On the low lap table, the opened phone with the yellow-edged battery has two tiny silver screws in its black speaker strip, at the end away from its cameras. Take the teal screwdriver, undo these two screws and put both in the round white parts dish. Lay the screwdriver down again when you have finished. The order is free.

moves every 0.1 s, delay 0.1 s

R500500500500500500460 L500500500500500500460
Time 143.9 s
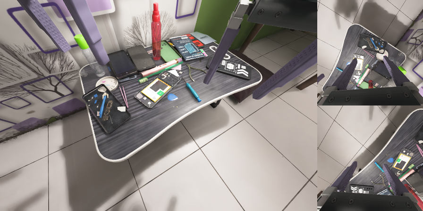C559 R536535287500600500409500542080e568482242 L467524297500600500409500542080e413474285

R500500499498503503460 L504502501500499500460
R500500497495508508460 L510504501500496500460
R501499494492515514500 L519507502500493499500
R502498492489521519460 L526510502500491499500
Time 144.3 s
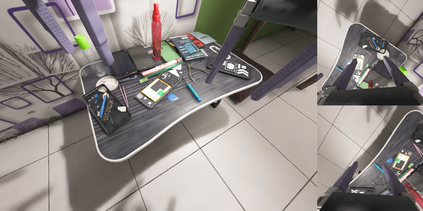C559 R536535286493600496413496548070e568482242 L469525297500600500408500539078e415475286

R502498492487524522466 L530512503500489499460
R501497492486525523500 L531512503500489499465
R500497493486525523500 L530512503500489498500
R500496493486525522500 L529511503500489498500
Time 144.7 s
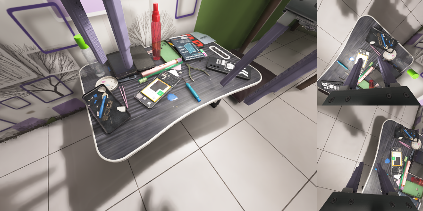C559 R536534283461591486436484575038e571485238 L481530298501600500403501525042e425480289

R500496494486525522500 L529512503500488498500
R501495495487525523500 L530512503501489499500
R501495496487525523500 L531512503501489499500
R503495496486525523500 L530511503500489499500
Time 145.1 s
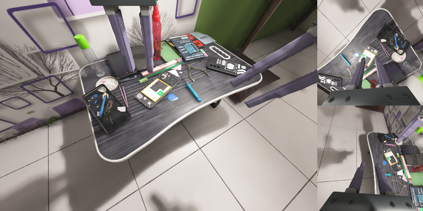C559 R536532281431571490472485595032e574489232 L493535299503600500401503510029e436484291

R503495496486525522500 L529511504500489498500
R503494497486525522500 L529511504500489498500
R503494498487524522500 L530512503501489498500
R504494498487525523500 L530512503501489499500
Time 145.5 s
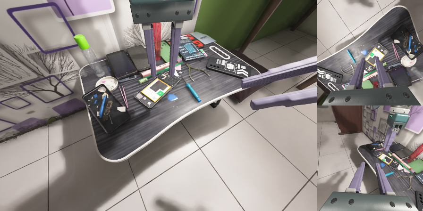C559 R537530279412546507508501600032e577494223 L504539301504600500400504494029e446487290

R506495498487525523500 L530511503500489498500
R507495498486525523500 L530511503500489498500
R507495499486525523500 L529513503500489498500
R507495499486525523500e490517462 L527515503501490499500
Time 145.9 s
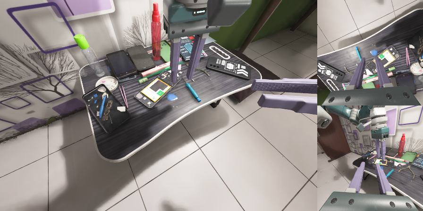C559 R540528279408521532537526589032e577501211 L516544302506600501402506479029e457489288

R509496498485524524500 L525518503501491499500
R510496498482523525500 L522520503501493499500
R511497495477518526500 L518520502500495499500
R511498493471510526500 L513518502500496499500
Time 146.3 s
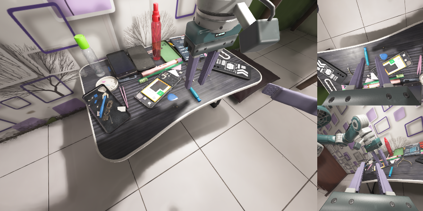C559 R543526278419502559549559564032e573506196 L526551303506600502405507468029e468489285

R512498491468504527500 L510515502
R511498491467502527500 L508514502501498499500
R511499490467501527500 L508513502
R510499489467500528500 L508514500500498500500
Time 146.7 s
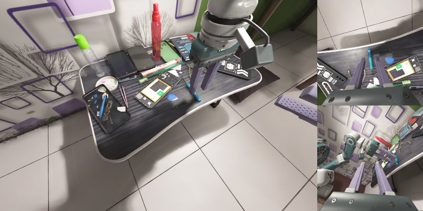C559 R548526274423500564523593527032e574504189 L530558304507600503407508465029e474489281

R508499492476500521500 L506509500
R505499496487500511500
L501501501
R499500501
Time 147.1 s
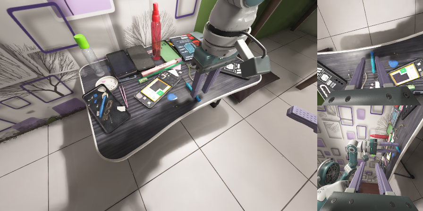C559 R551525272423500564500600500032e577501187 L532561304507600502407507463029e479488279

hold
hold
L500500500
hold
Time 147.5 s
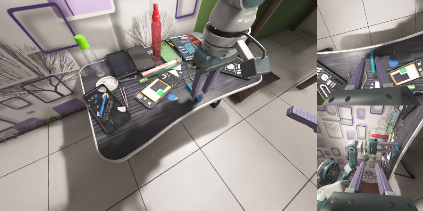C559 R551525272423500564500600500032e577501187 L532561304507600503407507463029e479488278

hold
L496500501500499500488
L494500500
L495503500
L498505500
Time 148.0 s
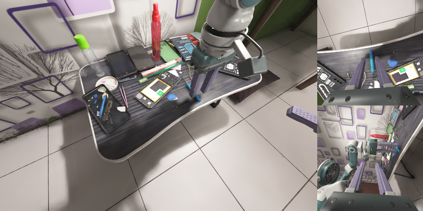C559 R551525272423500564500600500032e577501187 L531561304507600503408507463029e477489279

L500507500
L501506500
L500505500
L500504500
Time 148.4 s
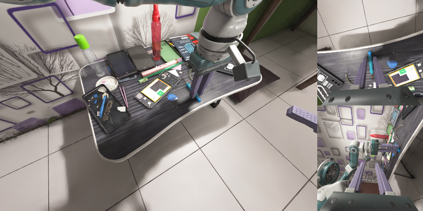C559 R551525272423500564500600500032e577501187 L530563304507600503408507463017e478490278

hold
hold
hold
L500500500500500500483
hold
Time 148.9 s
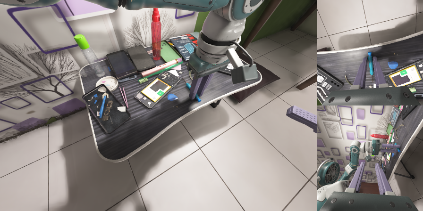C559 R551525272423500564500600500032e577501187 L530564304507600503408507463017e478490278

hold
hold
hold
hold
hold
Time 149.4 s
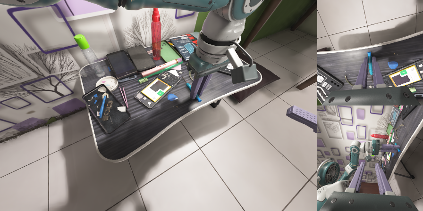C559 R551525272423500564500600500032e577501187 L530564304507600503407507463011e478490278

hold
L500489500500506500500
L500478500500513500500
L500472500500521500500
L499474500500528500500
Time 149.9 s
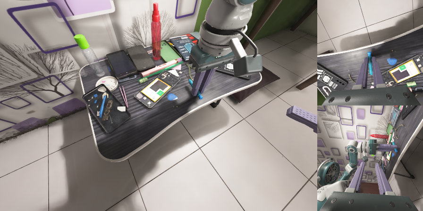C559 R551525272423500564500600500032e577501187 L530559304507600502404508473011e476489280

L499481499500534501500e496489510
L500488498500536501500
L500493498501536501500
L500493499500536500500
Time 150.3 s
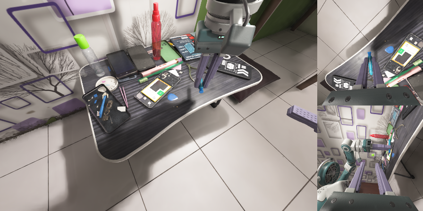C559 R551525272423500564500600500032e578501187 L530552304507600499402507519011e475485283

L499493499501537501500
L499493499500536501500
L499493499501537501500
L499493500500536500500
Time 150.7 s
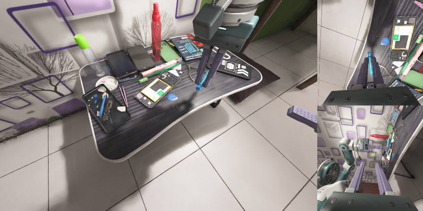C559 R551525272423500564500600500032e578501187 L530549303505600497423506563011e475483284

L499493500501536500500
L499493499501537500500
L499493499501537501500
L499493499500537501500
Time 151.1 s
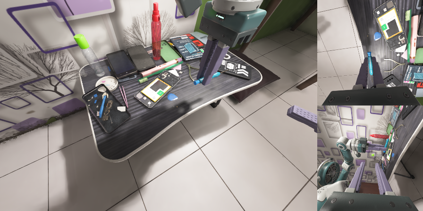C559 R551525272423500564500600500032e578501187 L529546303503600496463504593011e476481285

L499493500500536501500
L499492500501537500500
L499493500501537500500
L500493500500537500500e501490502
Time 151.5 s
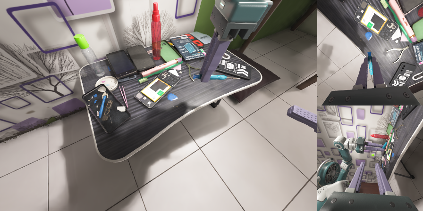C559 R551525272423500564500600500032e577501187 L529543303500600496513504599011e477479285

L500493500500536500500
L500493500500536499500
L499493499500537499500
L499493500500537499500
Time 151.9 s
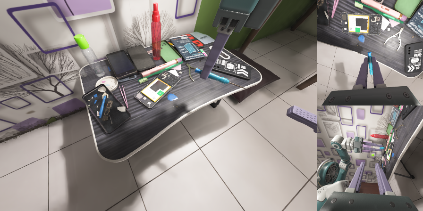C559 R551525272423500564500600500032e577501187 L529541303499600497559503581011e477476286

L499492500500536499500
L500493500500537499500
L500493499500537499500
R499500501 L500493500501537499500
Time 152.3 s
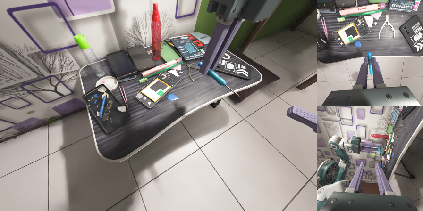C559 R551525272423500564500600500032e577501187 L529538303498600498590502543011e477474287

R495501504 L500492500501537499500
R489503509 L499493500500536499500
R482504514 L499493500500536499500
R478505518 L499493500500536499500
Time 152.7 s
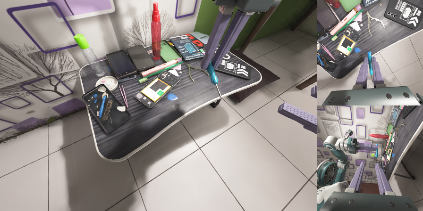C559 R548526274423500564500600500032e577502188 L528535302499600499600501493011e476473289

R476506520 L500493500500537499500
R476507520 L500493500500536500500
R477507519 L500494500500529500500
R478506519 L500496499500521500500
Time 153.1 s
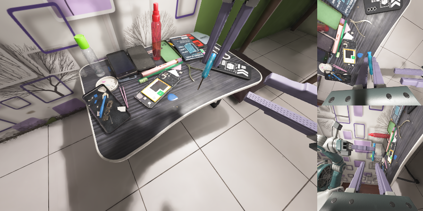C559 R539528282423500564500600500032e573506193 L528532302499600500585500447011e475471289

R482505515 L500498500500511499500
R487503511
R493502505
L500500499
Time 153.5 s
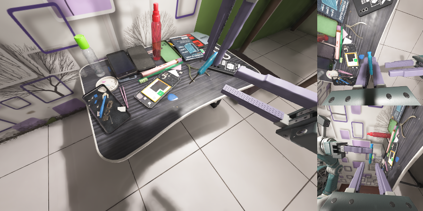C559 R532530287423500564500600500032e570508198 L528531302500600500577500436011e474470290

Le500497501
hold
R500500500
hold
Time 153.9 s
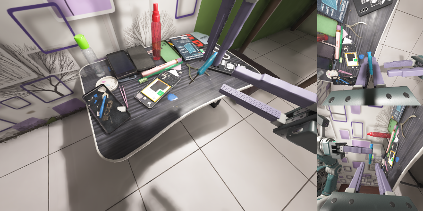C559 R532530287423500564500600500032e569508199 L528531302500600500577500436011e474470290

hold
R494500505
R487500511
R479500518
R475500522
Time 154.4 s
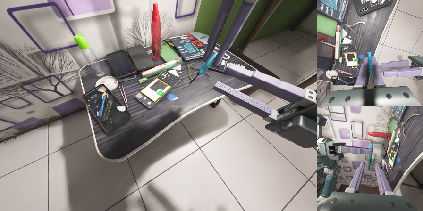C559 R528530290423500564500600500032e568509200 L528531302500600500577500436011e474470290

R477500519
R483500514500500500468
R492500506
hold
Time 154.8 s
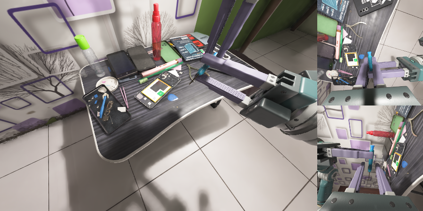C559 R520530297423499564500600501032e564510206 L528531302500600500577500436011e474470290

hold
hold
hold
L500500501500500500521
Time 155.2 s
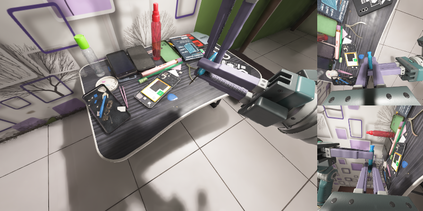C559 R520530297423500564500600500011e564511207 L528531302500600500577500436011e474470290

hold
R500500500
L500500500
hold
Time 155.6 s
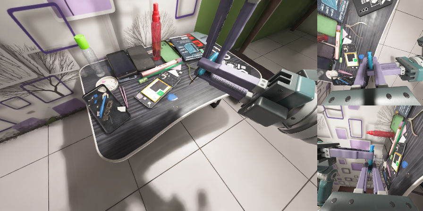C559 R520530297423500564500600500011e564511207 L528531302500600500577500436020e474470290

hold
R500500500501500499500
R500500500508500493500 L500496500
R500500500517500486500 L500490500
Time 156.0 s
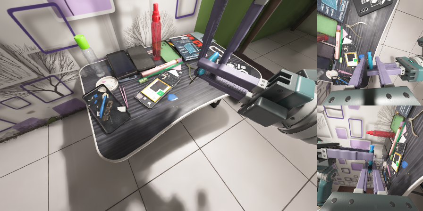C559 R520530297423500564501600502011e564511207 L528531302500600500577500436032e474470290

R500499500529500477500 L499485499
R500500500538500469500 L498482498
R500500501543500464500 L496484495
R500500500545501462500 L493488491
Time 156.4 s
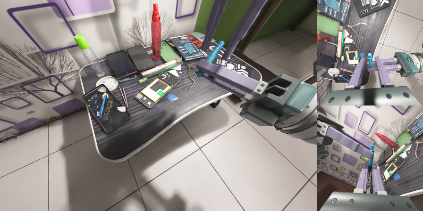C559 R520530297423500564534585541011e562511207 L528525302501600500577500436032e473468291

R500500500546500462500 L489492488500500501500
R500500500544500464500 L487496486
R500500500535500471500 L489502487
R500500500526500479500 L493508491
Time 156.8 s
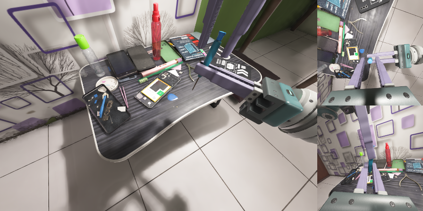C559 R520530297423500564562523575011e559513207 L524523297500600500577500436032e469467293

R500500500515500488500 L497510495
L499510498500500500468
hold
L500503500
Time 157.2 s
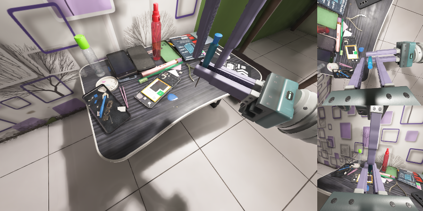C559 R520530297423500564564500577011e557513207 L522526295500600500577500436032e467469293

hold
hold
hold
hold
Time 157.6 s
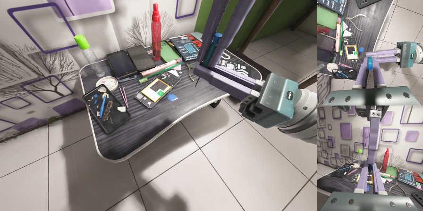C559 R520530297423500564564500577011e557513207 L523526295500600500577500436012e467469293

hold
R500500500500500500521
hold
hold
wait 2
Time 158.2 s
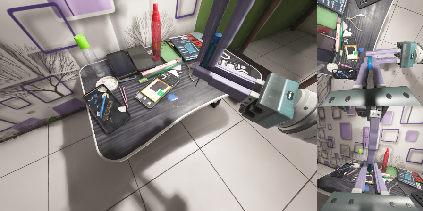C559 R520530297423500564564500577021e557513207 L523526295500600500577500436011e467469293

hold
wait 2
R507500494 L492500506
R514500488 L483501512500502500500
R523500480 L472505515500509500500
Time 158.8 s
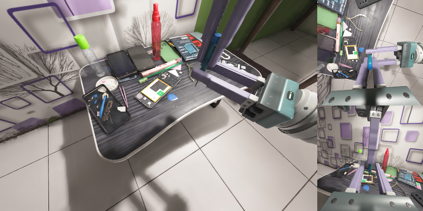C559 R521530297423500564564500577032e558513206 L522526296500600500577500436011e466469294

R528500476 L465510514500516500500
R532500473 L460514513500521500500
R531500474 L460517512499522500500
R525500479 L463522512500519501500
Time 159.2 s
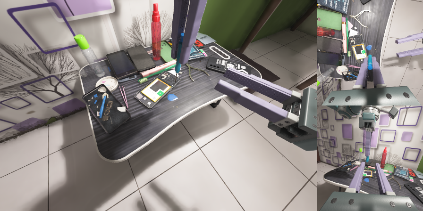C559 R532530288423500564564500577032e563512199 L509530302501600500564500423011e453471296

R518500486 L469526511500514501500
R509500493 L477524509500509500500e481505498
L485519506
R500500500 L493510503
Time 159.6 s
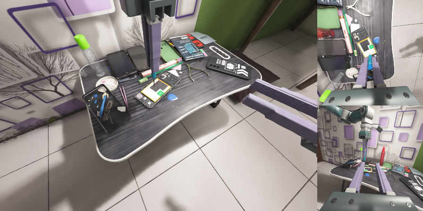C559 R539530281423500564564500577032e566510195 L496539306500600500546500411011e442474296

hold
hold
hold
hold
hold
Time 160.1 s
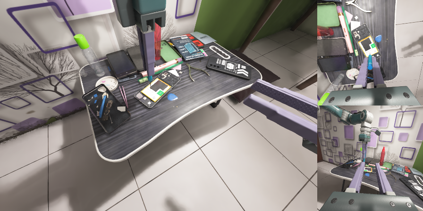C559 R539530281423500564564500577032e566510194 L494542307500600500546500411011e440474295

hold
L500501493500503500500
L499501484500506500500
L498502474500509500500
L498503470500510500500
L499505475500508501500
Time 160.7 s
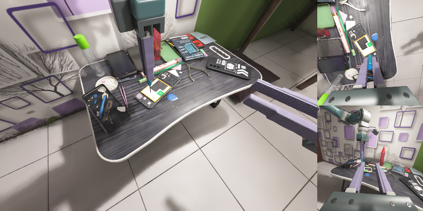C559 R539530281423500564564500577032e566510194 L494542301500600500539500408011e439475295

L500506484499505500500
L500506493499503500500
L499505498
L499504500
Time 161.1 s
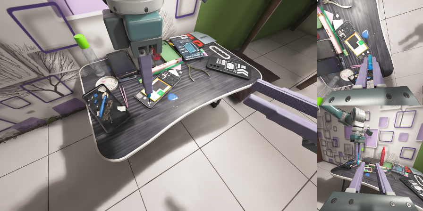C559 R539530281423500564564500577032e566510195 L494544294500600500531500405011e439476295

L500504501
hold
hold
hold
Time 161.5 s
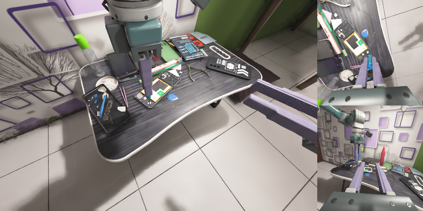C559 R539530281423500564564500577032e566510195 L494545294500600499531499405011e439477294

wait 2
L500499500
L500497500
L500497500501499500500
L500499501
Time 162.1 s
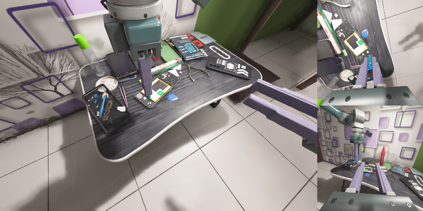C559 R539530281423500564564500577032e566510195 L494545294500600500531500405011e439477294

L500502500500499500500
L500503500
L500503500
L500502500500498500500
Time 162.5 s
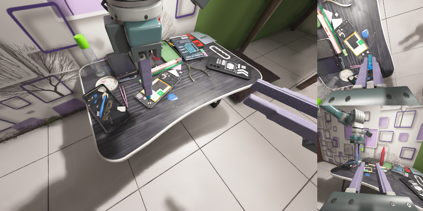C559 R539530281423500564564500577032e566510195 L494545294500600500532500405011e439477294

L500502500500487500500
L500502500500472500500
L500502500500454500500
L500502500500442500500
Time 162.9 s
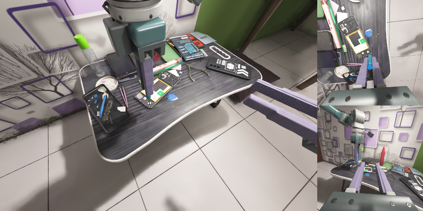C559 R539530281423500564564500577032e566510194 L494545294500600500554500416011e439478294

L500502500500435500500
L500502499500434501500
L501502499500434501500
L501502499500434501500
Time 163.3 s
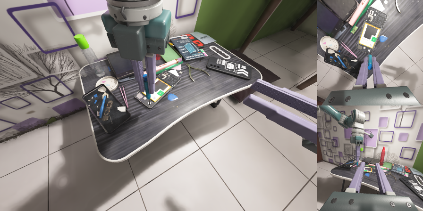C559 R539530281423500564564500577032e566510194 L494545294500600500599500486011e438481293

L500502499500434500500
L500502499500434500500
L501502499500434500500
L501502499500433500500
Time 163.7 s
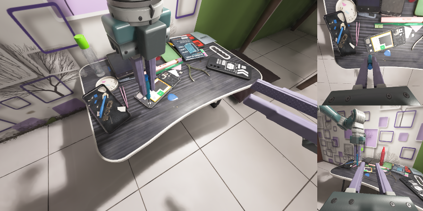C559 R539530281423500564564500577032e566510194 L494545294500600500573500568011e438485291

L501502499500434500500e500508495
L501502500500434500500
L501502500500434500500
L501502500500433500500
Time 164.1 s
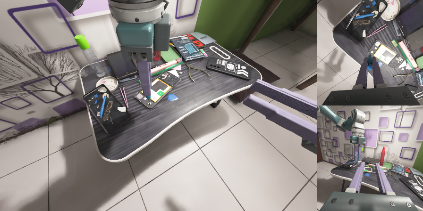C559 R539530281423500564564500577032e566510195 L494545294499600500492500600011e439488289

L501502499500433499500
L501502500500433499500
L501502499500434500500
L500502499500434500500e501506496
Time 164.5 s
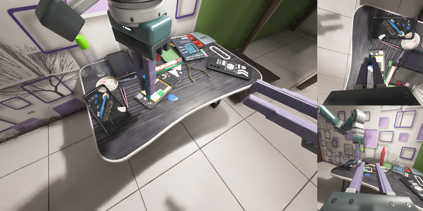C559 R539530281423500564564500577032e566510195 L494545294500600500417500556011e440493286

L500502499500434500500e498500500
L500502499500433499500e498500500
L500502499500433500500e499501499
L501502499500435500500e499500500
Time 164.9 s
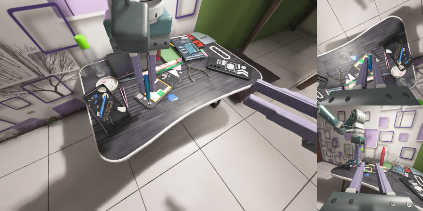C559 R539530281423500564564500577032e566510194 L494545294500600500404500471011e440494285

L501502499500446500500e499499501
L501502499500458499500
L501502499500475499500
hold
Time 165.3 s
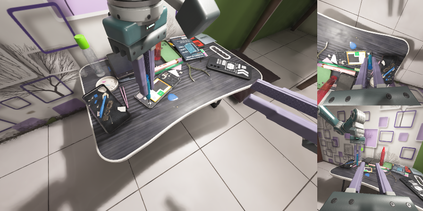C559 R539530281423500564564500577032e566510194 L494545294500600500444500417011e440494285

hold
hold
L501498500500499500500
L501496499500500500500
L501495499500512500500
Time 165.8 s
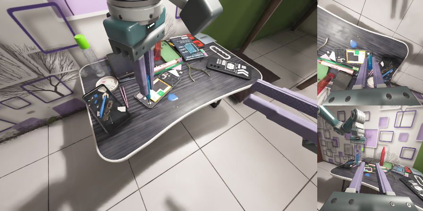C559 R539530281423500564564500577032e566510194 L494545294500600500448500415011e440495285

L500496500500528500500
L500498501500545500500
L500499501500556499500
L500500500500561500500
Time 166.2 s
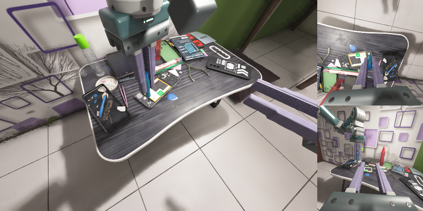C559 R539530281423500564564500577032e566510195 L494543294500600500423500436011e440493287

L500500500500563500500
L500501500500564500500e498486508
L500501500499563500500
L500500500499564500500
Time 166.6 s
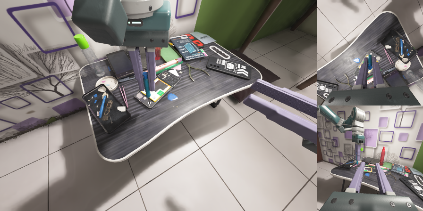C559 R539530281423500564564500577032e566510195 L494544294500600500401500515011e439488289

L500500500500563500500
L500500500500563500500
L500501499500563500500
L500500500500564500500
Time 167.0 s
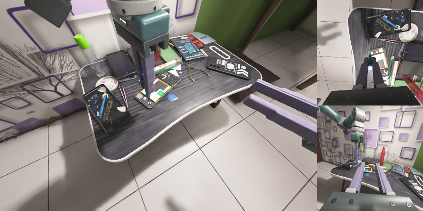C559 R539530281423500564564500577032e566510195 L494544294500600500448500585011e438484291

L500500500500563500500
L500500500500564500500
L500500500500563500500
L500500500500563499500
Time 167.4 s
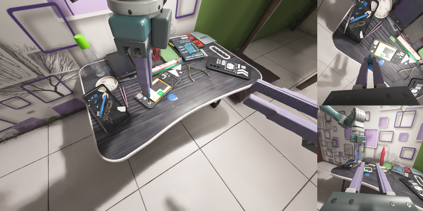C559 R539530281423500564564500577032e566510195 L494544294499600500531500595011e439481293

L500500500500564500500e500489504
L499501500500563500500
L500500500500563500500
L500500500499564500500
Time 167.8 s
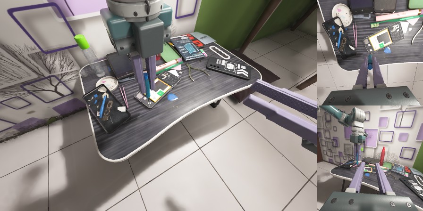C559 R539530281423500564564500577032e566510195 L494544294500600500592500538011e439478294

L500500500500564500500
L500500500500564500500
L499500500500561500500
L500501500499552500500
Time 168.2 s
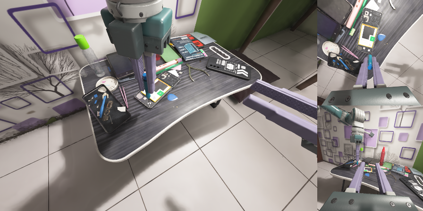C559 R539530281423500564564500577032e566510195 L494544294500600500589501454011e439475295

L499502500499540500500
L500503500500523500500
L500503500500510499500
L500503500
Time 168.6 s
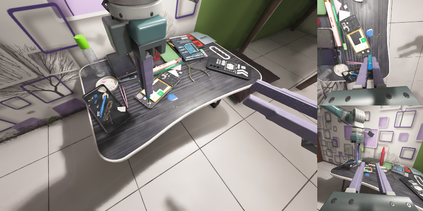C559 R539530281423500564564500577032e566510195 L493545294499600500550500414011e439474295

L500502500500498500500
L500502500500486501500
L500502500500471501500
L500502500500454500500
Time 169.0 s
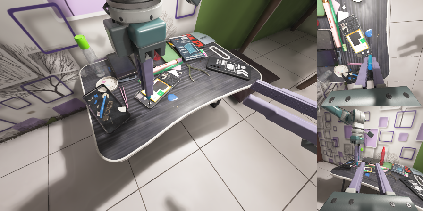C559 R539531281423500564564500577032e566510195 L494545294500600500554500416011e439474295

L500502500501442500500e499504499
L500502500501436500500
L500502500500433500500
L500502500500433500500
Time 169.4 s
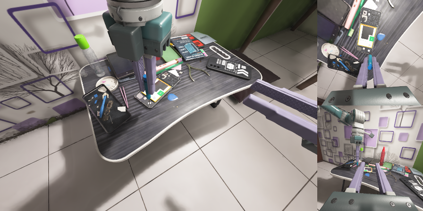C559 R539530281423500564564500577032e566510195 L494545294500600500596500471011e439476295

L501502500500433501500
L501502500500434501500
L501502500500433500500
L500502500501434500500
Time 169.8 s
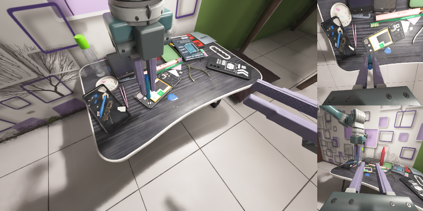C559 R539530281423500564564500577032e566510194 L494545294499600500582501557011e439479294

L500502500500433500500
L500502500500434500500
L500502500500433500500e500508496
L501502499500433500500
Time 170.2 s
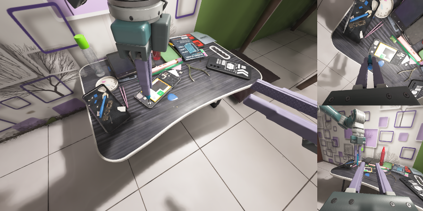C559 R539530281423500564564500577032e566510194 L494545294500600500508500600011e438483292

L501502499500433500500
L501502500500434500500
L501502500500433500500
L501502500500433500500
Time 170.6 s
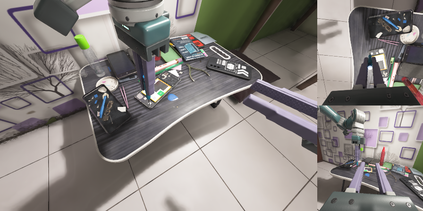C559 R539530281423500564564500577032e566510194 L494545294499600500427500569011e439487290

L500502499500433500500
L500502499500433499500e500510493
L500502499501433500500
L501502499500433500500
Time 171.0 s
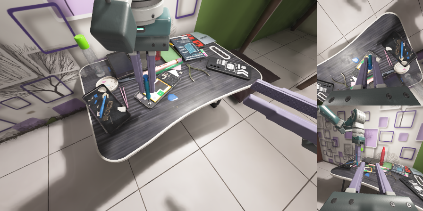C559 R539530281423500564564500577032e566510194 L494545294500600500401500486011e439491287

L501502500500435500500
L500502500500444499500
L500502500501457500500
L500502499501475500500
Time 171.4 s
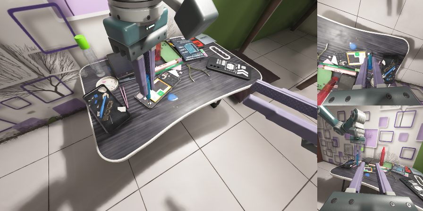C559 R539531281423500564564500577032e566510195 L494545294500600500445499417011e440496284

L501502500500489500500
L500502500
hold
hold
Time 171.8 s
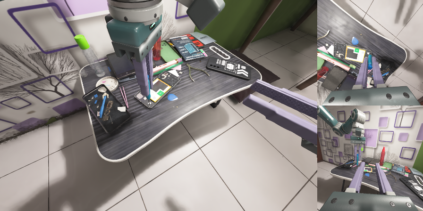C559 R539531281423500564564500577032e566510195 L494545294500600500464500407011e441497283

L501499499500498500500
L501496500500500500500
L500495500500512500500
L500496500500529500500e497490508
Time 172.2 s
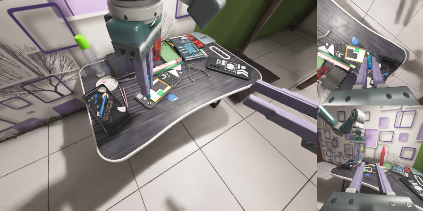C559 R539530281423500564564500577032e566510195 L494545294500600500465500406011e441497283

L500498500500546500500e494482514
L500499501500557500500
L500500501500563500500
L500500500499565500500
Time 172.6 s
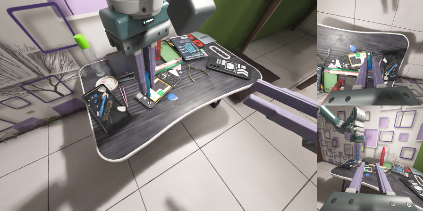C559 R539530281423500564564500577032e566510194 L494543294500600500421500439011e439491287

L500500499499564500500
L500500500500565500500e498487507
L501500500500565499500
L500500500500565500500
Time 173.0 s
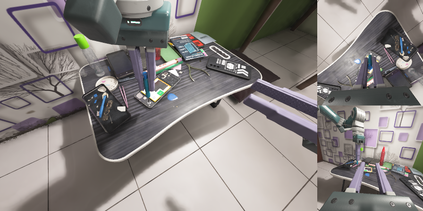C559 R539530281423500564564500577032e566510195 L494544294500600500403500522011e439487290

L500501500500566500500
L500501500500565500500
L501500500500565500500
L500500500500565500500
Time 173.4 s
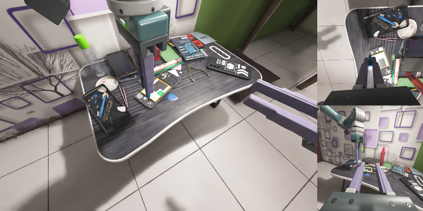C559 R539530281423500564564500577032e566510195 L494544294500600500456500590011e438483292

L500500499500565500500
L500500500500564500500
L500500500500565500500
L499500500500565500500
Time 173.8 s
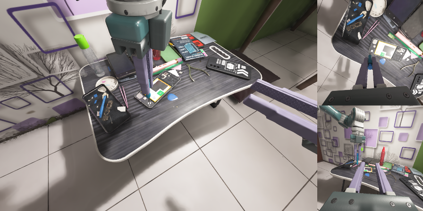C559 R539530281423500564564500577032e566510195 L494544294500600500542500591011e439480293

L499500500500565500500
L500500500500565500500
L500500500499565500500
L500500500500565500500
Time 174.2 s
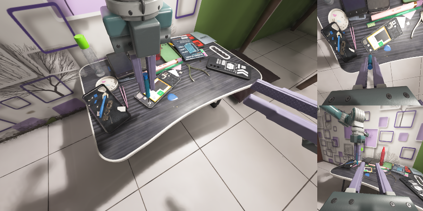C559 R539530281423500564564500577032e566510195 L494544294500600500597500526011e439477294

L500500500500565500500
L500500500500563500500
L500501500499554500500
L500502500500541500500
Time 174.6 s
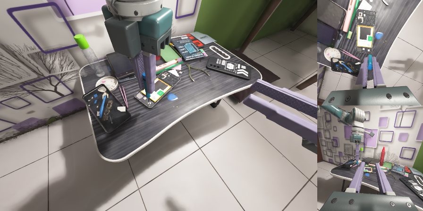C559 R539530281423500564564500577032e566510195 L494544294500600500581501441011e439475295

L500503500500524500500
L500503500
L500503500
L500503500500498500500
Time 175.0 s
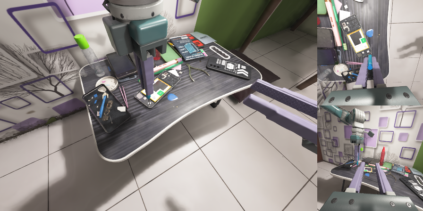C559 R539530281423500564564500577032e566510195 L494545294500600500553500415011e439474295

L500502500500486500500
L500502500500471500500
L500502500500454500500e499503499
L500502500500442500500
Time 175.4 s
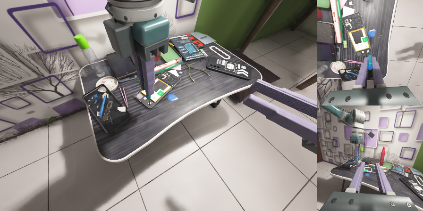C559 R539530281423500564564500577032e566510194 L494545294500600500567500426011e439475295

L500502500501435500500
L501502499501433500500
L501502499500433500500
L501502500500434500500
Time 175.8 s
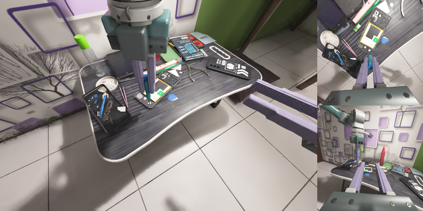C559 R539530281423500564564500577032e566510195 L494545294500600500600500498011e439477294

L501502500500433500500
L501502500500433500500
L501502500500434500500
L501502500500433500500e499507497
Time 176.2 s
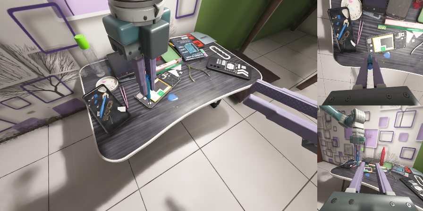C559 R539530281423500564564500577032e566510195 L494545294500600500565500576011e439481293

L501502500500433500500e499504498
L501502500501433500500
L501502500501434500500
L500502500500433500500
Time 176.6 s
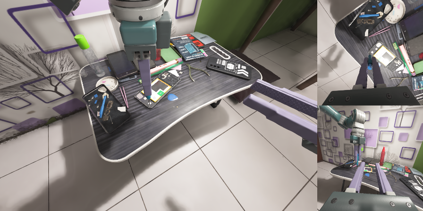C559 R539530281423500564564500577032e566510194 L494545294499600500481500598011e439483292

L500502500500434499500
L500502500500433499500e499509495
L501502499500433500500
L501502499500433500500
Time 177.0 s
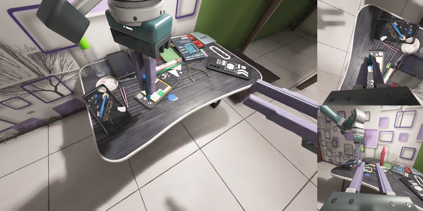C559 R539530281423500564564500577032e566510195 L494545294500600500412500547011e439487290

L501502499500433500500
L500502499500434500500
L500502499500433500500
L500502499500435500500e501511492
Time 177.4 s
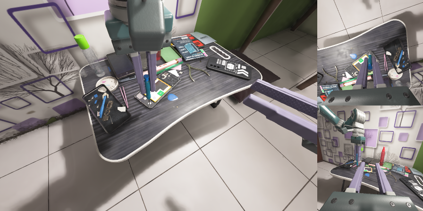C559 R539530281423500564564500577032e566510194 L494545294499600500408499460011e439491287

L500502499500444500500
L500502499500456499500
L500502499500474500500
hold
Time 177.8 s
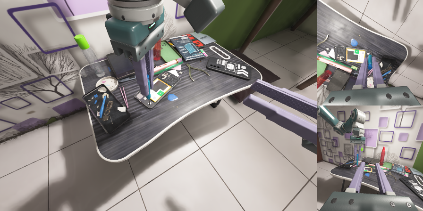C559 R539530281423500564564500577032e566510194 L494545294500600500460500408011e440495284

hold
hold
L501499499500498499500
L501496499500500499500
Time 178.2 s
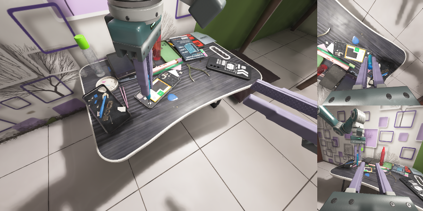C559 R539530281423500564564500577032e566510194 L494545294499600500469500405011e440496284

L500495500500512500500
L499496501500527500500
L500498501500543500500
L500499500500554500500
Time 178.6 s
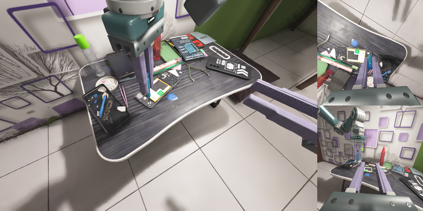C559 R539530281423500564564500577032e566510195 L494544294500600500448500414011e440495285

L500500500500559500500
L500500500500560500500
L501500500500560500500e498487508
L500500500500561500500
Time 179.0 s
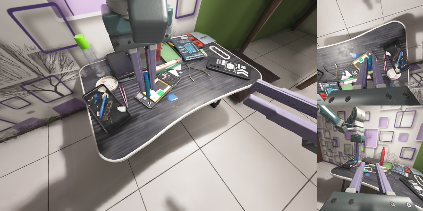C559 R539530281423500564564500577032e566510195 L494544294500600500403500478011e439491288

L500500500500561500500
L500500500500561500500
L500500500500561500500
L500501500500561500500
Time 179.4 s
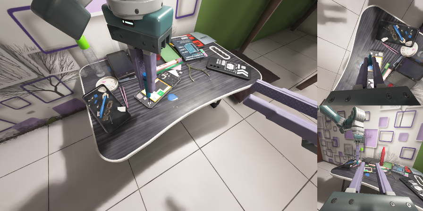C559 R539530281423500564564500577032e566510195 L494544294500600500418500557011e439486290

L500501500500561500500
L500501500500561500500
L500500500500561500500
L500500500500561500500
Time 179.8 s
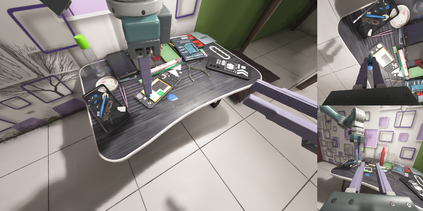C559 R539530281423500564564500577032e566510195 L494544294500600500487500599011e438483292

L500500500500560500500
L500500500500560500500e501489505
L500500500500560500500
L500500500500561500500
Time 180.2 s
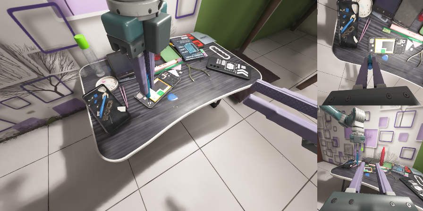C559 R539530281423500564564500577032e566510195 L494544294500600500564500577011e438480293

L499500499500561500500
L500500500500561500500
L500500500500561500500
L500500500500561500500
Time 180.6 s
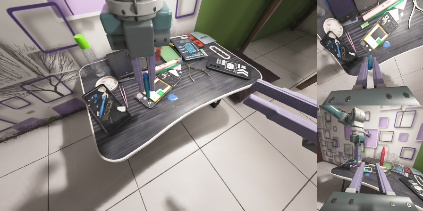C559 R539530281423500564564500577032e566510195 L494544294500600500600500504011e439477295

L500500500500561500500
L499500500500560500500
L500501500499550500500
L500502500499538500500
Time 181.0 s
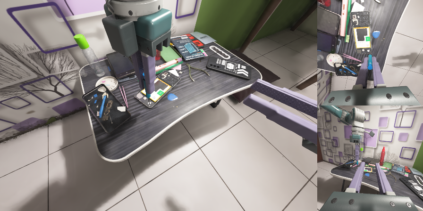C559 R539530281423500564564500577032e566510194 L494544294500600500571500430011e439474295

L500503500500522500500
L500503500
L500503500
L500502500500497500500
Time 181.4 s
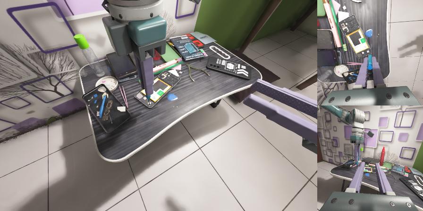C559 R539530281423500564564500577032e566510195 L494545294500600500550500414011e439474295

L500502500500486500500
L500502500500472500500
L500502500500454500500e499503499
L500502499500442500500
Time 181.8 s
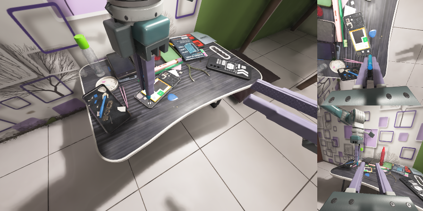C559 R539530281423500564564500577032e566510194 L494545294500600500570500428011e439475295

L501502499500435500500
L501502499500434500500
L501502500500433500500
L501502500500433500500
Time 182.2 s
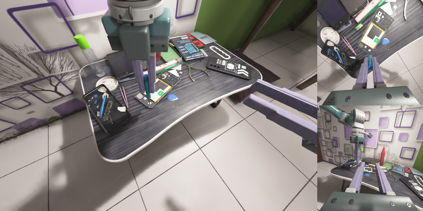C559 R539530281423500564564500577032e566510194 L494545294500600500600500506011e439477294

L501502500500433500500
L501502500500434500500
L501502500500434500500
L501502500500433500500e500507497
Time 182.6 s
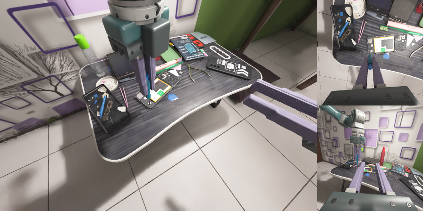C559 R539530281423500564564500577032e566510194 L494545294500600500558500581011e439480293

L501502500501433500500
L501502500500433500500
L501502500500433500500
L501502500500433500500
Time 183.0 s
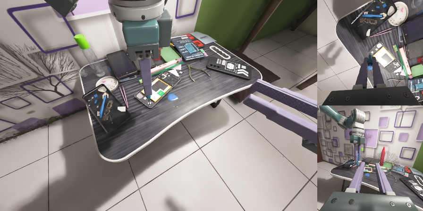C559 R539530281423500564564500577032e566510195 L494545294500600500473500596011e439483292

L500502499500433500500
L500502499500434500500
L500502499500434500500
L500502499500433500500e501509494
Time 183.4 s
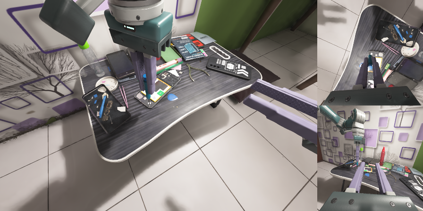C559 R539530281423500564564500577032e566510194 L494545294500600500408500539011e439488289

L500502499500433500500
L500502499500434500500
L500502499500433500500
L500502499500435500500
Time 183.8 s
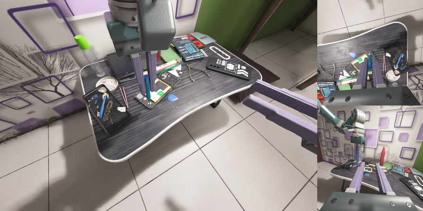C559 R539530281423500564564500577032e566510195 L494545294499600500412499453011e439492287

L500502499500444500500
L500502500500458500500
L500502500500475500500
hold
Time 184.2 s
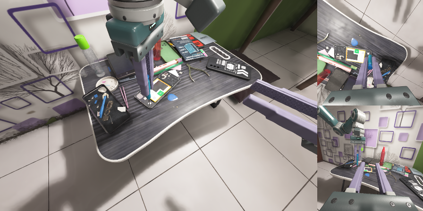C559 R539530281423500564564500577032e566510195 L494545294499600500462499408011e441496284

hold
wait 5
L500498499501499500500
L500495499501500500500
L501495500500512500500
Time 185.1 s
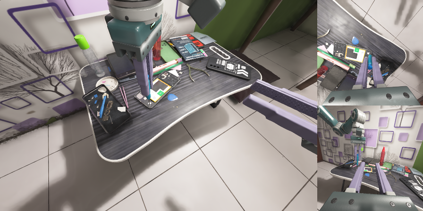C559 R539530281423500564564500577032e566510195 L494545294500600500466500406011e441497283

L501497501500527500500
L500499501500543500500e496488509
L499500500500553500500
L499500501499559500500
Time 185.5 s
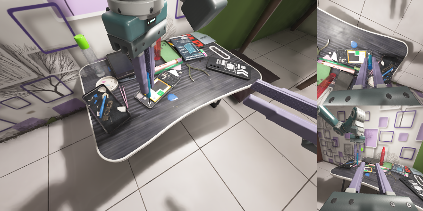C559 R539530281423500564564500577032e566510195 L494544294500600500438500421011e440495285

L500500500499560500500
L501500500499561500500
L501501500500561499500
L500501500500561500500
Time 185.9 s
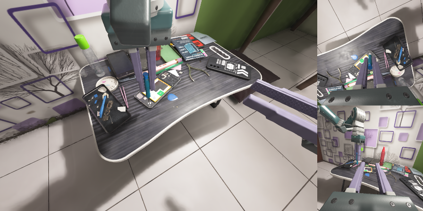C559 R539530281423500564564500577032e566510195 L494544294500600500400500491011e439490288

L500500500500561500500
L500500500500561500500
L500500500500561500500
L500500500500560500500
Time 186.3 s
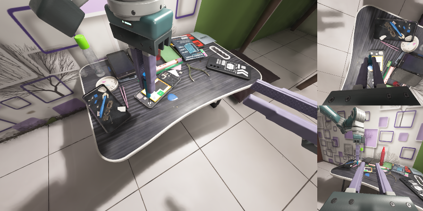C559 R539530281423500564564500577032e566510195 L494544294500600500426500568011e439486290

L500500500500559500500e500489506
L500501500499550500500
L500502500500539500500
L500503499500522500500
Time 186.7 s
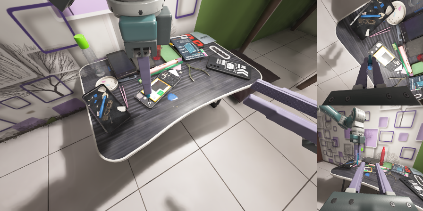C559 R539530281423500564564500577032e566510195 L494544294500600500495500600011e438482292

L500504500
L500503500500502500500
L501502500500498500500
L501502500500487500500
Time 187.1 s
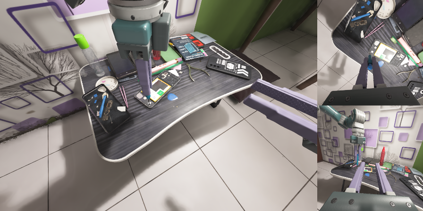C559 R539530281423500564564500577032e566510194 L494545294500600500515500599011e439482292

L501502500500473500500
L500502500500457499500
L500502500500446499500
L501502500500440500500
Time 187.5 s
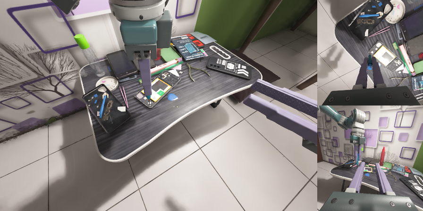C559 R539530281423500564564500577032e566510194 L494545294500600500483500599011e439484292

L501502500500438500500
L501502500500438500500
L500502500500438500500e500508495
L500502500500438500500
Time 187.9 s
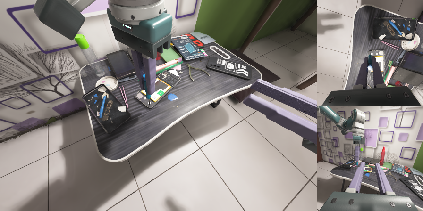C559 R539530281423500564564500577032e566510194 L494545294500600500417500555011e439488290

L500502500501437500500
L500502500501437500500
L500502500500438500500
L500502500500438500500
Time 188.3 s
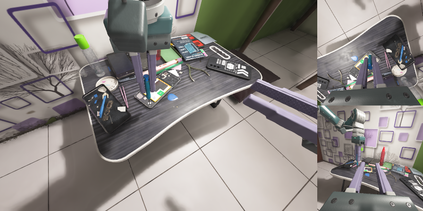C559 R539530281423500564564500577032e566510195 L494545294499600500403500475011e439491287

L500502500500439500500
L500502499500448500500e501509493
L500502499500459500500
L500502499500476500500
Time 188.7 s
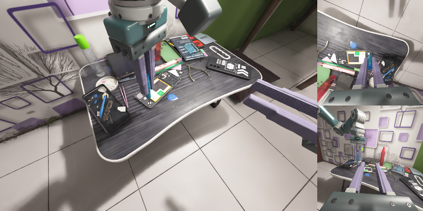C559 R539530281423500564564500577032e566510195 L494545294500600500449499414011e441496284

hold
hold
hold
hold
L500499500500493500500
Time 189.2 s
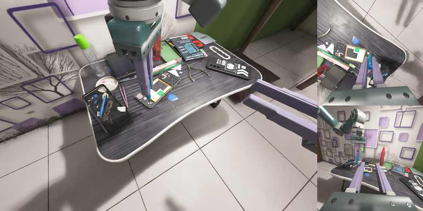C559 R539530281423500564564500577032e566510194 L494545294500600500468500405011e441497283

L500496500500489500500
L500493499500493500500
L500493500500504500500
L500495501500520500500
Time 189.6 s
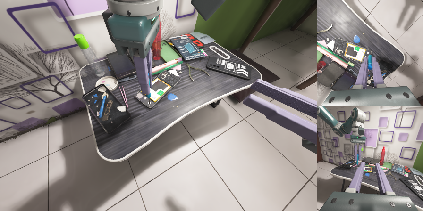C559 R539530281423500564564500577032e566510195 L494544294500600500476500403011e441497283

L499498502500534500500e495489508
L498500502500548500500e491482512
L496500503500558500500
L495500504500563500500
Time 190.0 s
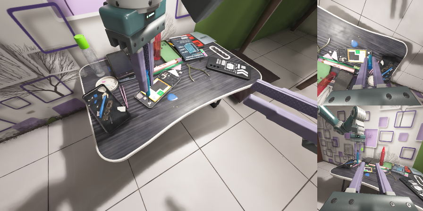C559 R539530281423500564564500577032e566510195 L493543294500600500439500421011e440493286

L494500505499564500500
L493501506499563500500
L493501506500563500500
L493501506500564499500
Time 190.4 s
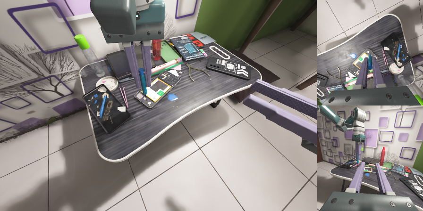C559 R539530281423500564564500577032e566510195 L491543296500600500400500494011e437488289

L493501507500564500500
L492501507500563500500e493487505
L492501507500564500500e493487505
L492501506500564500500e493491502
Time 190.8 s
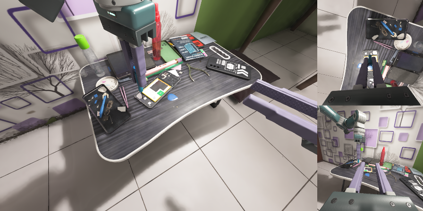C559 R539530281423500564564500577032e566510195 L488543299500600500431500572011e434483291

L493501506500564500500e495494501
L493501505500564500500
R500500500 L494501505500564500500
L495501505500564500500
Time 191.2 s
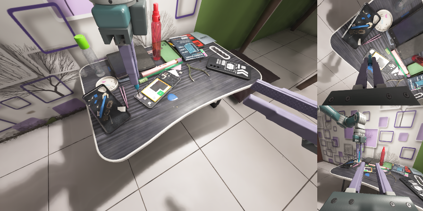C559 R539530281423500564564500577032e566510195 L485544301500600500511500599011e431480292

L496501504500563500500
L496501502500564500500
L498500501500565499500
L499500501500564500500
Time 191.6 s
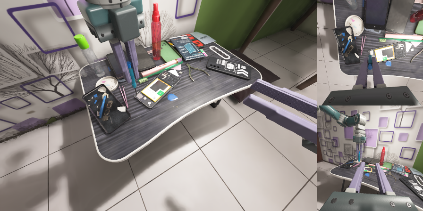C559 R539530281423500564564500577032e566510194 L484544303500600500583500555011e430477292

L499500501500563500500
L500500500500564500500
L500500500500562500500
L500501500500554500500
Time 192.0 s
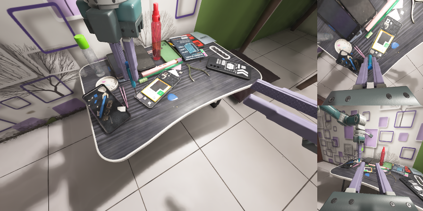C559 R539530281423500564564500577032e566510195 L483544303500600500596500473011e429476293

L500502500500540500500
L500503500499523500500
L500503500
L500503500
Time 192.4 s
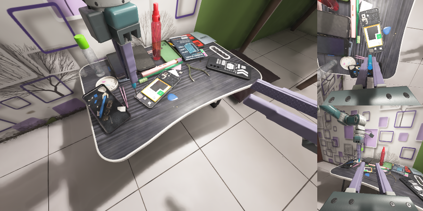C559 R539530281423500564564500577032e566510195 L483545303500600500565500424011e430475293

hold
hold
L500501500
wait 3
L500502500501487500500
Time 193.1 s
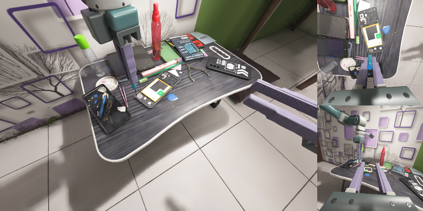C559 R539530281423500564564500577032e566510195 L483545303500600499564500423011e430475293

L500502500501472500500e499500500
L500502500500455500500
L500502500500444500500
L500502500500437500500
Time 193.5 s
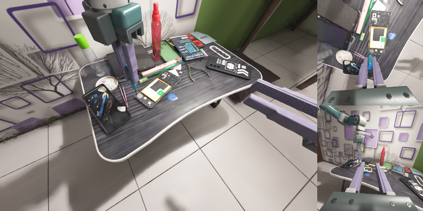C559 R539530281423500564564500577032e566510194 L483545303500600499590500456011e430475293

L501502500501436500500
L501502500500436500500
L501502500500436500500
L501502500500436500500
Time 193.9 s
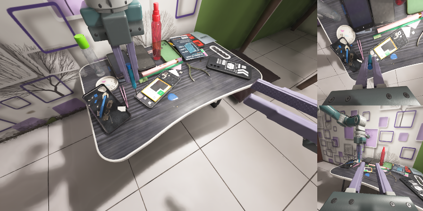C559 R539530281423500564564500577032e566510194 L483545303500600500592500539011e430477292

L501502500500435500500
L501502500500435500500e500504498
L501502500500435500500
L501502499500436500500
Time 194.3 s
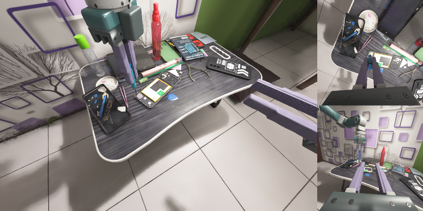C559 R539530281423500564564500577032e566510194 L483545303500600500529500596011e430480291

L501502499500436500500
L501502499500436500500
L501502500500436500500
L501502500500436500500
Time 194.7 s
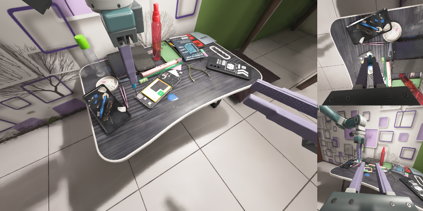C559 R539530281423500564564500577032e566510194 L483545303499600500447500585011e430483290

L501502499500435500500
L501502499500436499500
L501502499500435499500e499507496
L500502499500436500500
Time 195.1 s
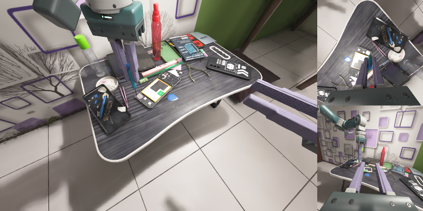C559 R539530281423500564564500577032e566510194 L483545303500600500401500514011e430486288

L501502499500436500500
L501502499500436500500
L501502499500438499500
L500502499500446499500
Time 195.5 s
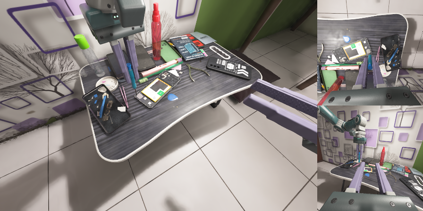C559 R539530281423500564564500577032e566510194 L483545303499600500425499434011e431489287

L500502499500458500500
L501502499500476500500
hold
hold
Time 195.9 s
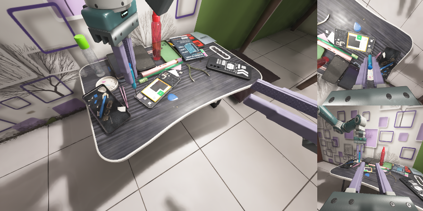C559 R539530281423500564564500577032e566510194 L483545303500600500464500407011e431492285

hold
L501498499500499500500
L501495499500500500500
L501495500500512500500
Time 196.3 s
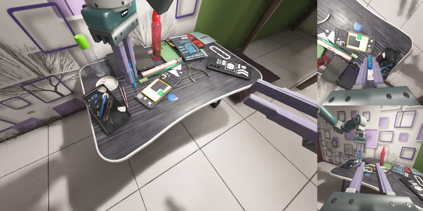C559 R539530281423500564564500577032e566510194 L483545303500600500465500406011e431492285

L500497500500528500500e497491505
L500498501500545500500
L500499500500557499500
L500500500500561500500
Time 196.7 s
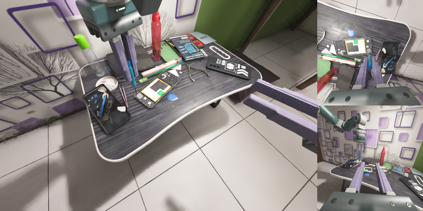C559 R539530281423500564564500577032e566510195 L483544303500600500429500430011e431489287

L500501500500563500500
L500501500500564500500
L500500500499564500500
L500500500500563500500
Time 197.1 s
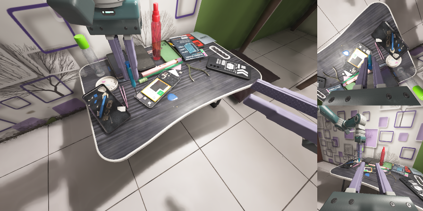C559 R539530281423500564564500577032e566510195 L483544303500600500400500509011e430486288

L500500500500563500500
L500500500500564500500
L500500500500564500500
L500500500500564500500e499491504
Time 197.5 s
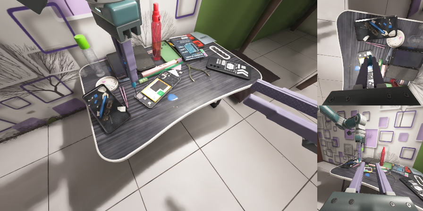C559 R539530281423500564564500577032e566510195 L483544303500600500442500581011e430483290

L500501500500564500500
L500501500500563500500
L500500499500563500500
L500500499500563500500
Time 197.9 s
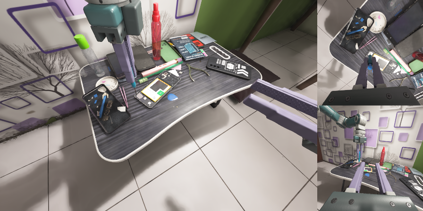C559 R539530281423500564564500577032e566510194 L483544303500600500524500597011e429480291

L500500499500564500500
L500500500500564500500
L500500500500564500500
L500500500500564500500
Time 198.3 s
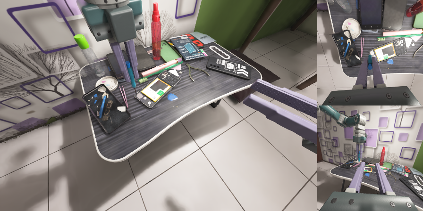C559 R539530281423500564564500577032e566510195 L483544303500600500589500545011e429478292

L500500500500564499500e500491503
L499500500499564500500
L499500501499561500500
L500501501500553500500
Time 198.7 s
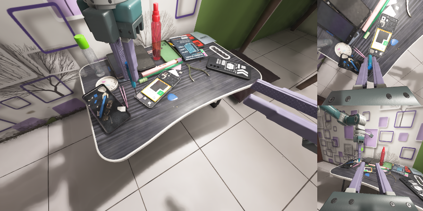C559 R539530281423500564564500577032e566510195 L483544303500600500592500460011e429475293

L500502500500540499500
L500503500500524500500
L500503500
L500503500
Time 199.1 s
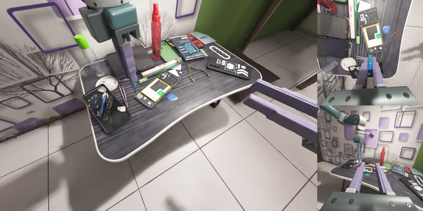C559 R539530281423500564564500577032e566510195 L483545303500600500563500422011e429474293

L500502500500497500500
L500502500500486500500
L500502500500472500500
L500502499500454500500
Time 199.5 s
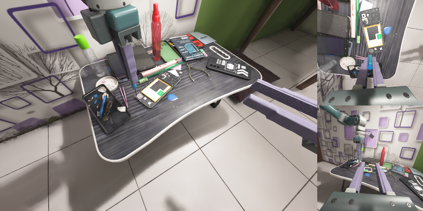C559 R539530281423500564564500577032e566510194 L483545303500600500571500430011e430475293

L501502499501442500500
L501502499501435500500
L501502500500434500500
L501502500500433500500e500503499
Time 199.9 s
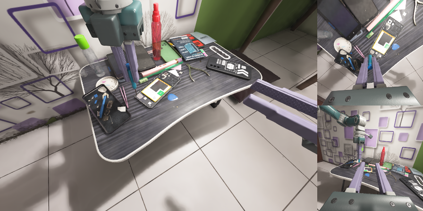C559 R539530281423500564564500577032e566510195 L483545303500600500600500499011e430477292

L501502500500434500500
L501502500500433500500
L501502500500433500500
L501502500501434500500
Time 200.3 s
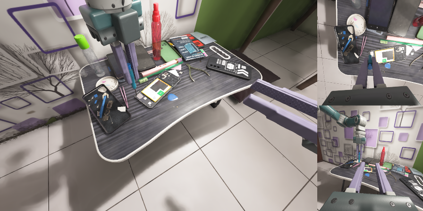C559 R539530281423500564564500577032e566510194 L483545303500600500563501577011e430479292

L501502499501433500500
L501502500500434500500
L501502500500434499500
L501502500500433499500
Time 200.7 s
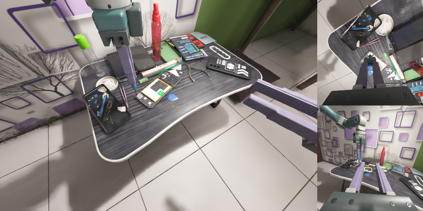C559 R539530281423500564564500577032e566510194 L483545303499600500480500598011e430482290

L501502499500433500500
L501502500500433500500
L501502499500433500500
L500502499500433500500e500507496
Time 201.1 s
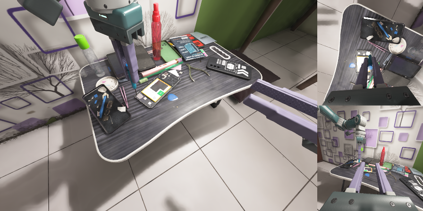C559 R539530281423500564564500577032e566510194 L483545303499600500411499546011e430485289

L500502499500433500500
L500502499500434499500
L500502499500434499500
L501502499500433500500
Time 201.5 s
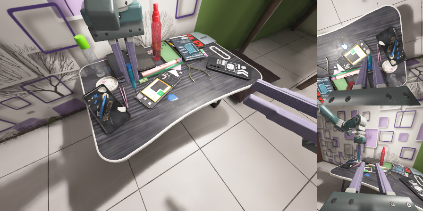C559 R539530281423500564564500577032e566510194 L483545303500600500409500459011e431488287

L501502499500435500500
L501502499500444500500
L501502499500457499500e500506496
L500502499500475500500
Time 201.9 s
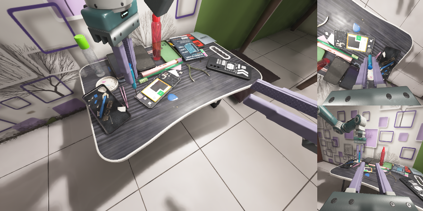C559 R539530281423500564564500577032e566510194 L483545303499600500466500406011e432493285

L501502499500489500500
hold
hold
L500498499500498499500
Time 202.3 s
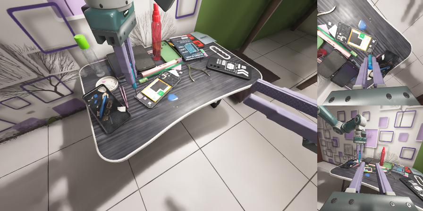C559 R539530281423500564564500577032e566510194 L483545303499600500480500402011e432493284

L500495499500500499500
L500495500500513500500
L500497500500529500500
L500499501500546500500
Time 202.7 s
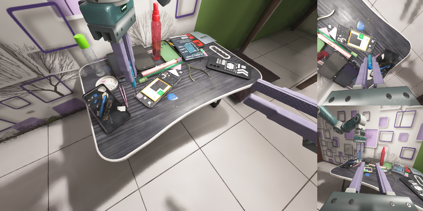C559 R539530281423500564564500577032e566510195 L483544303500600500470500405011e431492285

L500499501500557500500
L500500500500563500500
L501500500500565500500
L500500500499565500500
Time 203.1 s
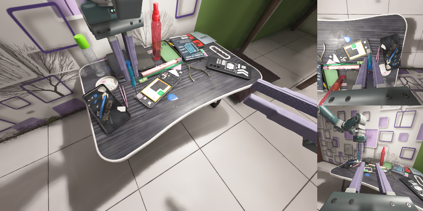C559 R539530281423500564564500577032e566510194 L483544303500600500412500453011e430489287

L500500500499565500500
L500501500500566500500e499488506
L500501500500565500500
L500500500500565500500
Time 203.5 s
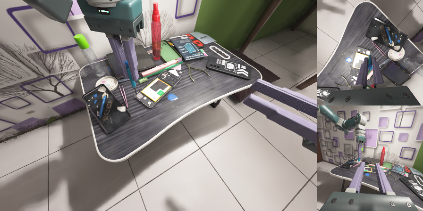C559 R539530281423500564564500577032e566510194 L483544303500600500408500539011e430486289

L500500500500565500500
L500500500500566500500
L500500499500566500500
L500500500500566500500
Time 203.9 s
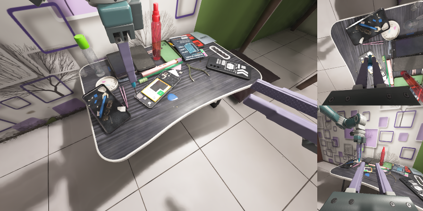C559 R539530281423500564564500577032e566510195 L483544303500600500473500596011e430482290

L500500500500565500500
L500500500499565500500
L500500499499565500500
L500500500500566499500
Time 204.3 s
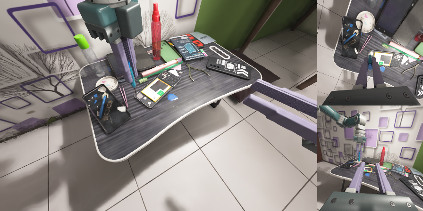C559 R539530281423500564564500577032e566510195 L483544303499600500557501582011e429480291

L500500500500566499500
L499500500500566500500e500491503
L500500500500566500500
L500500501500566500500
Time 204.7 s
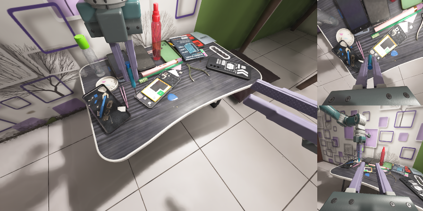C559 R539530281423500564564500577032e566510195 L483544303500600500600500506011e429478292

L500501500500563500500
L500501500500555500500
L500502500500542499500
L500503500500524499500
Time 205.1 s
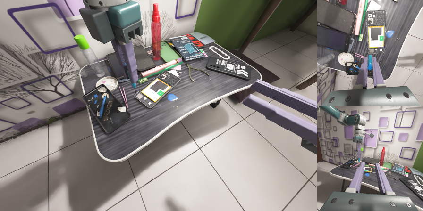C559 R539530281423500564564500577032e566510195 L483545303500600500574501433011e430475293

L499504500500509500500
hold
L500502500500498500500
L500502500500486500500
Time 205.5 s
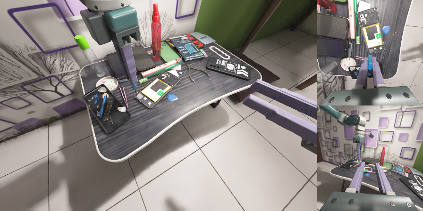C559 R539530281423500564564500577032e566510195 L483545303500600500564500423011e429475293

L500502500500472500500
L501502499500454500500
L501502499500442500500
L501502499500435500500
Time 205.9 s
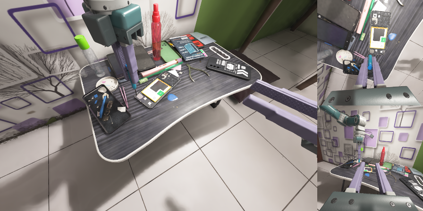C559 R539531281423500564564500577032e566510195 L483546303500600500591500458011e429476292

L501502499500434500500e500504499
L501502499500433500500
L501502499500433500500
L501502500500433500500
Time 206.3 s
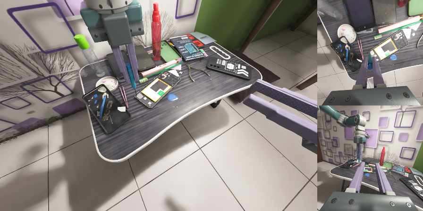C559 R539530281423500564564500577032e566510194 L483545303500600500590500543011e430478292

L501502500500433500500
L501502500500434500500
L501502500500434500500
L501502500500434500500
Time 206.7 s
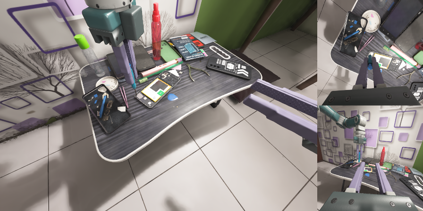C559 R539530281423500564564500577032e566510194 L483545303499600500523500597011e430481291

L501502500500433500500
L501502500501433500500
L501502500501433500500e499506497
L500502500501433500500
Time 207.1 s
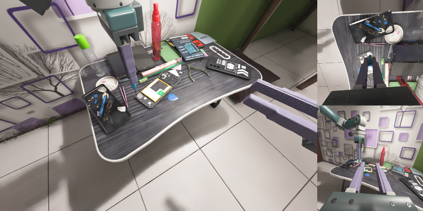C559 R539530281423500564564500577032e566510195 L483545303499600500439499579011e430484289

L500502500500433499500
L500502500500433499500
L500502500500434500500
L501502500500434500500
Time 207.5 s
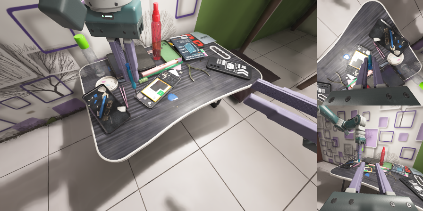C559 R539530281423500564564500577032e566510194 L483545303500600500400500501011e430487288

L501502500500433500500
L500502499500432500500
L500502499500435500500
L500502499500444500500e502508494
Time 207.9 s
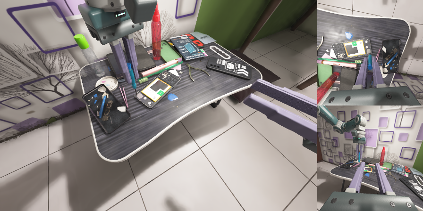C559 R539530281423500564564500577032e566510194 L483545303500600500437500423011e431491285

L500502499500457500500
L500502499500475500500
L500502499500489500500
hold
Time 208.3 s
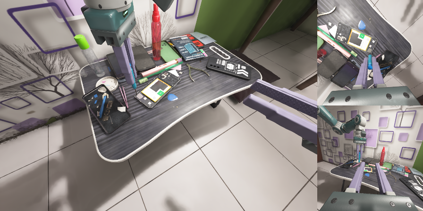C559 R539530281423500564564500577032e566510194 L483545303500600500481500402011e432494284

hold
L500498499500499500500
L500496499500500500500
L501495500500513500500
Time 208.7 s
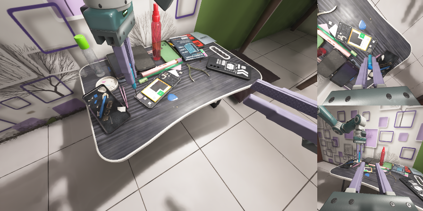C559 R539530281423500564564500577032e566510195 L483545303500600500482500402011e432494284

L501496500500529500500
L500498501500547500500
L500499501500558500500
L500500500500564500500
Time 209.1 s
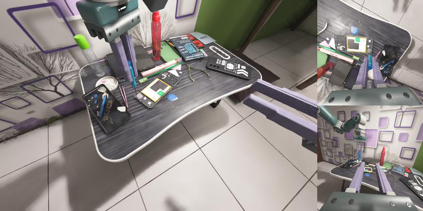C559 R539530281423500564564500577032e566510195 L483544303500600500441500419011e431492285

L500500500500565500500
L500500500499565500500
L500500500499565500500e497487507
L500500500500566500500
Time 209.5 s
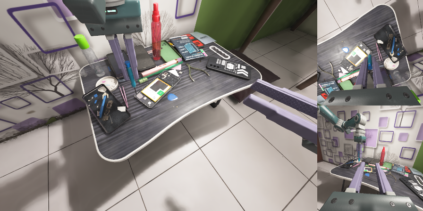C559 R539530281423500564564500577032e566510195 L483544303500600500400500494011e430488287

L500500501500566499500
L500501500500565500500
L500501500500566500500
L500501499500565500500
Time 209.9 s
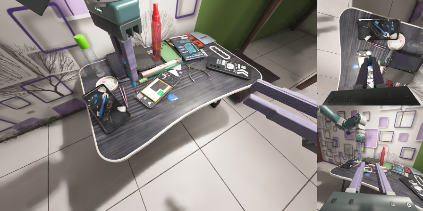C559 R539530281423500564564500577032e566510195 L483544303500600500433500574011e430484289

L500500500500565500500
L500500500500565500500
L500500500500566500500
L500500500500566500500
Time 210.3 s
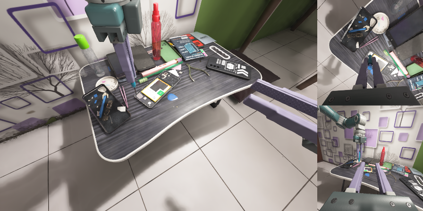C559 R539530281423500564564500577032e566510195 L483544303500600500516500599011e429482290

L500500500500565500500
L500500500500565500500
L500500500500565500500
L500500500500566500500
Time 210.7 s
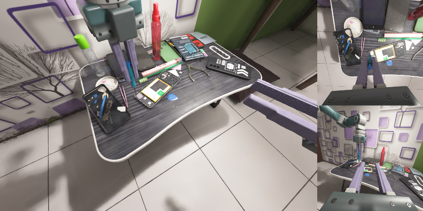C559 R539530281423500564564500577032e566510195 L483544303500600500586500551011e429479291

L499500500499566500500e499491503
L499500500499565500500
L500500500500563499500
L500501500500554499500
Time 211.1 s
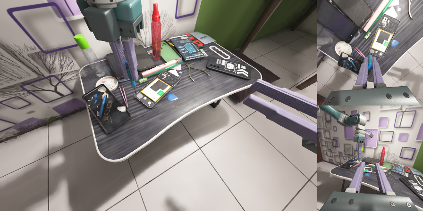C559 R539530281423500564564500577032e566510195 L483544303499600500593500464011e429476292

L500502500500542500500
L500503500500524500500
L501503500
L500503500
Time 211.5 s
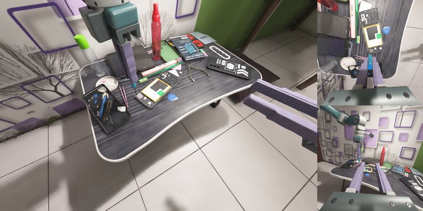C559 R539530281423500564564500577032e566510195 L483545303500600500565500424011e429475293

L499502500500498500500
L499502500500487500500
L500502500500472501500
L500502500500454501500
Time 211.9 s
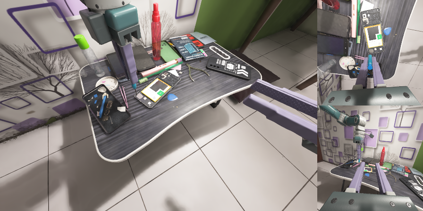C559 R539530281423500564564500577032e566510194 L483545303501600500572500431011e429476292

L500502499500441501500
L500502499500435500500
L500502499500434500500e500505498
L500502499500434500500
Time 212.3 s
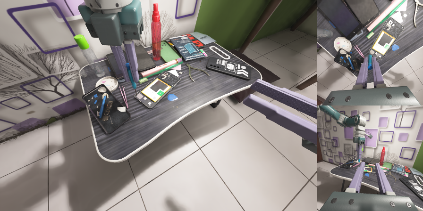C559 R539530281423500564564500577032e566510194 L483545303500600500600500502011e429478292

L501502499500433500500
L501502499500433500500
L501502499500433500500
L501502499500433500500
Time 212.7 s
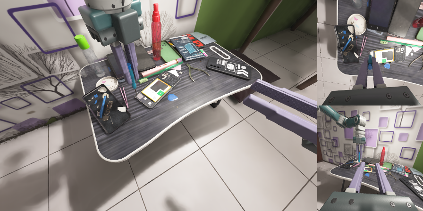C559 R539530281423500564564500577032e566510194 L483545303500600500561500579011e430480291

L501502499500434500500
L501502500500434500500e500505498
L501502500500433499500
L501502500500434499500
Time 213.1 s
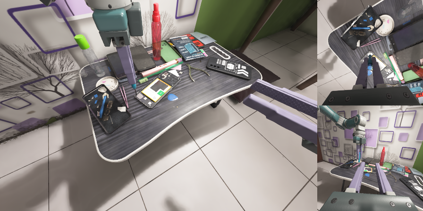C559 R539530281423500564564500577032e566510195 L483545303499600500477500597011e430483290

L501502500500434500500
L501502500500433500500
L501502500500433500500
L500502499500433499500
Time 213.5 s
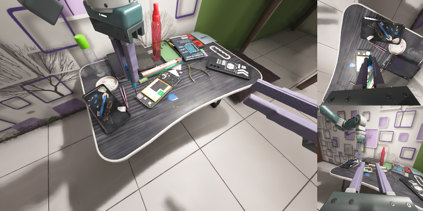C559 R539530281423500564564500577032e566510194 L483545303499600500410499544011e430486288

L500502499500433499500
L500502499500433500500
L501502499500433500500
L501502499500434500500e502509494
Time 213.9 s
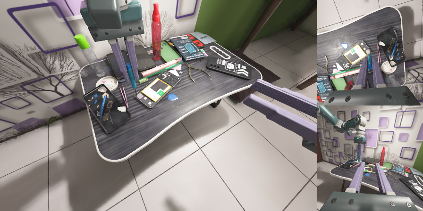C559 R539530281423500564564500577032e566510194 L483545303500600500410500456011e431490286

L500502499500435500500
L500502500500444500500
L500502500500457500500
L500502500500475500500
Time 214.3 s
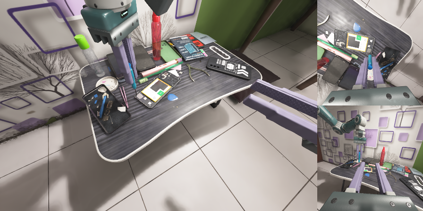C559 R539530281423500564564500577032e566510195 L483545303500600500468499405011e432494284

hold
L500502500501497500500
hold
hold
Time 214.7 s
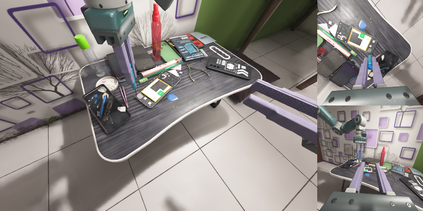C559 R539530281423500564564500577032e566510195 L483545303500600500483500401011e432495283

hold
L500502500
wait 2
L500499500500494500500
L500496500500489500500
L500493500500493500500
L501491499500503500500
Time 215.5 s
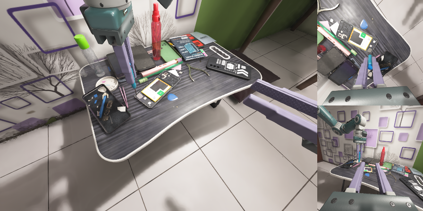C559 R539530281423500564564500577032e566510195 L483545303500600500490500401011e433495283

L507487499500514500500
L515483498500524500500e511489511
L524479496500536500500e515477520
L530477495500546500500e518467524
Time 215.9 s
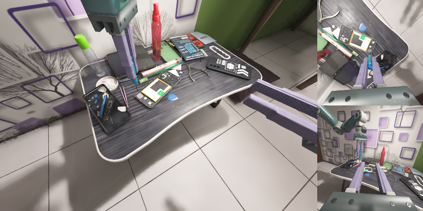C559 R539530281423500564564500577032e566510195 L486540303500600500475500403011e435493285

L532481494499551500500e522466522
R499500501 L533487493499552500500e526474515
R496500503 L533491493499552499500e528482509
R493500505 L533492493499552499500
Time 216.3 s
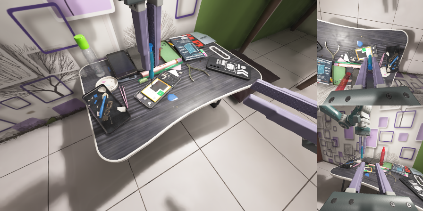C559 R539530281423500564564500577032e566510194 L498532300499600500421500439011e444481293

R489500509 L533492493500553499500
R485500512 L534492494500553500500
R484500513 L534492494500553500500
R484500513 L532493494500551500500
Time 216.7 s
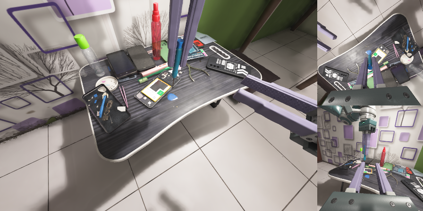C559 R535530285423500564564500577032e565511197 L511529298500600500400500506011e456476294

R488500510 L526494494500541499500
R491500507 L519496496500530499500
R495500504 L509498498500516499500
hold
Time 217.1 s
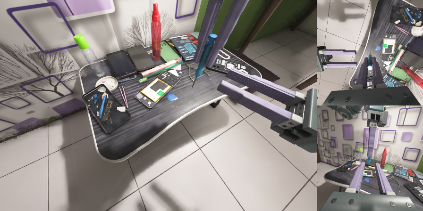C559 R530530289423500564564500577032e562512200 L522527295500600500420500560011e467473293

hold
hold
L500500500
R498500502
R493500506
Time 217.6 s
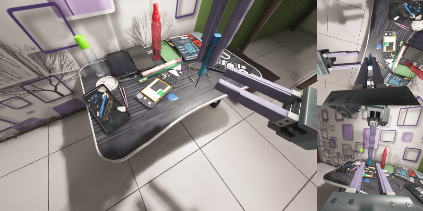C559 R530530289423500564564500577032e562512200 L522527295500600500423500564011e467473293

R486500511
R480500516
R479500517
R483500514
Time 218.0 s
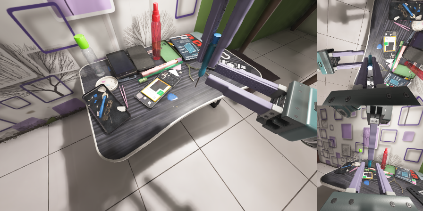C559 R525530293423500564564500577032e560513203 L522527295500600500423500564011e467473293

R490501508500500500468
R496500504 L501500500
hold
hold
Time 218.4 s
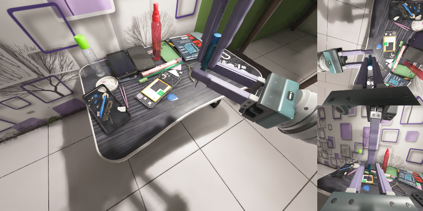C559 R520530297423499564564500577027e558513207 L522527295500600500423500564011e467473292

hold
hold
L499500500500500500521
hold
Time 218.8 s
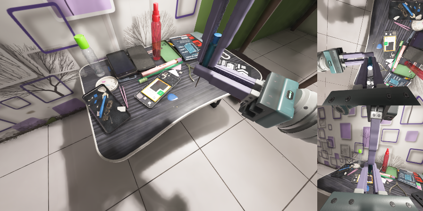C559 R520530297423500564564500577011e558513207 L523527295500600500423500564011e467473292

hold
hold
hold
hold
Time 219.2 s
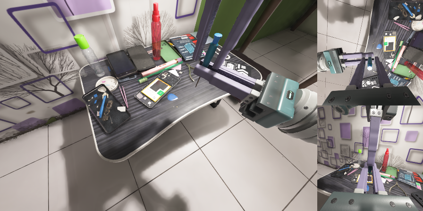C559 R520530297423500564564500577011e558513207 L522527295500600500423500564032e467473293

L500498500
L500493499
R500500500495500503500 L502489501
R500500500488500510500 L504489504
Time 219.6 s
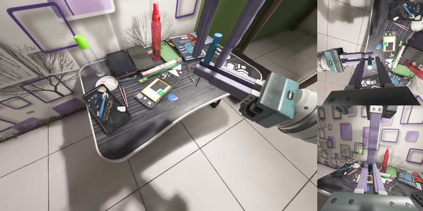C559 R520530297423500564564500577011e558513207 L522525295500600500423500564032e467472293

R500500500477500519500 L508493509
R500500500466500528500 L511498513
R501500500458500534500 L512503514
R500500500455500537500 L511508513
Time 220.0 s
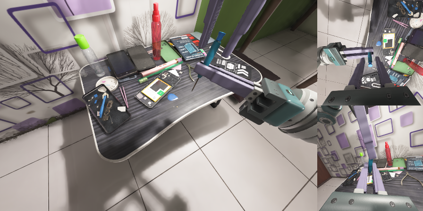C559 R520530297423500564557545569011e559513206 L526523299500600500423500564032e470470292

R500500500455500538500 L508512509
R500500500456500538500 L504517505
R500500500460500533500 L501518502
R500500500469500525500 L500515500
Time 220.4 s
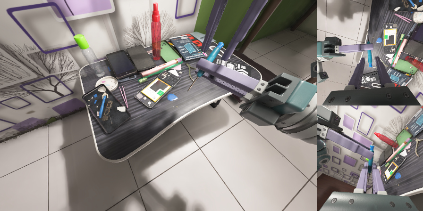C559 R520530297423499564519595524011e563511207 L528528302500600500423500564032e474470290

R500500500480500516500 L500509500500500500468
R500500500490500508500
hold
hold
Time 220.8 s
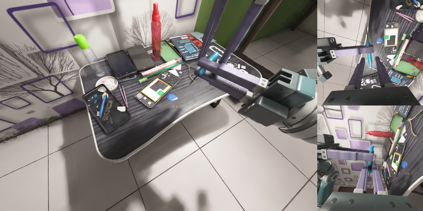C559 R520530297423500564500600500011e565510207 L528531302500600500423500564031e474473289

hold
hold
hold
hold
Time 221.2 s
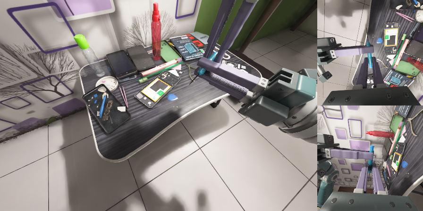C559 R520530297423501564500600500011e565510207 L528531302500600500423500564011e474473289

R500500500501500500521
hold
L500500500
hold
hold
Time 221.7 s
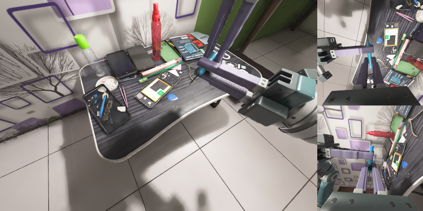C559 R520530297423500564500600500016e565510207 L528531302500600500423500564011e474473289

hold
hold
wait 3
R509499493
R519497484
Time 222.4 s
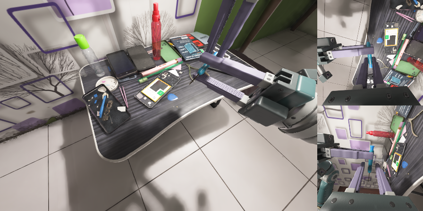C559 R520530297423500564500600500032e564510207 L528531302500600500423500564011e474473289

R530496474
R537495469 L501501499500501500500
R541494466 L501503500501508500500
R541493466 L500506501501516500500
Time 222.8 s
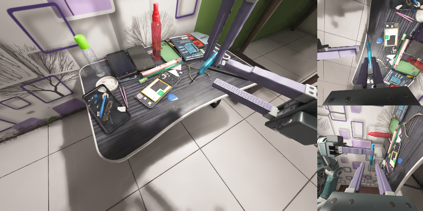C559 R530529288423500564501600500032e570508199 L528531302500600500423500564011e474473289

R540493467 L500509501501525500500
R539494468 L500512501501532501500
R532496474 L501513501502536500500
R523497481 L501513501502537500500e500501500
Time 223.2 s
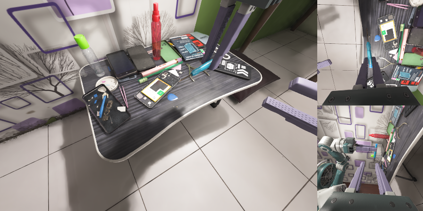C559 R547526275423500564501600500032e577502189 L528535303500600501447499584011e475474289

R511498491 L501514502502536500500e500501500
R503499497 L500513503501536500500e501502499
Re497503501 L500513502501537500500e500504499
L501513501502536500500
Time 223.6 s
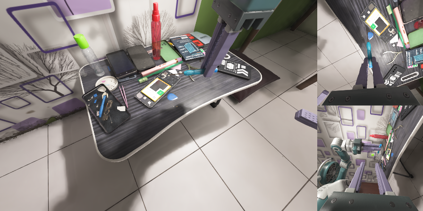C559 R553525270423500564500600500032e579500186 L529540303501600503494497600011e475474289

L501514501502537500500
L502514501502537500500
L501515501501537500500
L502516501501537499500
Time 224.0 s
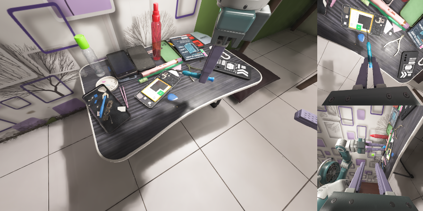C559 R553525270423500564500600500032e578501186 L529545304502600504542495590011e475476288

L501516501501536499500
L501518501501535499500
L501521500501532499500
L502524500501527499500
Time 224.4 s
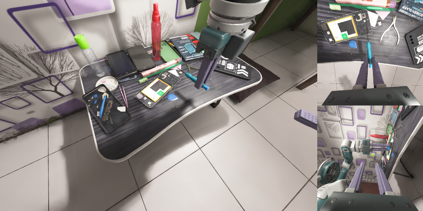C559 R553525270423500564500600500032e578501186 L530552304505600504580494559011e475479287

L501524500501517499500
L500522500
L500517500
L500511500500500500510
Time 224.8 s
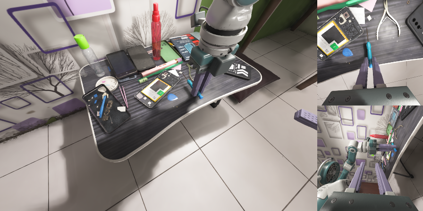C559 R553525270423500564500600500032e578501186 L530561304507600503593493537011e477483283

L500505501500500500506
hold
hold
hold
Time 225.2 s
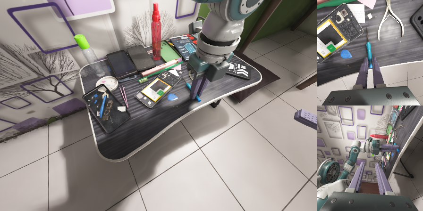C559 R553525270423500564500600500032e578501186 L530564304507600503593493537012e478485282

hold
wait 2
L500493500
L499486499501500500491
L493478498506504502500e483488517
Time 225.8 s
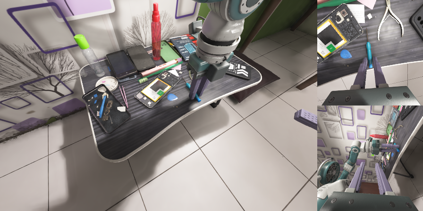C559 R553525270423500564500600500032e578501186 L530564304507600503593493537017e478484282

L485476496511508504500e477486520
L474479491515512505500e473485521
L467486487518515506500e473489516
L462491484521517506500
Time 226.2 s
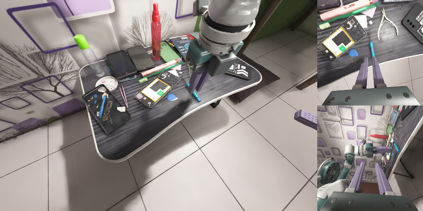C559 R553525270423500564500600501032e578501186 L525555302504599516596492527007e469479289

L461493483523517506500
L462495484525516505500
L463498485526515504500
L465500485527514502500
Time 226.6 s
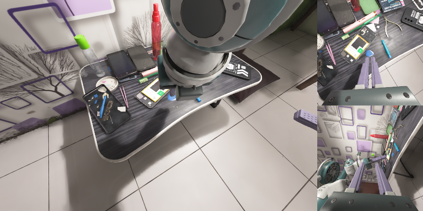C559 R553525270423500564500600500032e578501186 L510552297504589545600494503006e461478293

L466501485527513501500
L471505489525512500500
L478512495521510499500
L489517502514507499500e496524486
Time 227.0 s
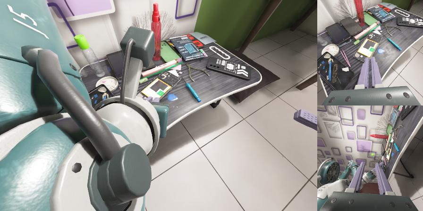C559 R553525270423500564500600500032e578501186 L496552291514568572598498483006e461486289

L497519507507504500500e490520490
L500515508e490512494
hold
L501502501500500500500
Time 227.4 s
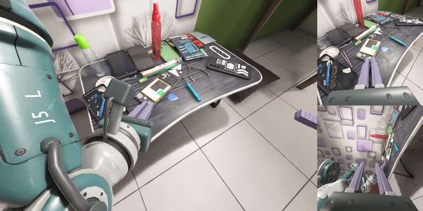C559 R553525270423500564500600500032e578501186 L493559293520557579597500476006e459493285

hold
hold
hold
hold
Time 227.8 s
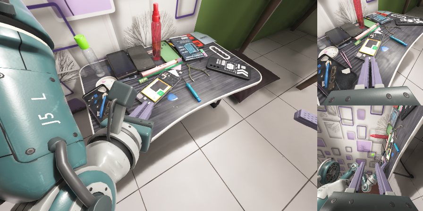C559 R553525270423500564500600500032e578501186 L494559293520557579597500476006e458494285

L501502503
L502505506e495502500
L502506507e493504499
L501505504e493504498
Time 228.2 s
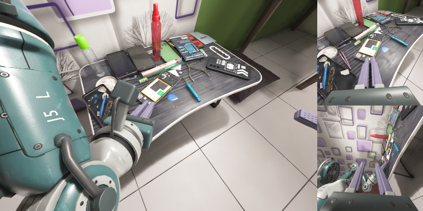C559 R553525270423500564500600500032e578501186 L494561294520557579597500476006e458494285

L500502502e496502499
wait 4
L500501499500500500497
hold
hold
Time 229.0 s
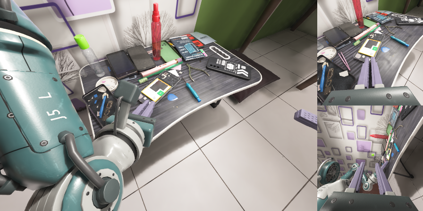C559 R553525270423500564500600500032e578501186 L494561295520557580597500476006e456495284

hold
hold
hold
hold
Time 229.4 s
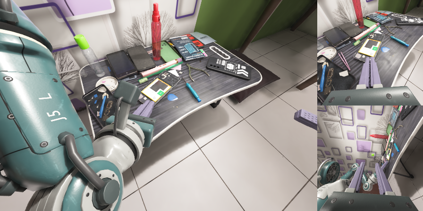C559 R553525270423500564500600500032e578501186 L494561295520557580597500476002e456495284

hold
L500500500499500501507
L500498500e495501501
L500496500e493501500
L499495500e493501500
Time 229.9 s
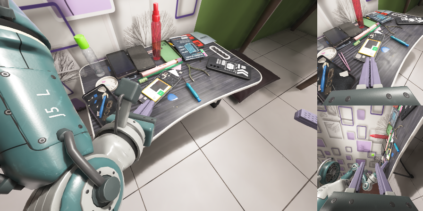C559 R553525270423500564500600500032e578501186 L494561295519558579597500476002e456495284

L500495500
L500498500
hold
hold
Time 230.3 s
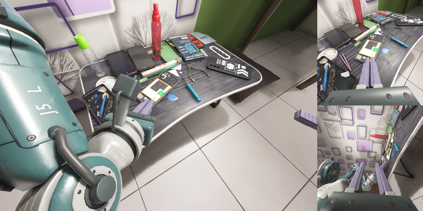C559 R553525270423500564500600500032e578501186 L494559295519558579597500476002e454495285

L499492500e493499502
L497483501499499500500e485497504
L487479507496498500500e472492508
L476481515495497501500e464484511
L467483520494496501500
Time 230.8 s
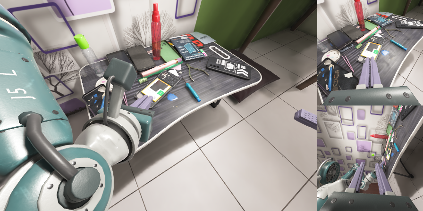C559 R553525270423500564500600500032e578501186 L492554296518560578597500477002e448494286

L464485522493496502500
L464489521492496502500
L464493520492495502500
L464498520491495501500e454476492
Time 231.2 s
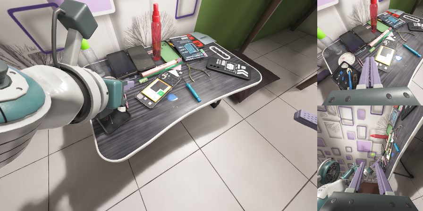C559 R553525270423500564500600501032e578501186 L479548304513567573598500482002e432483290

L464502521490496501500
L463505521490496501500
L465508521491496501500
L472516519492497501500
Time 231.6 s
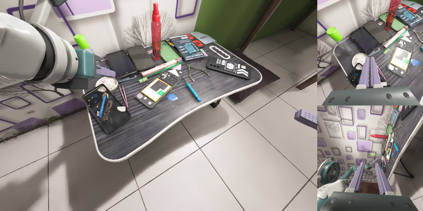C559 R553525270423500564500600500032e578501186 L465548312508577564599500488002e415473287

L482523517494498501500
R501500500 L492524512
L498521507
L501512503
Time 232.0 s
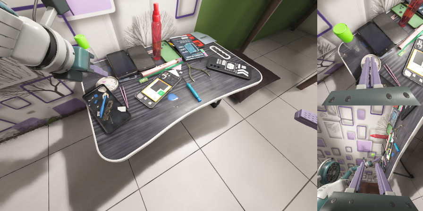C559 R553525270423500564500600500032e578501186 L456556319505582557600500491002e411471285

hold
hold
hold
L500503500
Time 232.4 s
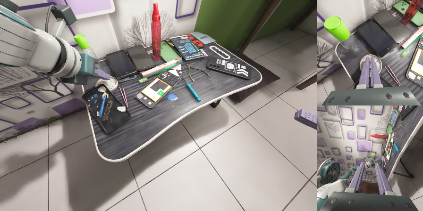C559 R553525270423500564500600500032e578501186 L457559320505582557600500491002e413473285

L500506500
L500508500
L500506500500500500510
L500503500499500500506
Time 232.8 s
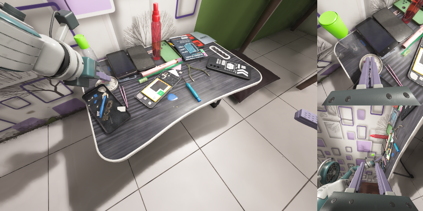C559 R553525270423500564500600500032e578501186 L456561320505582558600500491002e413474285

hold
hold
hold
hold
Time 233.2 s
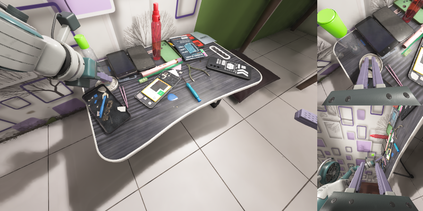C559 R553525270423500564500600500032e578501186 L456562320505582557600500491006e414474285

hold
hold
hold
hold
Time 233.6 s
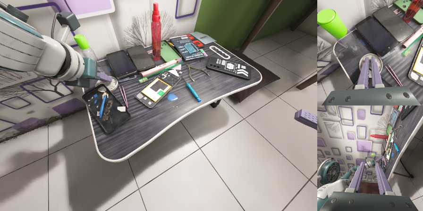C559 R553525270423500564500600500032e578501186 L456562320505582557600500491006e414474286

L500494500
L501486499501501500500
L504478497502507499500
L509475494504515498500
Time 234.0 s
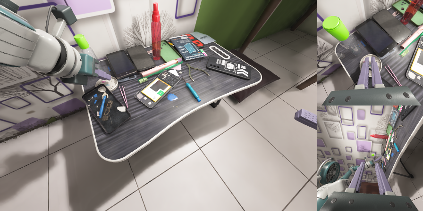C559 R553525270423500564500600500032e578501186 L457558320506582557600500490006e412473285

L514480490506523498500
L518488487507528497500
L521493484507531497500
L522495483507531496500
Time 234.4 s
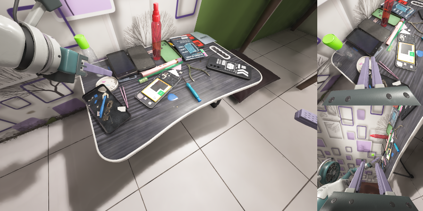C559 R553525270423500564500600500032e578501186 L463551316527577558591499459006e405469280

L522497482508530494500e488502485
L522499482508529493500
L521501481507528493500
L521502482506526492500
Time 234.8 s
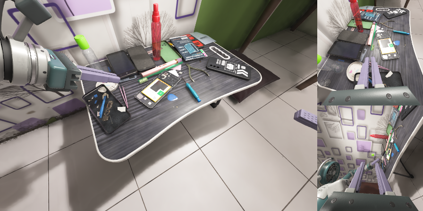C559 R553525270423500564500600500032e578501186 L471550309555568549567499426006e401469275

L520507485505524492500
L521514488505521494500
L519520492503515496500
L516520497502508497500e513520506
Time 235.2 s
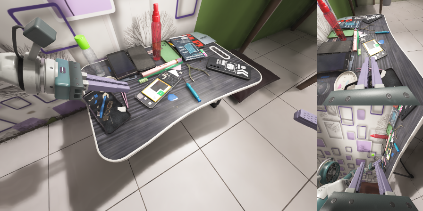C559 R553525270423500564500600500032e578501186 L479554303573559534541500409006e402474275

L510515501e509515503
hold
L500502501500501500500
hold
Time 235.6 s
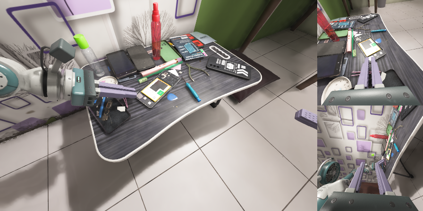C559 R553525270423500564500600500032e578501186 L482559303576557531538500407006e406479276

L500500500500500500500
hold
hold
hold
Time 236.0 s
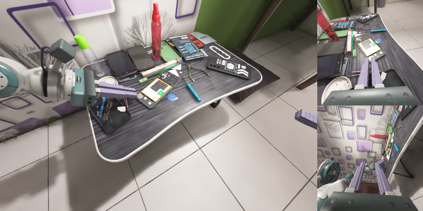C559 R553525270423500564500600500032e578501186 L482559303576557531537500407006e406479276

hold
L500500501
L503502501
L506505502
L506506502
L504505502
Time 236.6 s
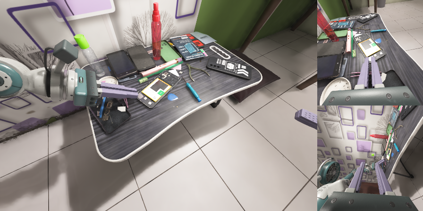C559 R553525270423500564500600500032e578501186 L484560303576557531537500407006e407480277

hold
L500501500
hold
hold
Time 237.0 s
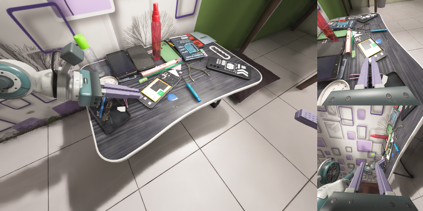C559 R553525270423500564500600500032e578501186 L485561304576557531537500407006e408482277

hold
L499500499
L499500498
hold
L500501500
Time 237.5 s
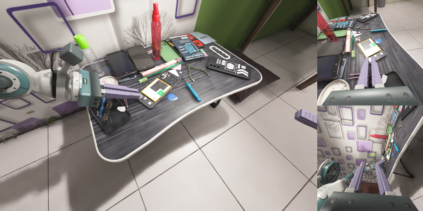C559 R553525270423500564500600500032e578501186 L485561303576557531537500407006e408481277

hold
L500501500
hold
hold
hold
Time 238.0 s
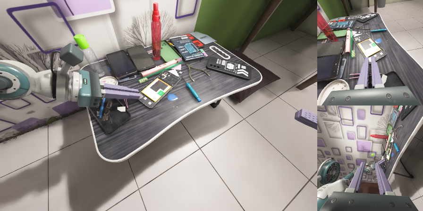C559 R553525270423500564500600500032e578501186 L485561303576557531537500407006e408481277

L499501500500500500497
hold
hold
L500501499
hold
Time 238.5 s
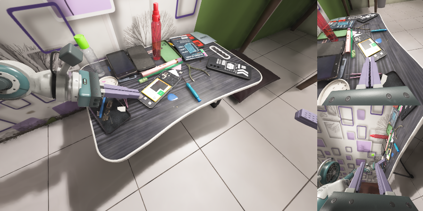C559 R553525270423500564500600500032e578501186 L484561303576557531537500407002e408481277

hold
hold
L500500500
L500498500
L500495500
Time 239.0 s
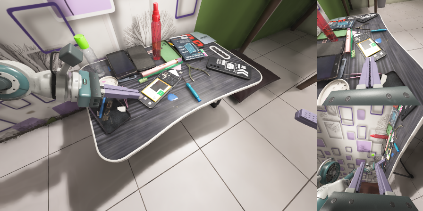C559 R553525270423500564500600500032e578501186 L484561303576557531537500407002e408481277

L500494500
L500496500
hold
L501499500
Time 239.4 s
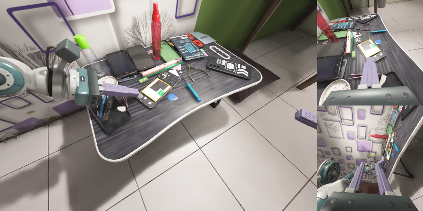C559 R553525270423500564500600500032e578501186 L484559303576557531537500407000e407480277

hold
hold
L500500500500500500508
hold
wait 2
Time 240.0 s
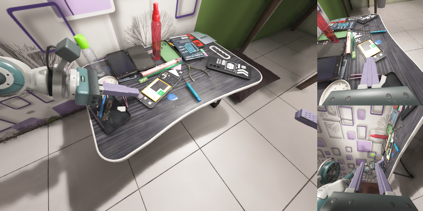C559 R553525270423500564500600500032e578501186 L485559303576557531537500407000e407480277

hold
hold
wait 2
L500503500
L500506500
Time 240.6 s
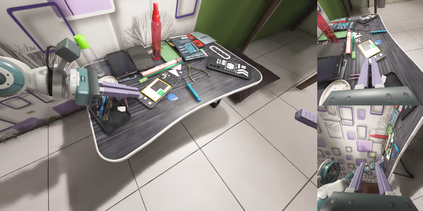C559 R553525270423500564500600500032e578501186 L485559303576557531537500407006e407480277

L500506500
L500504500
hold
hold
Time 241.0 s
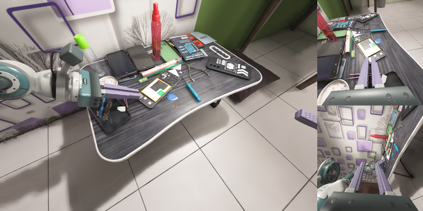C559 R553525270423500564500600500032e578501186 L485561303576557531537500407006e408481277

hold
hold
hold
L500501500499500500497
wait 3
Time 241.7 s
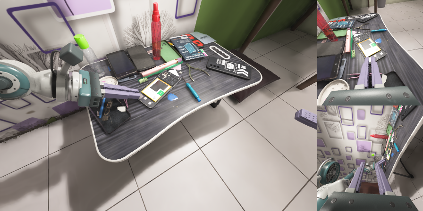C559 R553525270423500564500600500032e578501186 L485561303576557530537500407002e408481277

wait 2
L500500499
hold
L500499500
L500498500
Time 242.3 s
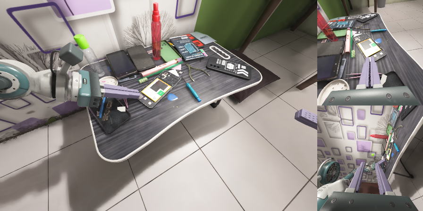C559 R553525270423500564500600500032e578501186 L484561303576557530537499407002e408481277

hold
L500497500
L500496500
L500495500
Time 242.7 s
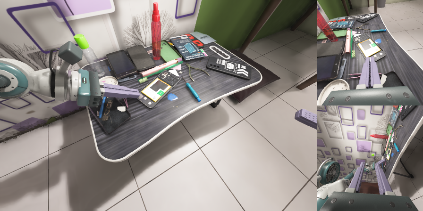C559 R553525270423500564500600500032e578501186 L484560303576557530537499407002e407481277

hold
hold
hold
L500491501500498501500
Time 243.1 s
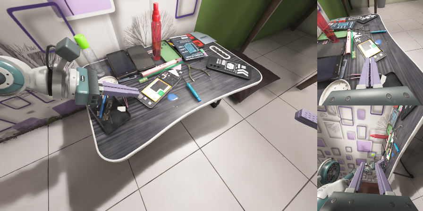C559 R553525270423500564500600500032e578501186 L484559303576557530537499407002e407480277

L498482503500495501500
L493479506499488502500
L487483509497482504500
L482486511496477505500
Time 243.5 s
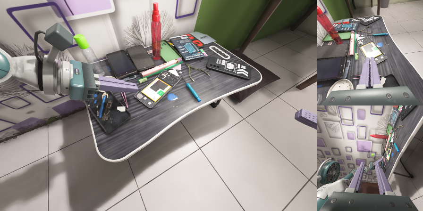C559 R553525270423500564500600500032e578501186 L483554304573558536544500410002e404477276

L480488513495474506500
L477490513495472506500
L476492513494471506500
L475496512493472505500e503496506
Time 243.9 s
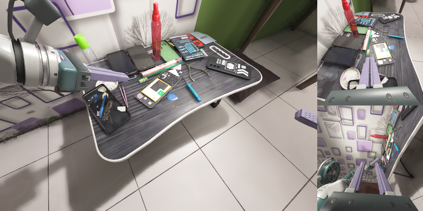C559 R553525270423500564500600500032e578501186 L476548309553566554572499430002e402472276

L475500512492473505500e507498509
L474504512491472504500
L474506511490472504500
L478512511491476503500
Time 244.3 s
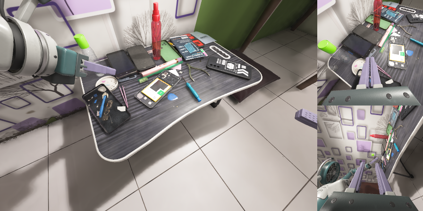C559 R553525270423500564500600500032e578501186 L466548314526575561593499462002e404472278

L484520512493481503500
L490525511495487502500
L496524508498493501500
L499517505
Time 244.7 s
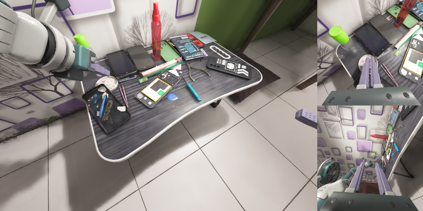C559 R553525270423500564500600500032e578501186 L459555319506582558599500489002e409474282

hold
hold
hold
hold
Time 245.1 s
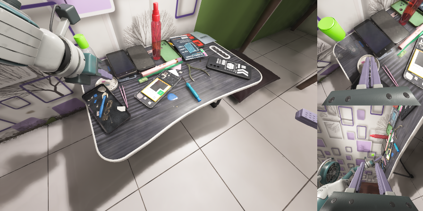C559 R553525270423500564500600500032e578501186 L459559320505582557600500491002e411476283

L500501500
L500503500
L500506499
L500507500
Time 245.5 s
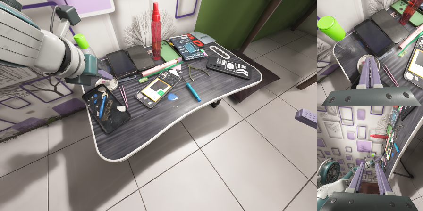C559 R553525270423500564500600500032e578501186 L459560320505582558600500491002e411477283

L500506500499500500506
hold
L500501500500500500500
hold
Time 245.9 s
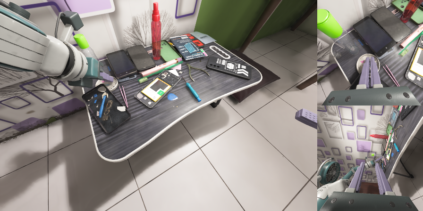C559 R553525270423500564500600500032e578501186 L459561320505582557600500491002e412478283

L500500500
hold
hold
hold
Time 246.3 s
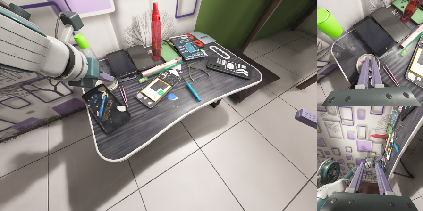C559 R553525270423500564500600500032e578501186 L459562320505582557600500491005e412478283

hold
L500493500
L500485499500500500540
L499472494500500500540
L499462489500500500540
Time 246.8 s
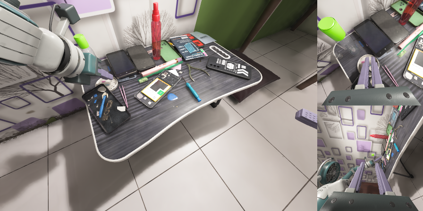C559 R553525270423500564500600500032e578501186 L459558320505582557600500491005e411476283

L499456486500500500540
L499458486500500500540
L499465489
L499476492
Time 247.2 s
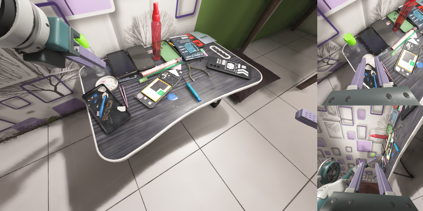C559 R553525270423500564500600500032e578501186 L458541314505582557600500491030e405470280

L500487496
hold
L500499500
L500500500
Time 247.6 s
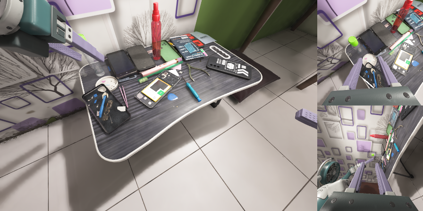C559 R553525270423500564500600500032e578501186 L458536313505582557600500491048e403467278

hold
hold
hold
hold
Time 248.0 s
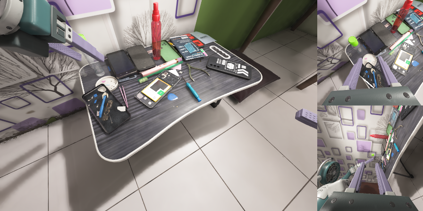C559 R553525270423500564500600500032e578501186 L458536313505582557600500491048e403467278

hold
hold
hold
hold
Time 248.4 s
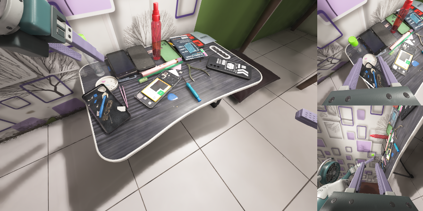C559 R553525270423500564500600500032e578501186 L458536313505582557600500491048e403467278

done
